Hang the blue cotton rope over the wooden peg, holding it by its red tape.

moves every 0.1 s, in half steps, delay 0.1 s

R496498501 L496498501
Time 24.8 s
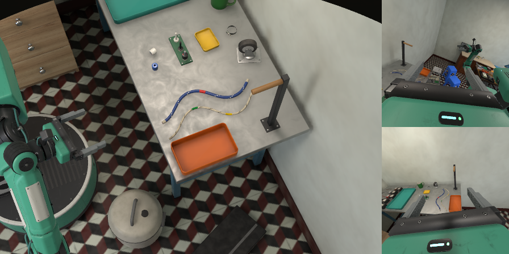C566 R424847409581527552554497416110e383914337 L384827547552512415417485447110e351907626

B504501503
B513503510
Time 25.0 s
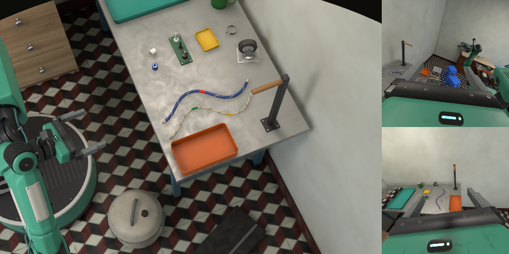C566 R423847409581527552554498416110e383914337 L384827546552512415417485447110e351907626

L501500504 B527505520
R506500508 B540508529
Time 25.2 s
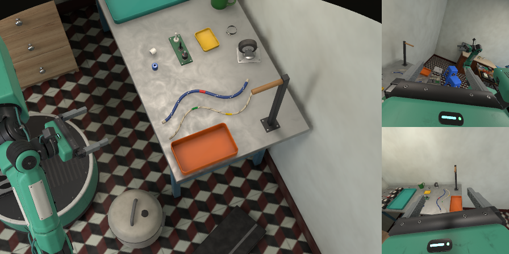C566 R427847412580526553556498417110e386914339 L385826549554512416418486445110e351907628

B549511537
B556513542
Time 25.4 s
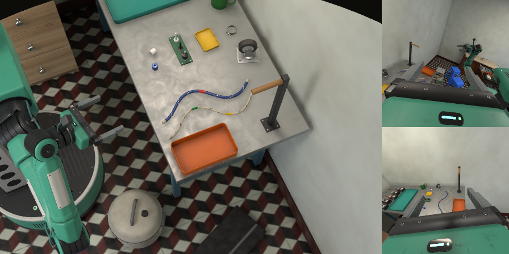C566 R438847423578527557559498420110e399913346 L390826558558512419420485441110e352907634

B559514545
B559514545
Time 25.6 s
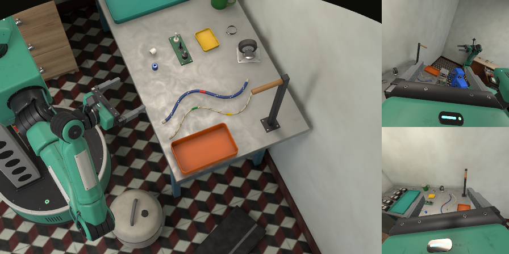C566 R452847440574527561564498424110e416913359 L396827571562512423424485436110e352907644

B555513543
B549511538
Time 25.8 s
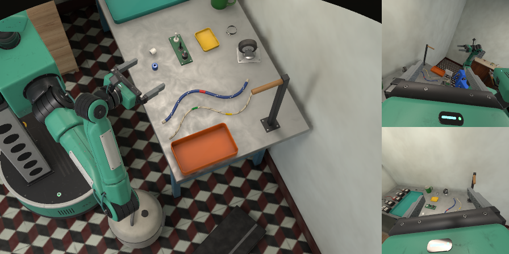C566 R465847457570527566569498428110e434913374 L400827584567512427429485432110e352907654

B539508530
B527505520
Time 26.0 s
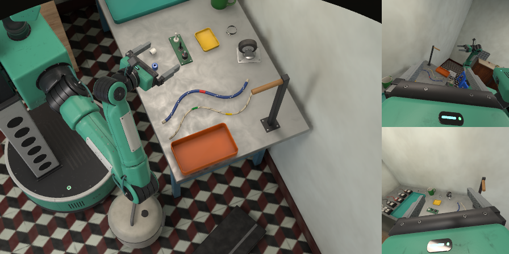C566 R474847471566527570573498432110e449914388 L403827595571512431432485428110e351907662

B513502510
hold
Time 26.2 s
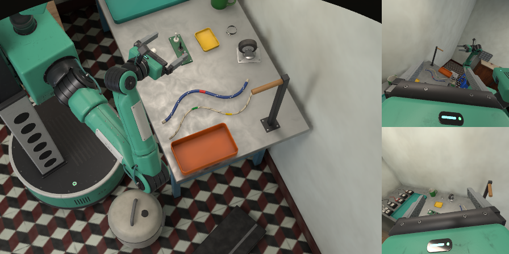C566 R479847478565527571575497433110e458914396 L404827600573512432434485426110e350907667

hold
hold
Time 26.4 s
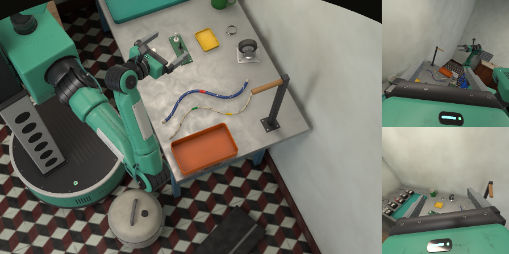C566 R478847477565527572575497434110e459913397 L403826599573512432434485426110e350906668

hold
hold
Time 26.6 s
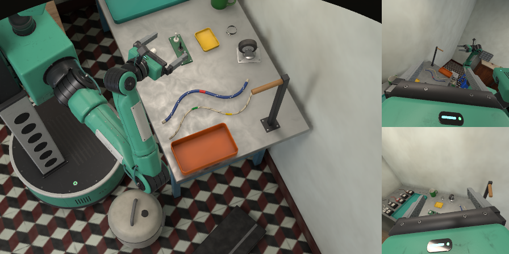C566 R478847477565527572575497434110e459913397 L403826599573512433434485426110e350907668

R498498501
hold
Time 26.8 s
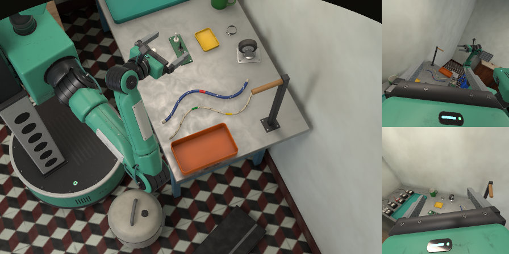C566 R479847478564527571575498434110e459914397 L404827600573512433434485426110e350907668

hold
hold
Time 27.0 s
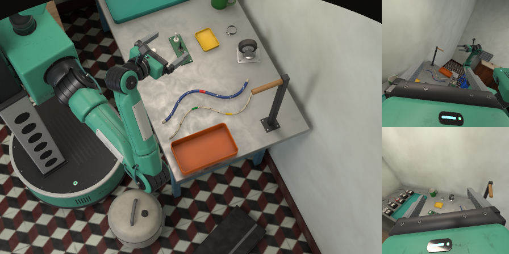C566 R478847477565527571575497434110e459913397 L404827599573512433434485426110e350907668

hold
R502506503500502500500
R510516508498506501495
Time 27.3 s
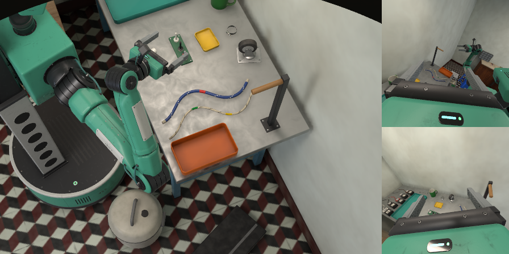C566 R478847477565527571575497434110e459913397 L404827599573512433434485426110e350907668

R522532514499510503500
R532546519499514506494
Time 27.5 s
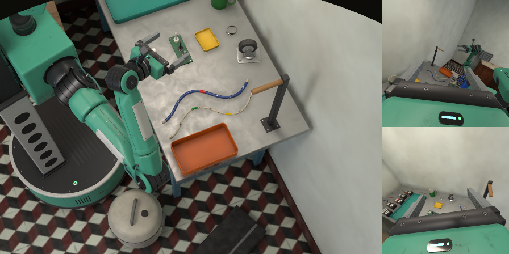C566 R480849478566528569573498431105e459915398 L404827599573512433434485426110e350907668

R544564526500518507500
R552574531497522507494
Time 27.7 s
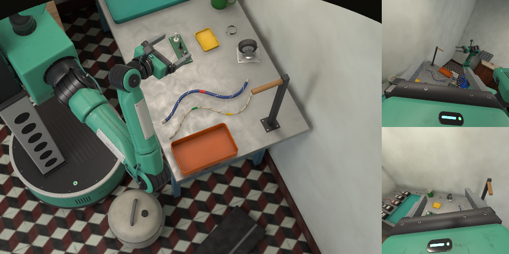C566 R484855481569529566569499428099e460919399 L404827599573512433434485426110e350907668

R555580533497524507500
R555582533498526508494
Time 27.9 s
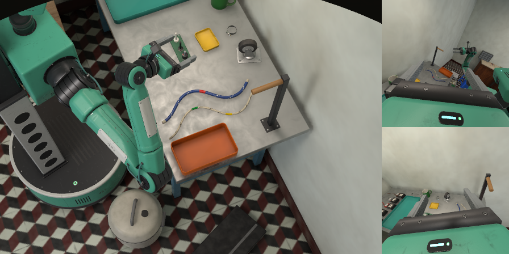C566 R489861483573531561565500424093e460921400 L404827600573512433434485426110e350907668

R553586532498526508500
R551588533497526509494
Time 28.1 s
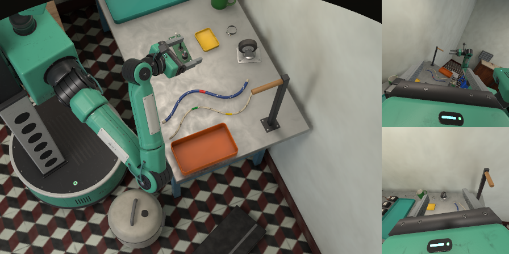C566 R495870487577534554557501418087e460924400 L404827600573512433434485426110e350907668

R548590533497526509500
R544590531497528509493
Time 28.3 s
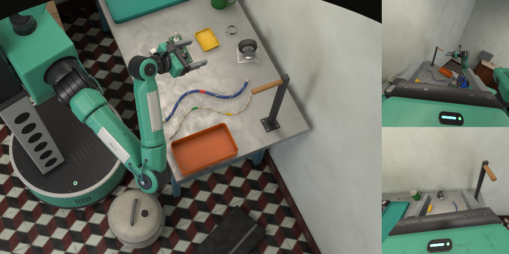C566 R501879491580537547549502413081e459925399 L404827599573512433434485426110e350907668

R538592532498528508500
R534592530499528510493
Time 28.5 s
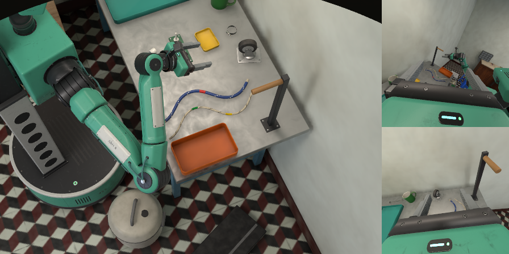C566 R506889494583540538540503408074e459921398 L404827599573512433434485426110e350907668

R527592526498528511500e479304487
R522588522497528509493
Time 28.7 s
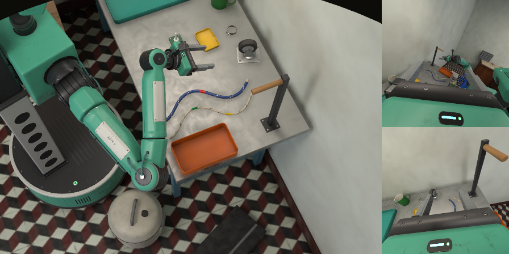C566 R510899498585543529531504405067e457908395 L404827599573512433434485426110e350907668

R513594527497526509500
R509596525498528511493
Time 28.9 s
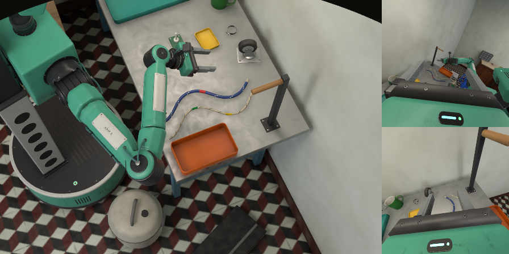C566 R513908499587546520521503402060e456887396 L404826599573512433434485426110e350907668

R498600523498530511500
R487602521498530511493
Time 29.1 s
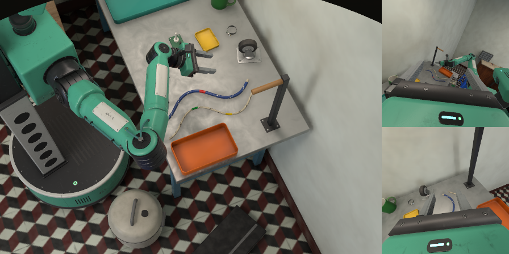C566 R514918502586549511511503401053e460872406 L403827600573512433434485426110e350907668

R473602518498528511500
R463598513498528511497
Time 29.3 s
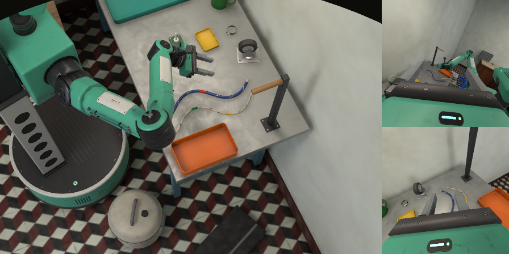C566 R513929505585552501500502400046e466865419 L404827600573512433434485426110e350907668

R464596507497524509500
R475594502497518507500
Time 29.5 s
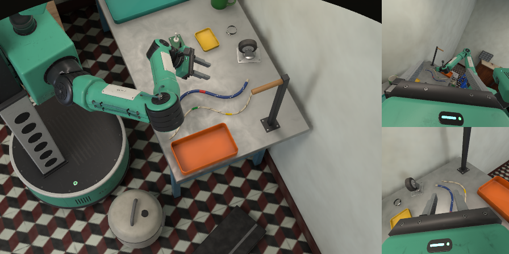C566 R510940506583556492490502401043e473863431 L404827600573512433434485426110e350907668

R487590499499512506500
R498584497501508504500
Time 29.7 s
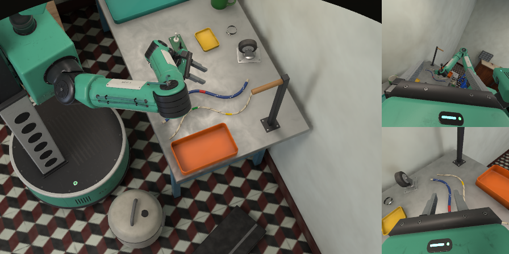C566 R507953507580558485482500402043e480867444 L403827600573512433434485426110e350907668

R507576496
R509568496
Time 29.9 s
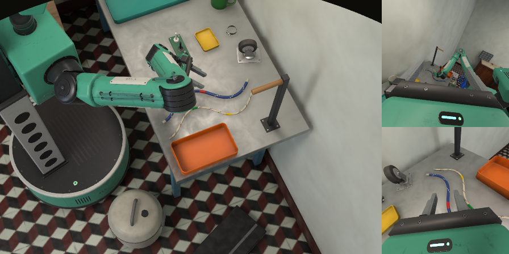C566 R507959507579559483479500402043e482869446 L404827600573512433434485426110e350907668

R508554497500500500500
R505538497
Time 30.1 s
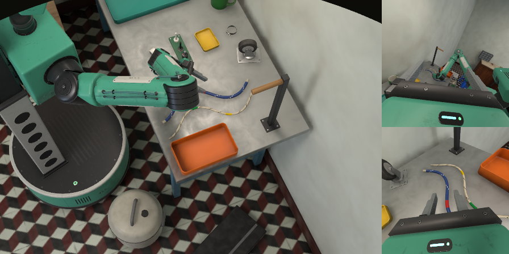C566 R508967507579559483479500402043e485873449 L404827600573512433434485426110e350907668

R502520499
hold
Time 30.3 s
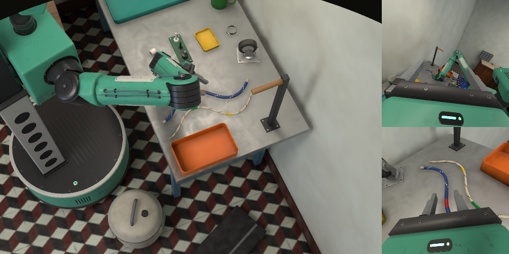C566 R509971506579559483479500402043e486876451 L404827600573512433434485426110e350907668

R499498498
hold
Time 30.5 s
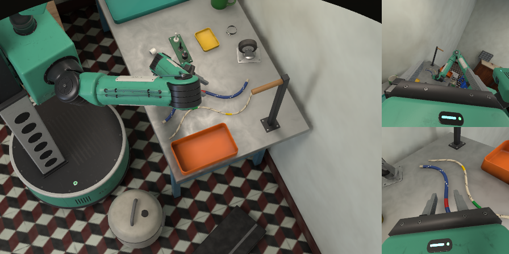C566 R509972507579559483479500402043e486876452 L404827600573512433434485426110e350907668

hold
hold
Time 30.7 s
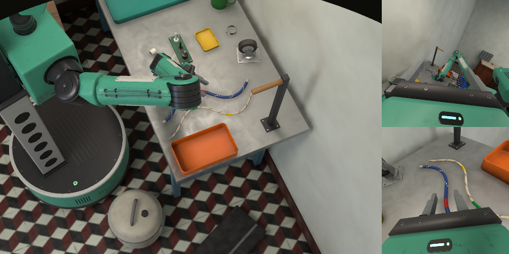C566 R509972506579559483479500402043e486876451 L403827600573512433434485426110e350907668

hold
R497496499
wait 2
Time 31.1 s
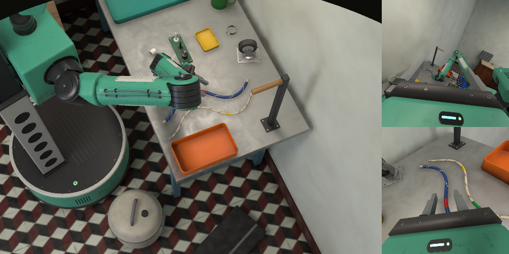C566 R509972506579559483479500402043e486876451 L404827600573512433434485426110e350907668

R499498498500500500493
R497500499
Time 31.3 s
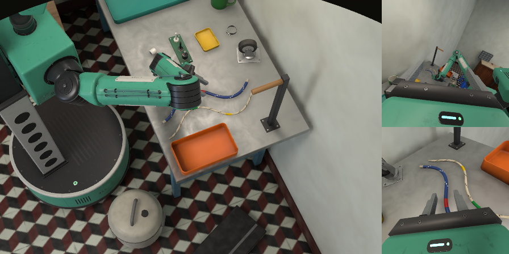C566 R509972506579559483479500402043e486876451 L404827600573512433434485426110e350907668

R497504502
R495508503
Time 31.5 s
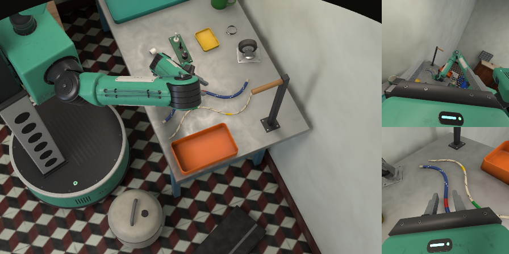C566 R509972506579559483479500402036e486876451 L404827600573512433434485426110e350907668

R495510503
R495510503
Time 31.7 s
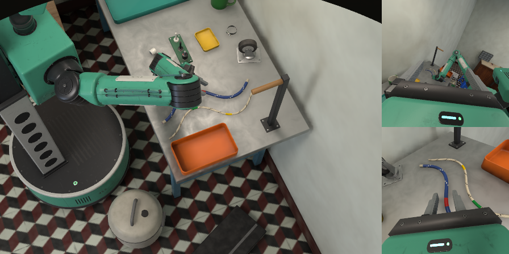C566 R509973507579559483479500402036e487877452 L404827600573512433434485426110e350907668

R497510502
R498510501
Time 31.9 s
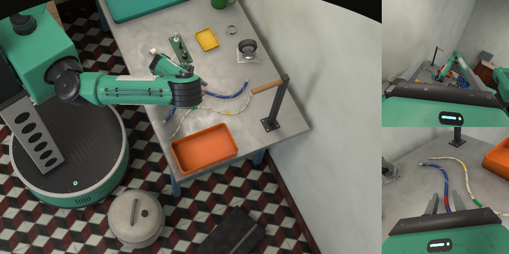C566 R509975507579559483479500402036e487878454 L404827600573512433434485426110e350907668

R499510498
R499510498
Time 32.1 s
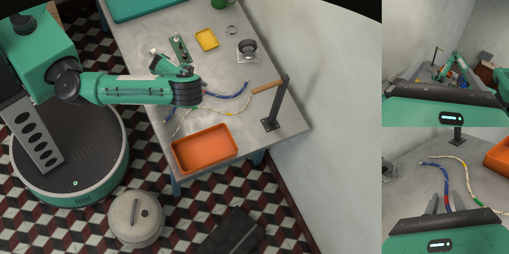C566 R509976507579559483479500402036e488878454 L404827600573512433434485426110e350907668

R499510498
R497510499
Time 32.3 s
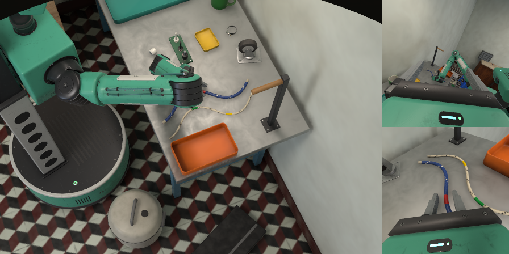C566 R509977507579559483479500402036e488879455 L404827600573512433434485426110e350907668

R497510499
R499510498
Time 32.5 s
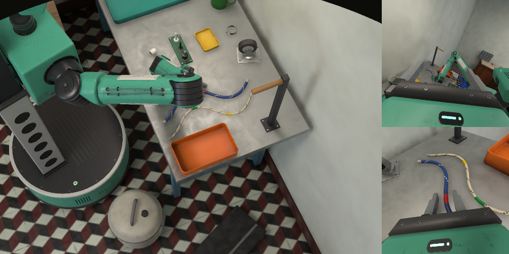C566 R509978507579559483479500402036e488880455 L404827600573512433434485426110e350907668

R499498498
hold
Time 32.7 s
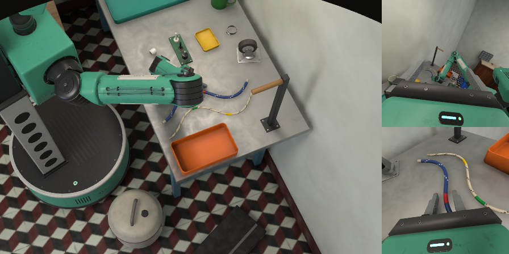C566 R508978507580558483479500402036e488880456 L403826600573512433434485426110e350907668

R500498500
hold
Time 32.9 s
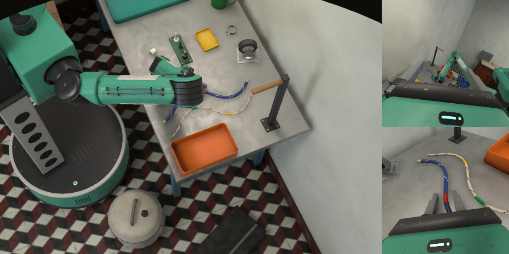C566 R509978507579559483479500402036e488880455 L404827600573512433434485426110e350907668

hold
hold
R499498498500500500464
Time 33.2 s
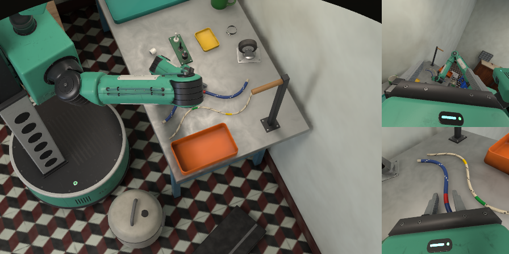C566 R509978507579559483479500402036e488880455 L404827600573512433434485426110e350907668

hold
hold
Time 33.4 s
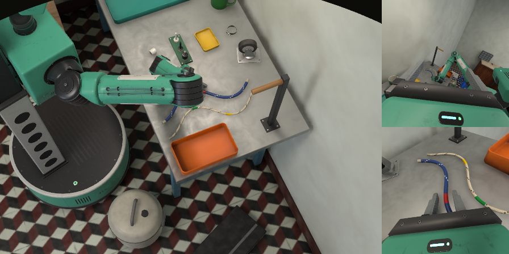C566 R509978507579559483479500402028e488880455 L404827600573512433434485426110e350907668

hold
R497496499
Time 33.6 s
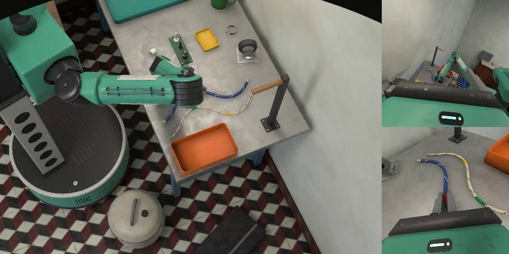C566 R509978507579559483479500402010e488880455 L404827600573512433434485426110e350907668

R497486499
R500474500
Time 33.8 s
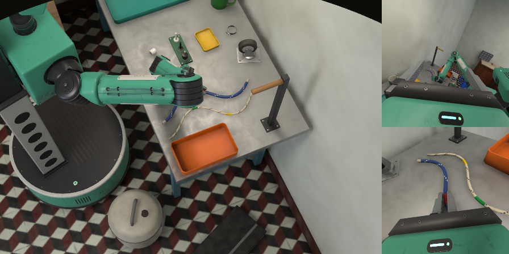C566 R509978507579559483479500402010e488880455 L404827600573512433434485426110e350907668

R500454500
R499434498
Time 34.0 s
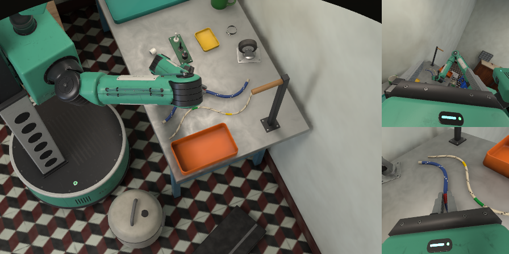C566 R509975507579559483479500402010e488879454 L404827600573512432434485426110e350907668

R497414499
R500400500
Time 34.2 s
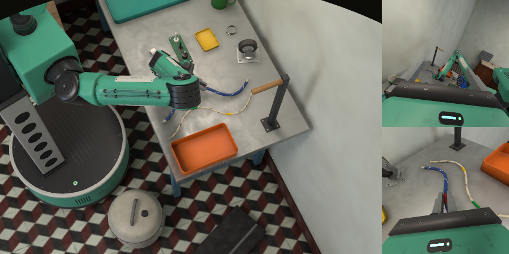C566 R509968507579559483479500402010e486875451 L404827600573512432434485426110e350907668

R500392500
R499392498
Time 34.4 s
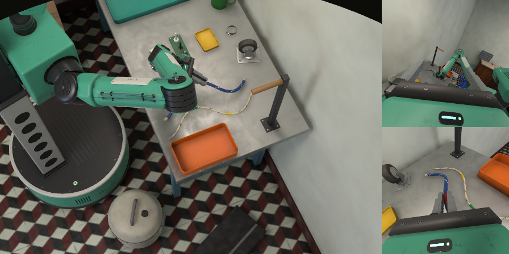C566 R509957507579559483479500402010e482870446 L403827600573512432434485426110e350907668

R499394498
R500398500
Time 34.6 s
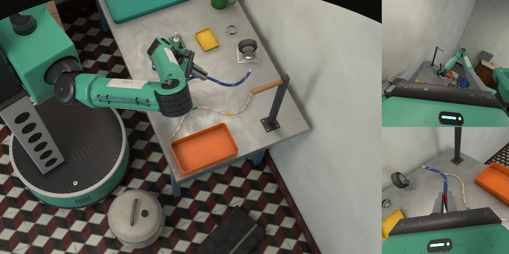C566 R509946507579559483479500402010e478865440 L403827600573512432434485426110e350907668

R500410500
R500426500
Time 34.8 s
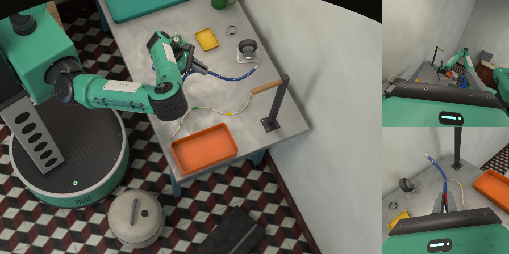C566 R509935507579559483479500402010e474860436 L403827600573512432434485426110e350907668

R499450498
R499468498
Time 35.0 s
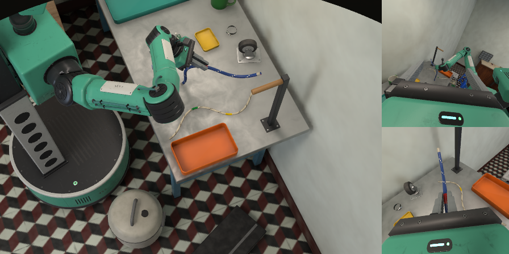C566 R509929507579559483479500402010e471858433 L403827600573512432434485426110e350907668

R497484499
hold
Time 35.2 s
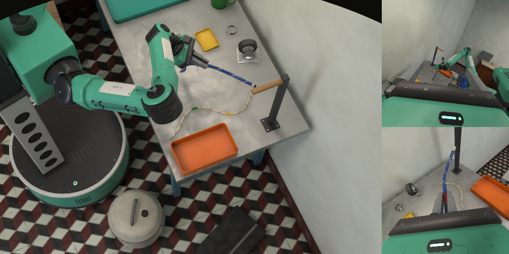C566 R509926507579559483479500402010e470857432 L404827600573512432434485426110e350907668

hold
R500498500
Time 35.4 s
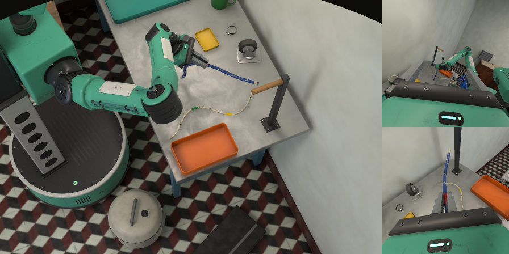C566 R509926507579559483479500402010e470856432 L404827600573512432434485426110e350907668

hold
hold
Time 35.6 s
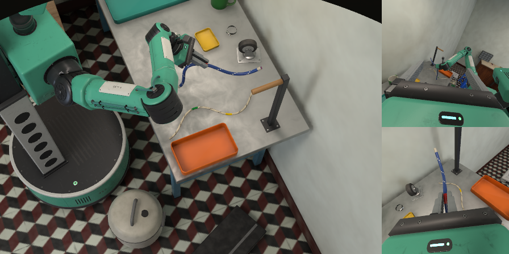C566 R509926507579559483479500402010e470856432 L404827600573512432434485426110e350907668

hold
hold
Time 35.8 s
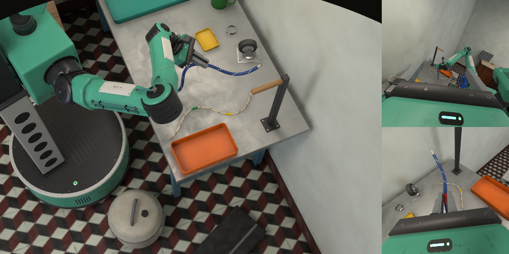C566 R509926507579559483479500402010e470856432 L404827600573512433434485426110e350907668

hold
hold
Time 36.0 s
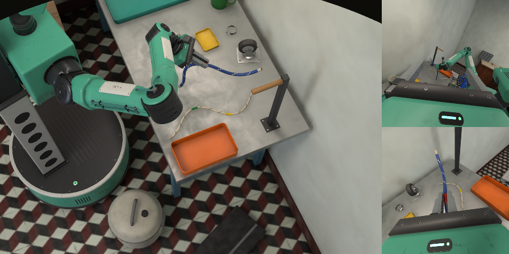C566 R509926507579559483479500402010e470856432 L404827600573512433434485426110e350907668

hold
hold
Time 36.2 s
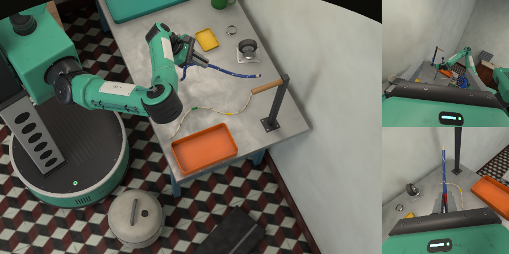C566 R509926507579559483479500402010e470856432 L404827600573512433434485426110e350907668

hold
hold
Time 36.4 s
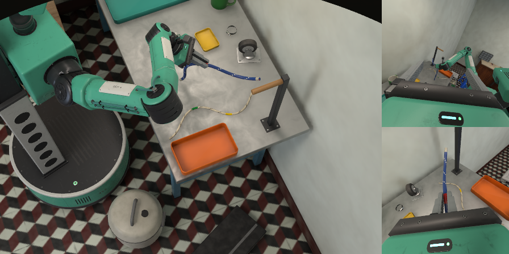C566 R509926507579559483479500402010e470856432 L404827600573512433434485426110e350907668

hold
hold
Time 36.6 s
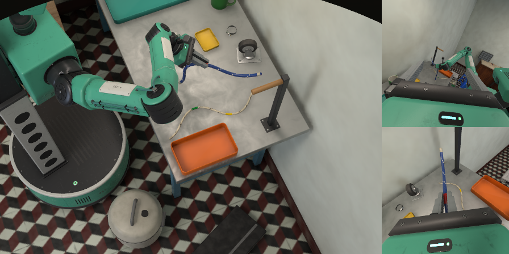C566 R509926507579559483479500402010e470856432 L404827600573512433434485426110e350907668

hold
hold
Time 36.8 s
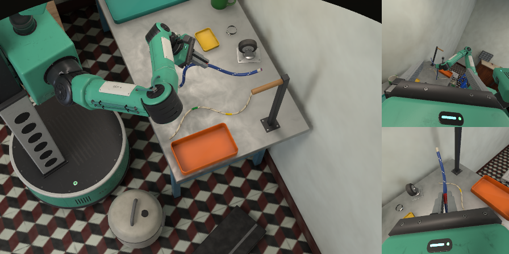C566 R509926507579559483479500402010e470856432 L404827600573512433434485426110e350907668

hold
hold
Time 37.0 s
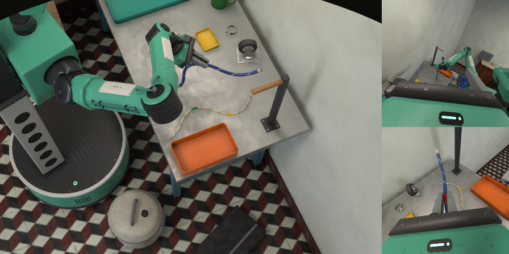C566 R509926507579559483479500402010e470856432 L404827600573512433434485426110e350907668

hold
hold
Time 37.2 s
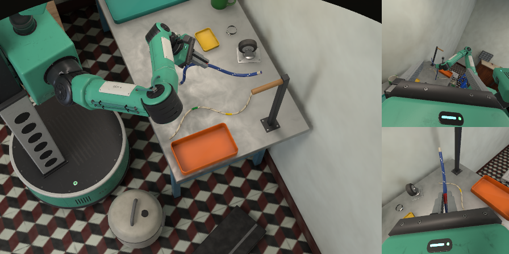C566 R509926507579559483479500402010e470856432 L404827600573512433434485426110e350907668

hold
hold
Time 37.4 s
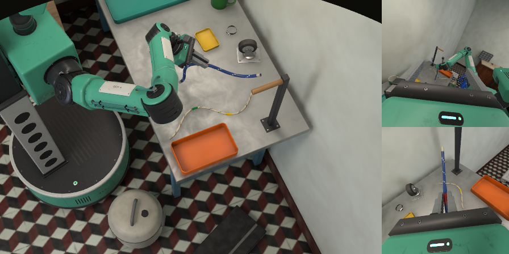C566 R509926507579559483479500402010e470856432 L404827600573512433434485426110e350907668

hold
hold
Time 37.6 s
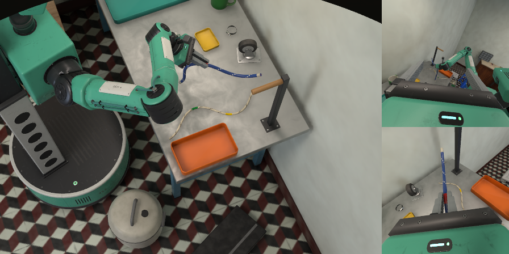C566 R509926507579559483479500402010e470856432 L404827600573512433434485426110e350907668

hold
hold
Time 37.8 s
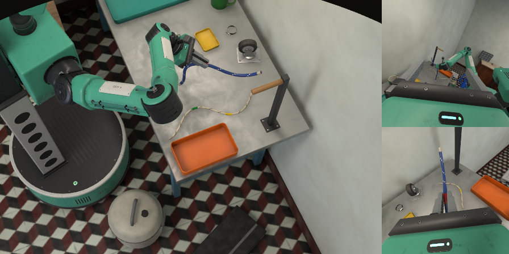C566 R509926507579559483479500402010e470856432 L404827600573512433434485426110e350907668

hold
hold
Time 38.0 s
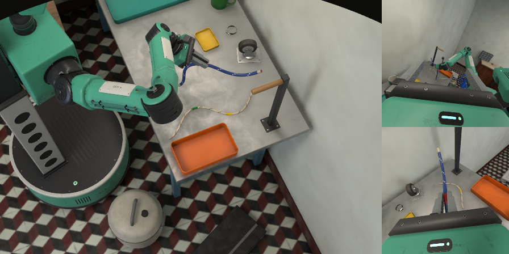C566 R509926507579559483479500402010e470856432 L404827600573512433434485426110e350907668

R498492494500502500500
R497486488500506500500
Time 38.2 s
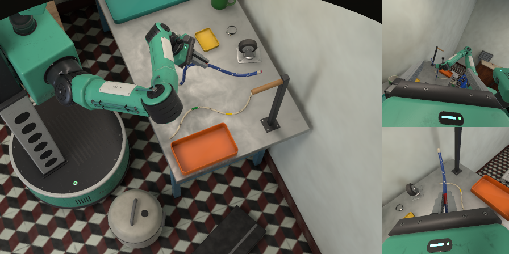C566 R509926507579559482478500402010e470856431 L404827600573512433434485426110e350907668

R498478479502512499500
R500472471501518497500
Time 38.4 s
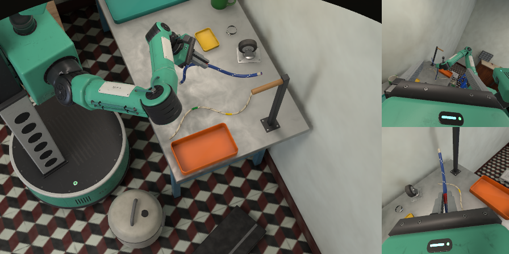C566 R509924506578559481476500403010e469856431 L404827600573512433434485426110e350907668

R506462462499524498500
R513456458500530500500
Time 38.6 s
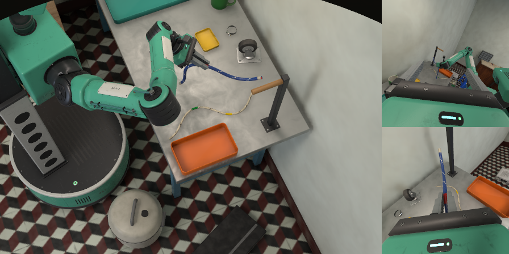C566 R509921503577559475469500405010e468856430 L404827600573512432434485426110e350907668

R524454453500534500500
R532454450499536498500
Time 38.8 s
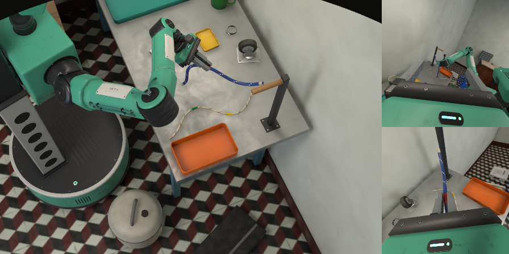C566 R511917498574559467459501409010e467855428 L403827600573512433434485426110e350907668

R542456451497538499500
R550458452497538499500e489466524
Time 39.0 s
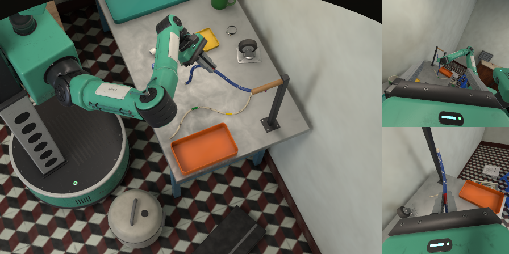C566 R515912493569559458447500415010e466854428 L404827600573512433434485426110e350907668

R557462455499538498500e492466532
R562464459501538497500
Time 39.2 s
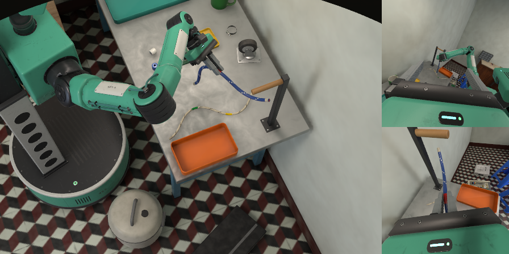C566 R521908488562559448436500423010e465851429 L404827600573512433434485426110e350907668

R570468461500538500500
R575470462499536498500
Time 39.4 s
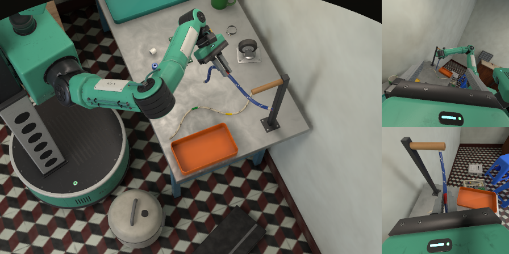C566 R527905484554559440426500433010e464849432 L403827600573512433434485426110e350907668

R572474464499534498500
R563476468499530498500
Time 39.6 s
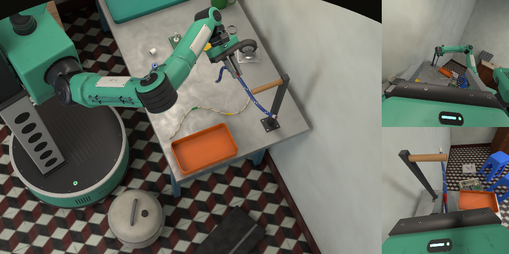C566 R536902480546559433418500443010e466848436 L404827600573512433434485426110e350907668

R552478473499526498500
R542482480499520498500
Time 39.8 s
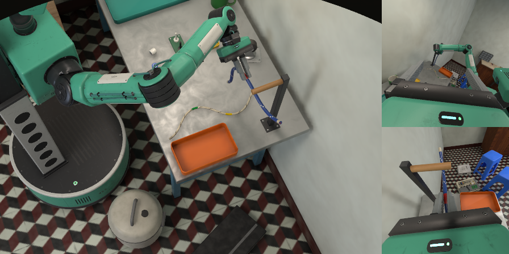C566 R542900477538559429412500453010e468848440 L404827600573512433434485426110e350907668

R529486486499514498500
R518490491499508498500
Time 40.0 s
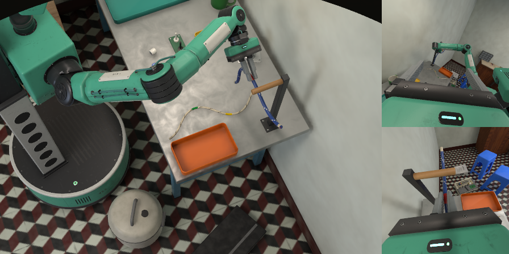C566 R547898475533558426408500460010e470848445 L404827600573512433434485426110e350907668

R507494496500504500500
R501496497
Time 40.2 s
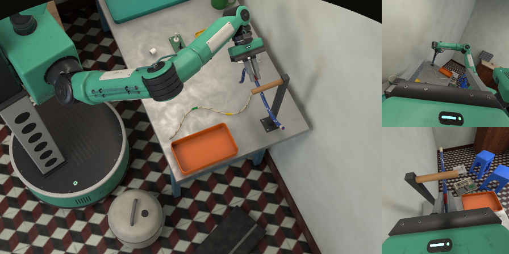C566 R548898474532558425408500461010e470848446 L404827600573512433434485426110e350907668

hold
hold
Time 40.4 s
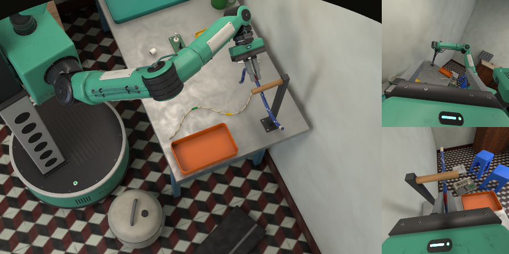C566 R548897474531558425408500462010e470848446 L404827600573512433434485426110e350907668

hold
hold
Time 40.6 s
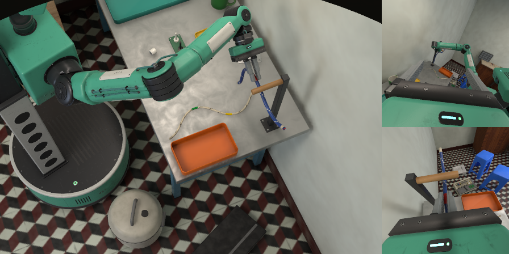C566 R548897474531558425408500462010e470848446 L404827600573512433434485426110e350907668

hold
hold
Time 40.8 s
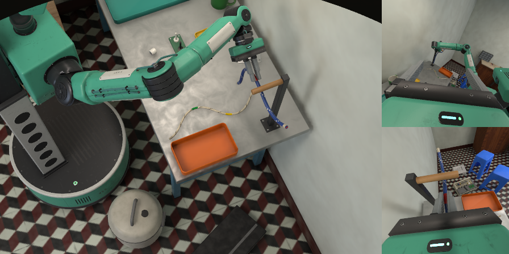C566 R548897474531558425408500462010e470848446 L404827600573512433434485426110e350907668

hold
hold
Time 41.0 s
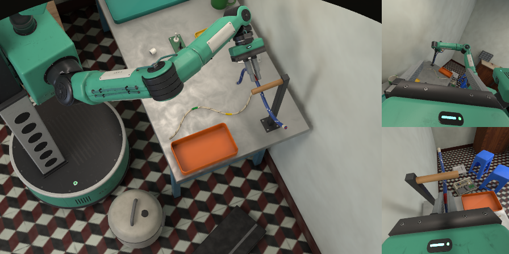C566 R548897474531558425408500462010e470848446 L404827600573512433434485426110e350907668

hold
hold
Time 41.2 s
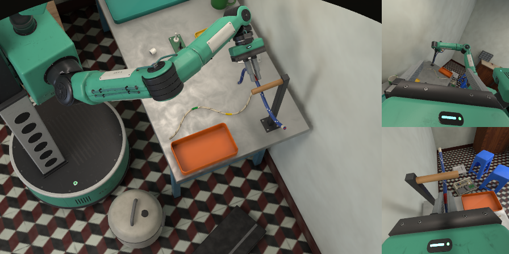C566 R548898474531558425408500461010e470848446 L404827600573512433434485426110e350907668

hold
hold
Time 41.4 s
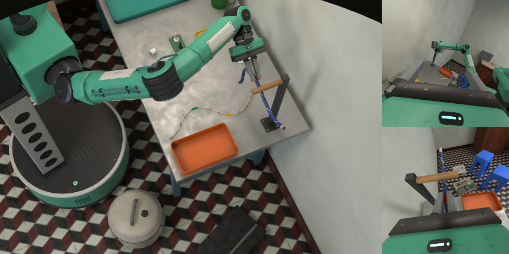C566 R548898474531558425408500462010e470848446 L404827600573512433434485426110e350907668

hold
hold
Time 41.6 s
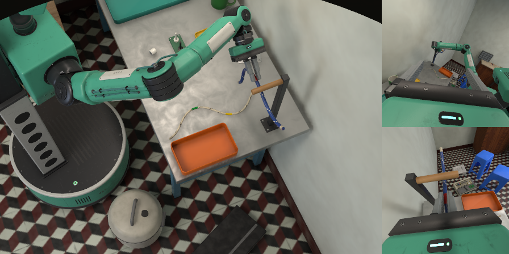C566 R548898474531558425408500462010e470848446 L404827600573512433434485426110e350907668

hold
hold
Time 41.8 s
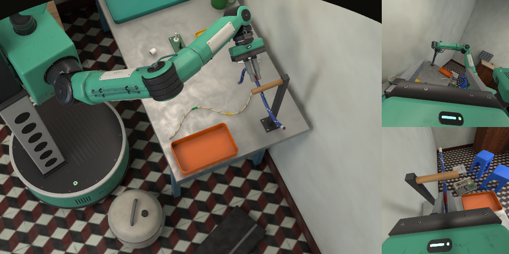C566 R548898474531558425408500462010e470848446 L404827600573512433434485426110e350907668

hold
hold
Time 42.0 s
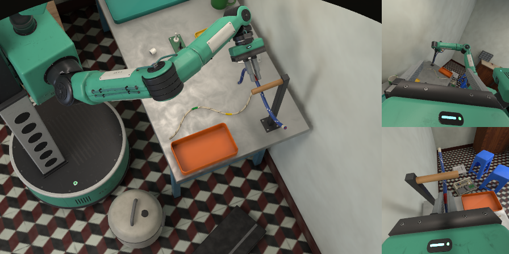C566 R548898474531558425408500462010e470848446 L404827600573512433434485426110e350907668

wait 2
R498490497
R498480494
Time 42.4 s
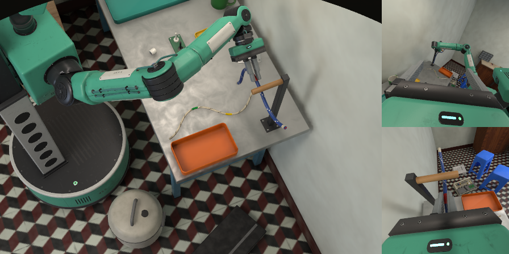C566 R548897474531558425408500461010e470848446 L404827600573512433434485426110e350907668

R499466491
R498456487e495494496
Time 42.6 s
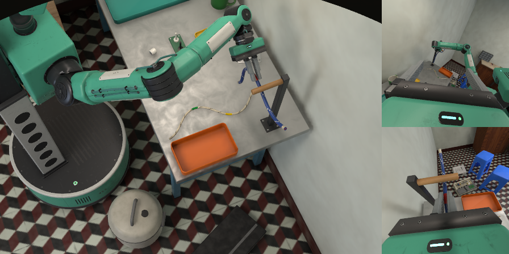C566 R548895473531558425408500461010e470848446 L404827600573512433434485426110e350907668

R502450482
R505452475
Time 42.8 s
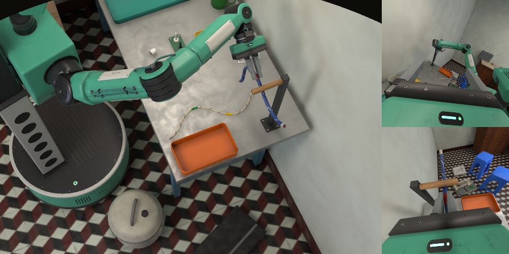C566 R549889471531559425408500461010e469847444 L404827600573512433434485426110e350907668

R508462468499500498500
R511476462
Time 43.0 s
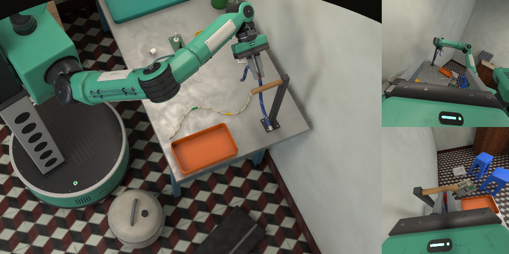C566 R549886469531559425408500461010e468846444 L404827600573512433434485426110e350907668

R511490466
R507498474
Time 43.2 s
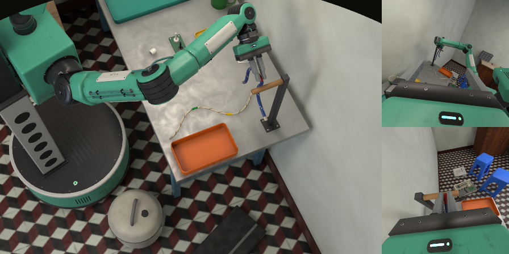C566 R551884466531559426408500461010e467846442 L403827600573512433434485426110e350907668

R502502489
R496504505
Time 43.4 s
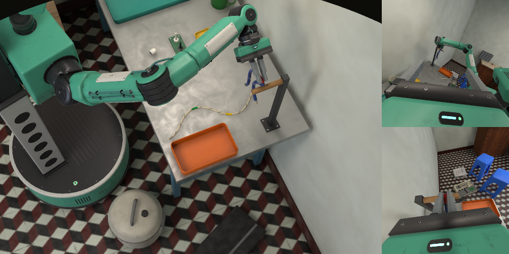C566 R551884465532559426408500461010e467846441 L403827600573512433434485426110e350907668

R490506521
R481508532
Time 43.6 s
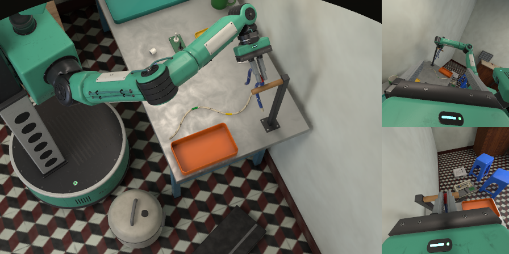C566 R550884467532558425408501461010e467845442 L403827600573512433434485426110e350907668

R467508537
R452504532e498498504
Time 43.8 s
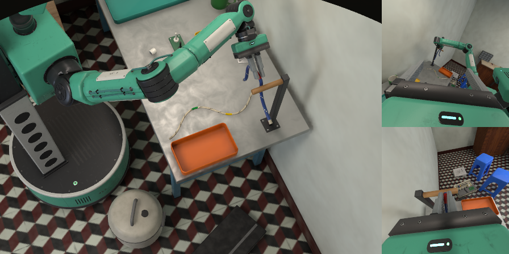C566 R548885470532558425408500461010e467845443 L404827600573512432434485426110e350907668

R438498508503500501500e488498474
R431496476504500502500e470490455
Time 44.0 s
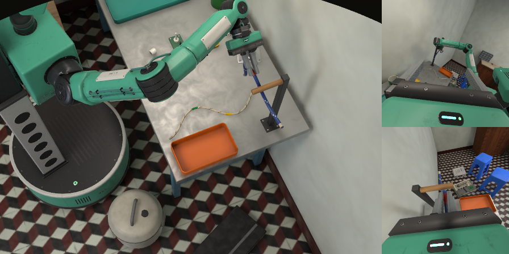C566 R542885473532559425408501461010e465844441 L404827600573512432434485426110e350907668

R445502443507502503500e461486445
R467508426509502506500e458490444
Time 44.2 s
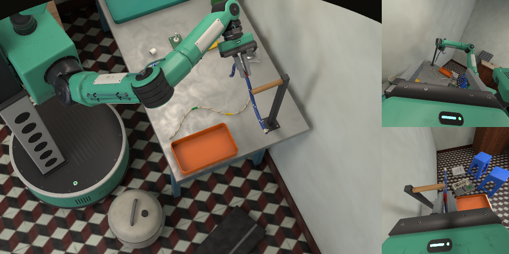C566 R537885469532560426408501461010e463844438 L404827600573512432434485426110e350907668

R498514415511502505500e467500447
R522518413511500505500
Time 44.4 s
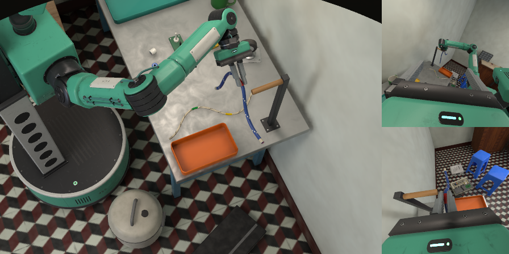C566 R535887459530564429408500461010e457843429 L403827599573512432434485426110e350907668

R533520413511500505500e488520457
R536520416511500505500e489514469
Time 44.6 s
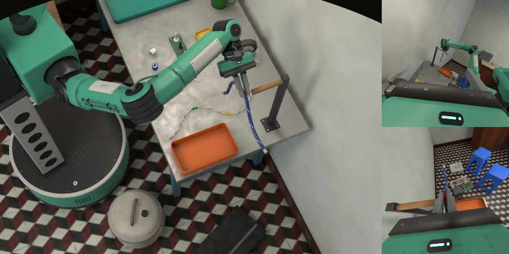C566 R539889450528567432408500461010e456845423 L404827600573512433434485426110e350907668

R543516428511500502500e499516481
R553514446511500502500
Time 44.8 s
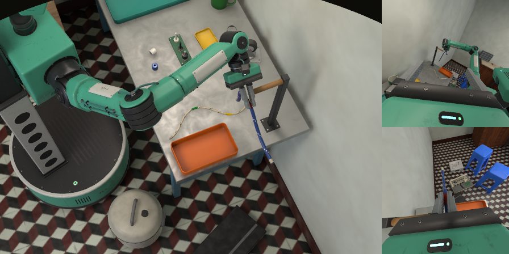C566 R543891441527570434408500462010e455847421 L404827599573512432434485426110e350907668

R562510478509500503500
R565504507507500503500
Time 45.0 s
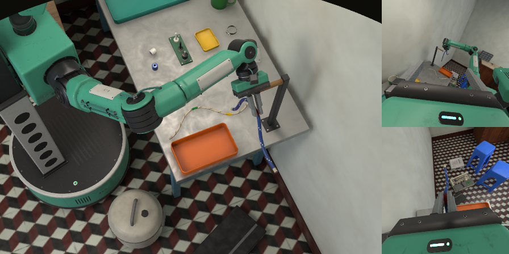C566 R550893438526573437408500462010e458849422 L404826599573512433434485426110e350907668

R554494531506498501500
R538484542504498499500
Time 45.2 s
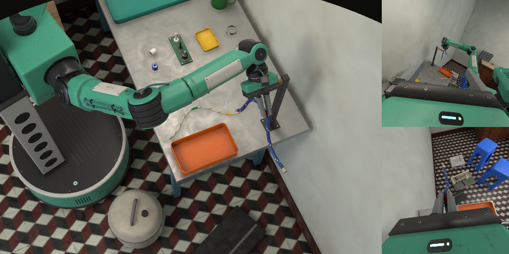C566 R555893440525574438407499462010e460849425 L404827599573512433434485426110e350907668

R513474549
R492470549
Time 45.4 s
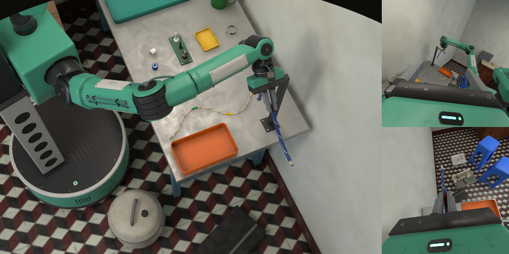C566 R559892444525575439408500462010e463848430 L404827600573512433434485426110e350907668

R481472547
R480480542
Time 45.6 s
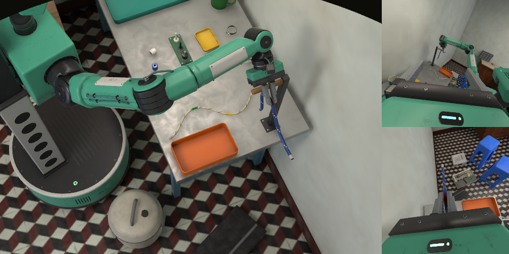C566 R558889449526575439408500461010e463847434 L404827599573512433434485426110e350907668

R483486533501500502500
R488492525
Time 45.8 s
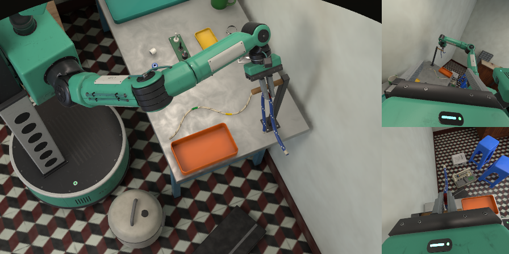C566 R556887453526575439408501461010e463845436 L404826599573512433434485426110e350907668

R494498509503500501500
R499506496
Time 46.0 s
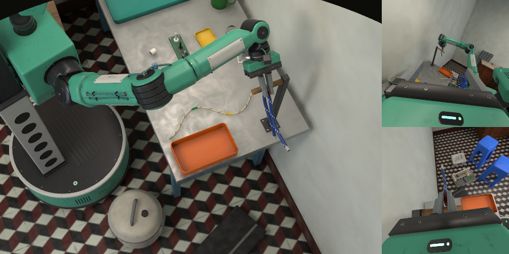C566 R555886454526575439408500461010e463844437 L404826599573512432434485426110e350907668

R506512479504500502500
R509518467504500502500
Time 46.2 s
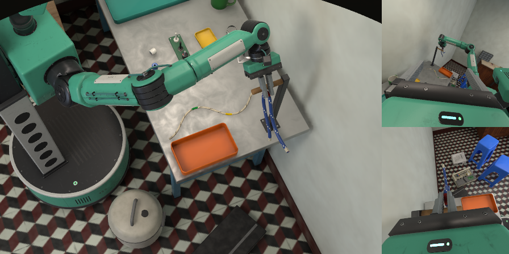C566 R556888453526575440408500461010e463844436 L404827599573512432434485426110e350907668

R506522455506500501500
R494522448508500502500e497526456
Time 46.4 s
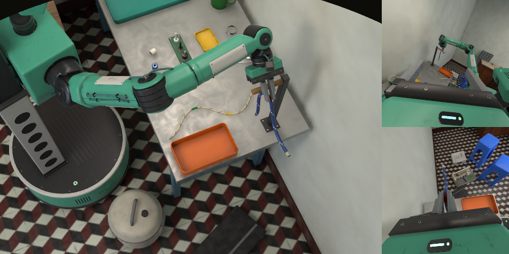C566 R557890450525577441408500461010e464846435 L404827600573512433434485426110e350907668

R470518451509500503500e485526441
R444510463513500506500
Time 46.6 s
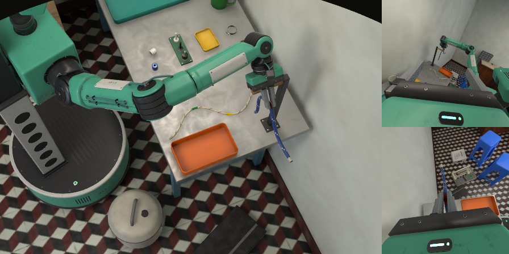C566 R557893444524579443408500461010e463848430 L404827600573512433434485426110e350907668

R430494482516500506500
R431480505517502508500
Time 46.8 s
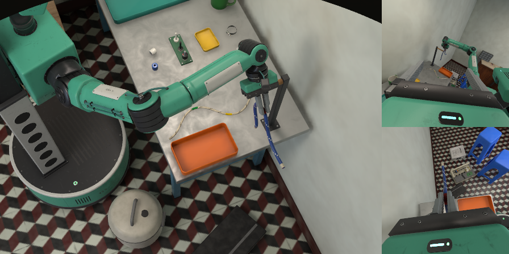C566 R550894441523582448408501461010e460851422 L404826599573512432434485426110e350907668

R448468530517502508500
R471462550517500508500
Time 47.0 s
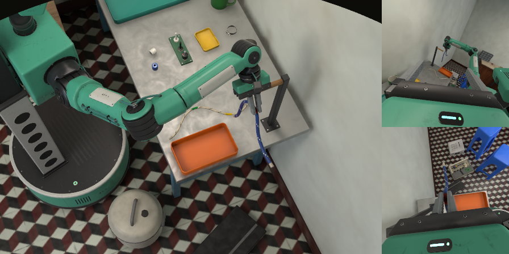C566 R544891442521586453408501461010e456852417 L403826599573512432434485426110e350907668

R504468557516500509500
R531482554513500508500
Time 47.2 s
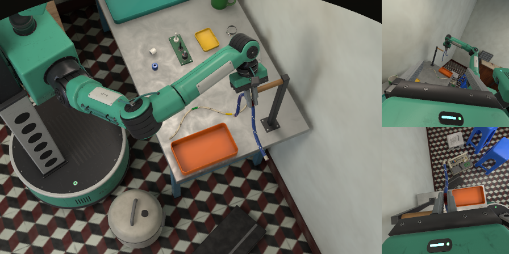C566 R542888447518589458408501461010e455850417 L404827599573512433434485426110e350907668

R549498542511500505500
R555508533508500502500
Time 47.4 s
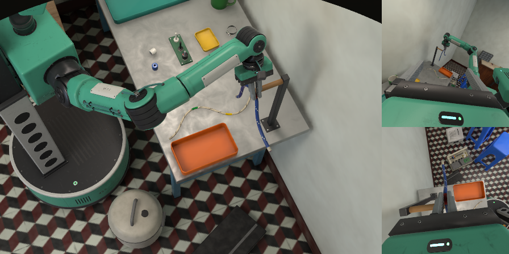C566 R548887454515592463408499462010e460848427 L404827600573512433434485426110e350907668

R552510523507500500500
R542508520507500500500
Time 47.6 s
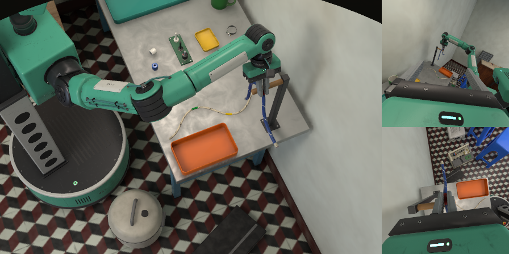C566 R553888456514592465408500462010e462848429 L404827600573512433434485426110e350907668

R529502514
R518500509503500501500
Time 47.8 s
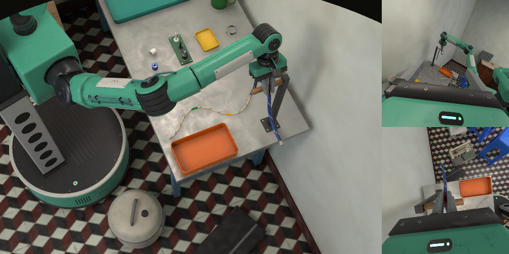C566 R558889458514593467408500462010e467849436 L404827599573512433434485426110e350907668

R508498504
hold
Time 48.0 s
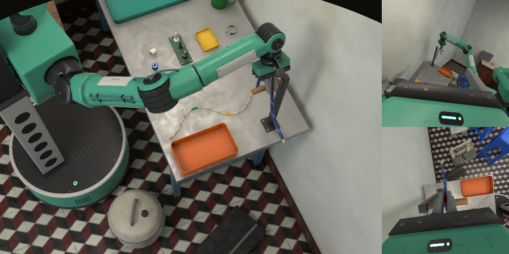C566 R559889459513594467408500462010e467849437 L404827599573512433434485426110e350907668

hold
hold
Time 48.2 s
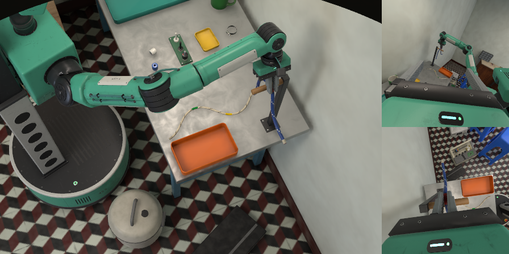C566 R559889459514594467408500462010e468849437 L404827599573512433434485426110e350907668

hold
hold
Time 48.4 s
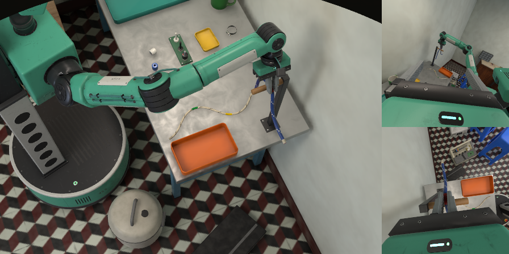C566 R559889459514594467408500462010e468849437 L404827599573512433434485426110e350907668

R496498501
hold
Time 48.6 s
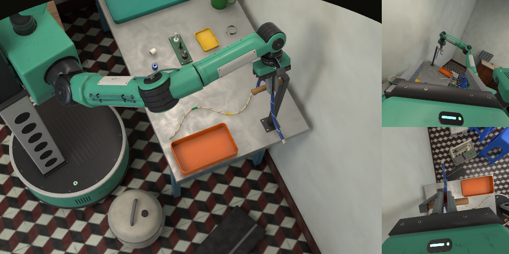C566 R559889459514594467408500462010e468849437 L404827599573512433434485426110e350907668

hold
hold
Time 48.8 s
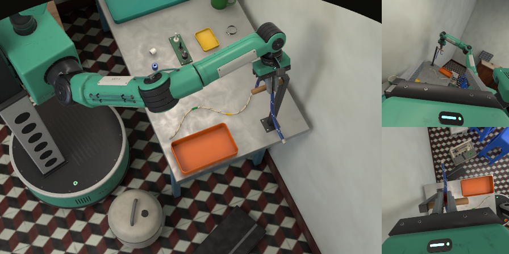C566 R559889459514594467408500462010e468849437 L404827599573512433434485426110e350907668

hold
hold
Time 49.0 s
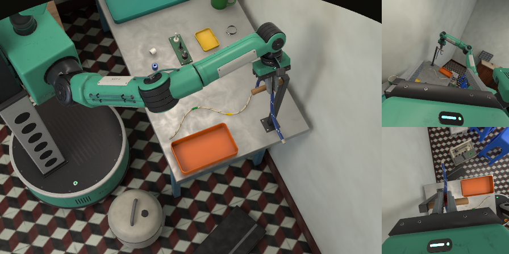C566 R559889459514594467408500462010e468849437 L404827599573512433434485426110e350907668

hold
hold
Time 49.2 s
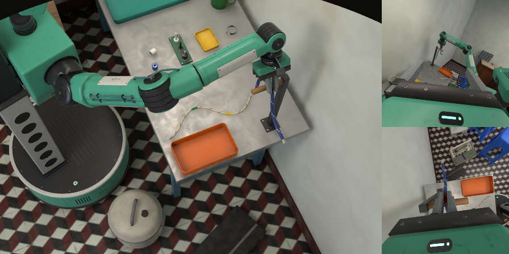C566 R559889459514594467408500462010e468849437 L404827599573512433434485426110e350907668

hold
hold
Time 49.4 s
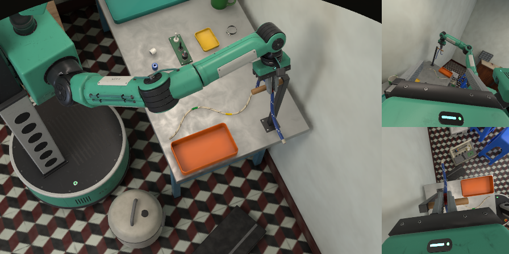C566 R559889459514594467408500462010e468849437 L404827599573512433434485426110e350907668

hold
hold
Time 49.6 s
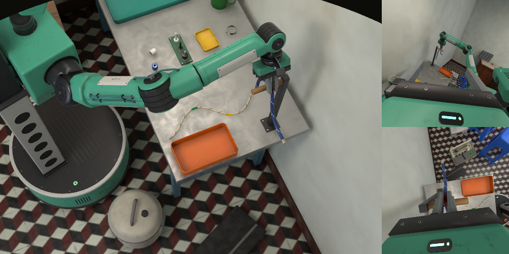C566 R559889459514594467408500462010e468849437 L404827599573512433434485426110e350907668

hold
R496498501503500501500
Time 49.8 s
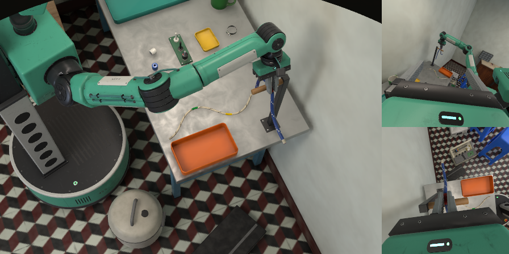C566 R559889459514594467408500462010e468849437 L404827599573512433434485426110e350907668

hold
R496500501506500501500
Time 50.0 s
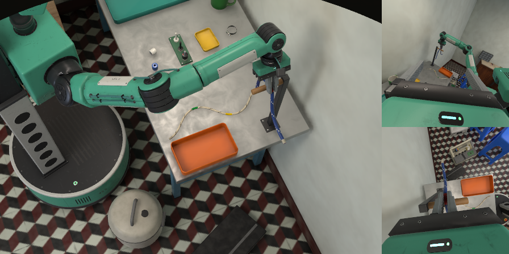C566 R559889459513594468408500462010e468850437 L404827600573512433434485426110e350907668

R494500502508500502500
R494502502509500503500
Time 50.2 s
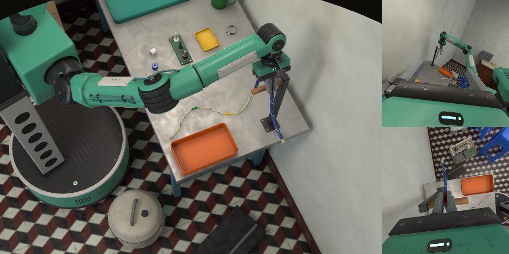C566 R559890459513595471408501462010e468850436 L404827599573512433434485426110e350907668

R494502502511500505500
R495504503511500505500
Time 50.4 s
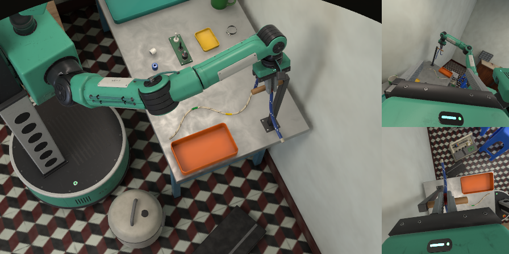C566 R558890459511596474408501462010e468850436 L404827599573512433434485426110e350907668

R497502502509500503500
R497504502507500503500e506512498
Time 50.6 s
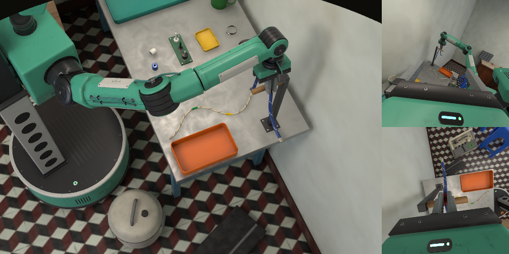C566 R558891459510597477408500462010e468851435 L404827599573512433434485426110e350907668

R496506501503500501518e508512497
R496504501
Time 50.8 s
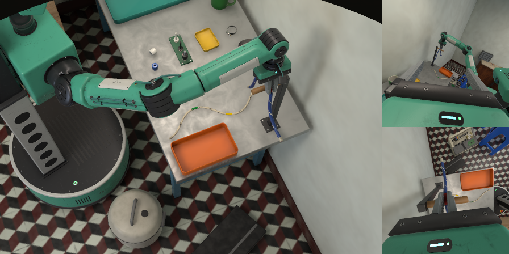C566 R558891460509597479408500462012e468852435 L404827599573512433434485426110e350907668

hold
hold
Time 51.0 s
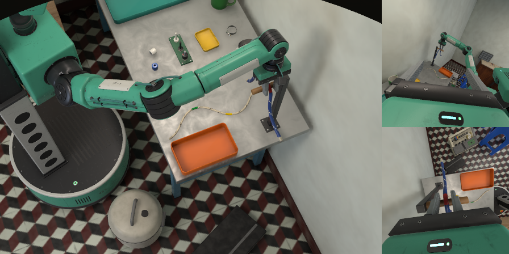C566 R558892460509597479408500462028e469853434 L404827599573512433434485426110e350907668

hold
hold
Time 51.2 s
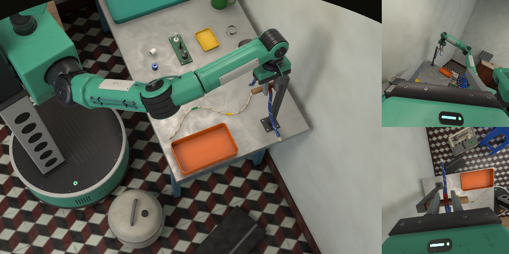C566 R558892460509597479408500462028e469853434 L404827599573512433434485426110e350907668

R494488506500500500515
R491476511500500500528
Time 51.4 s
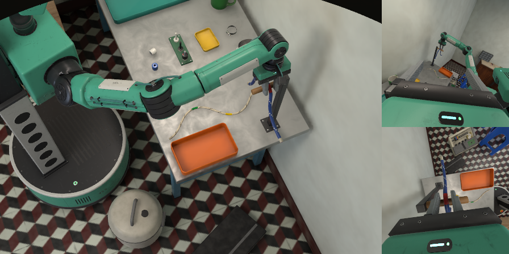C566 R558892460509597479408500462028e469853434 L404827599573512433434485426110e350907668

R486458519493500497500
R479444526486500493520
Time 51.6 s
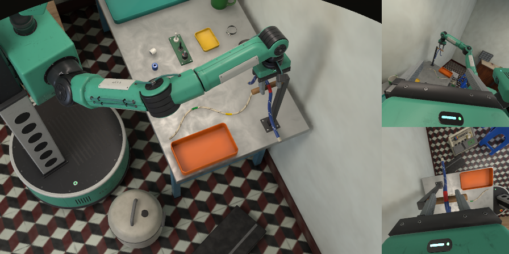C566 R557889461509597479408500462056e468852435 L404827599573512433434485426110e350907668

R460442527476500489500
R442452522468500488510
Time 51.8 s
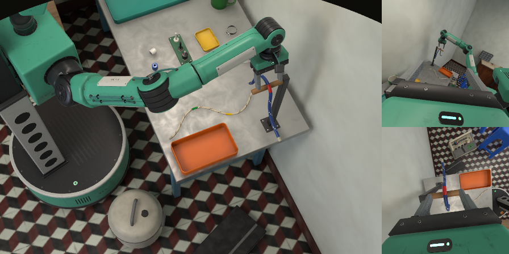C566 R555883464512596473408501462069e467849437 L404827599573512433434485426110e350907668

R431466512465500487500
R425476507464500486511e460464491
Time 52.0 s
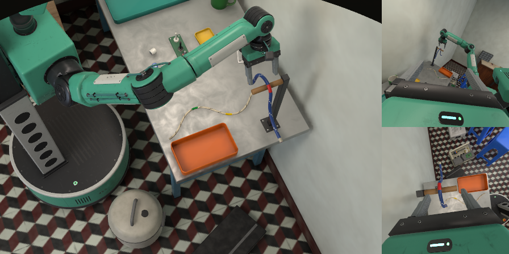C566 R549879466517591461408500461079e463844437 L404827600573512432434485426110e350907668

R424480505464500486500
R424480505464500486510
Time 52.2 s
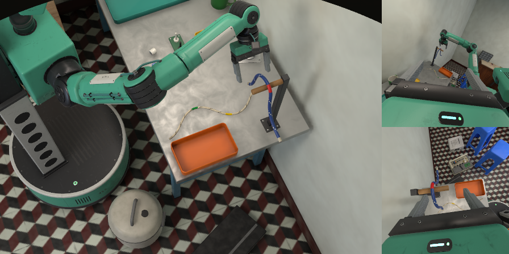C566 R541877467522584450408501461090e458840436 L403827600573512432434485426110e350907668

R424480505465500487500
R425480507468500488507
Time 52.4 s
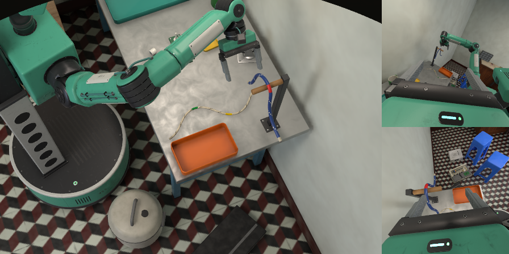C566 R532874467527573438408501461100e451834435 L404827600573512432434485426110e350907668

R434482505471500488500
R447484504474500491503
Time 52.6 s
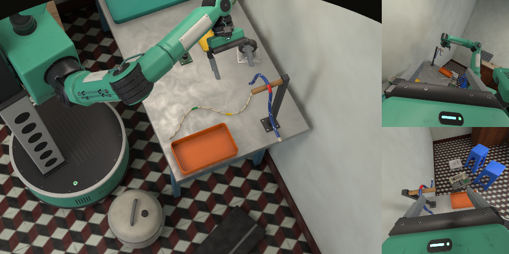C566 R526873468529567432408501461107e449832435 L404827600573512432434485426110e350907668

R462488504482502495500
R475492502489502498500
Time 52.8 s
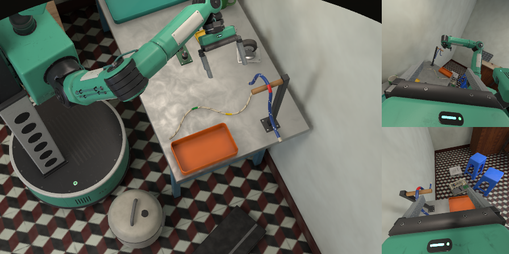C566 R521871468532559426408500461110e445828437 L403827600573512432434485426110e350907668

R487496499
R493498497499500498500
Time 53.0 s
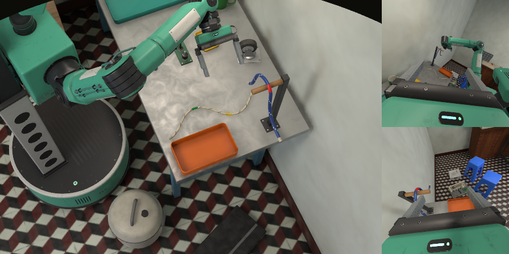C566 R519871469532557424408500462110e445828438 L404827600573512432434485426110e350907668

hold
hold
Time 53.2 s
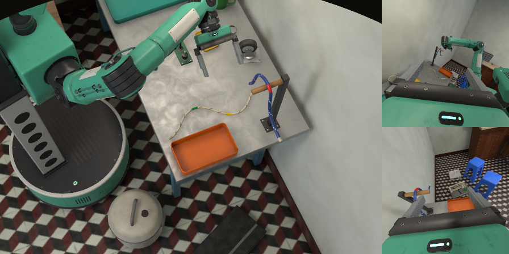C566 R519871468532557424408500462110e444828438 L404827600573512432434485426110e350907668

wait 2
R500500500
hold
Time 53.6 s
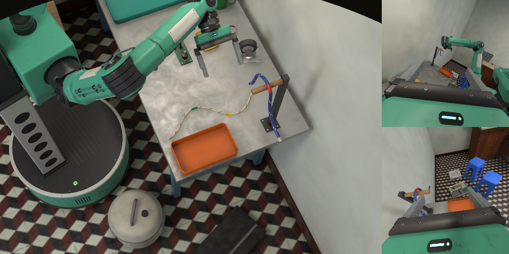C566 R519871469532557424408500462110e444828438 L404827600573512433434485426110e350907668

hold
hold
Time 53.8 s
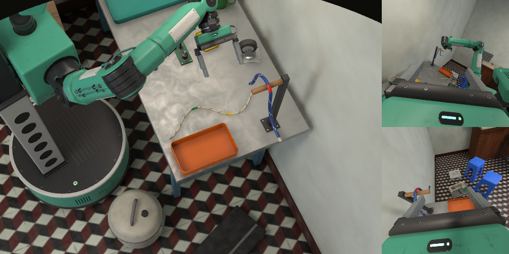C566 R519871469532557424408500462110e444828438 L404827600573512433434485426110e350907668

hold
hold
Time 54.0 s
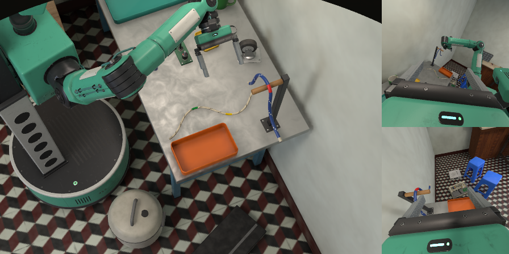C566 R519871469532557424408500462110e444828438 L404827600573512433434485426110e350907668

hold
hold
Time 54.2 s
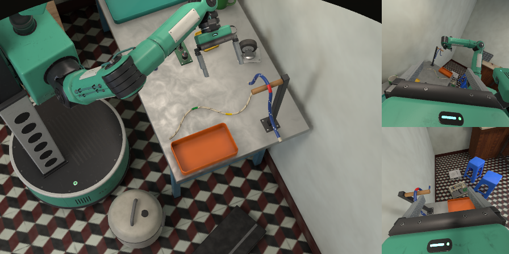C566 R519871469532557424408500462110e444828438 L404827600573512433434485426110e350907668

hold
hold
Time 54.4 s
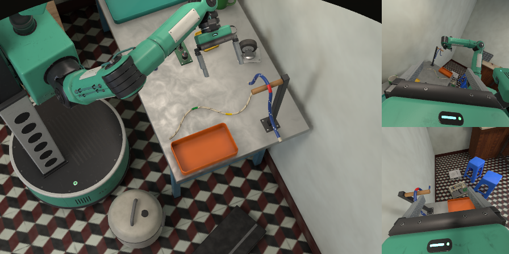C566 R519871469532557424408500462110e444828438 L404827600573512433434485426110e350907668

hold
hold
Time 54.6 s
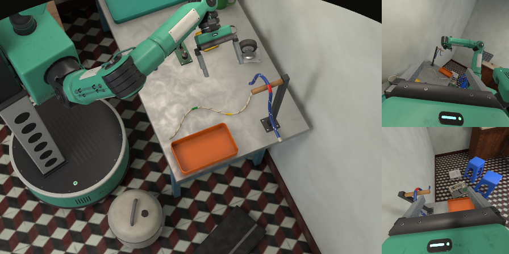C566 R519871469532557424408500462110e444828438 L404827600573512433434485426110e350907668

done
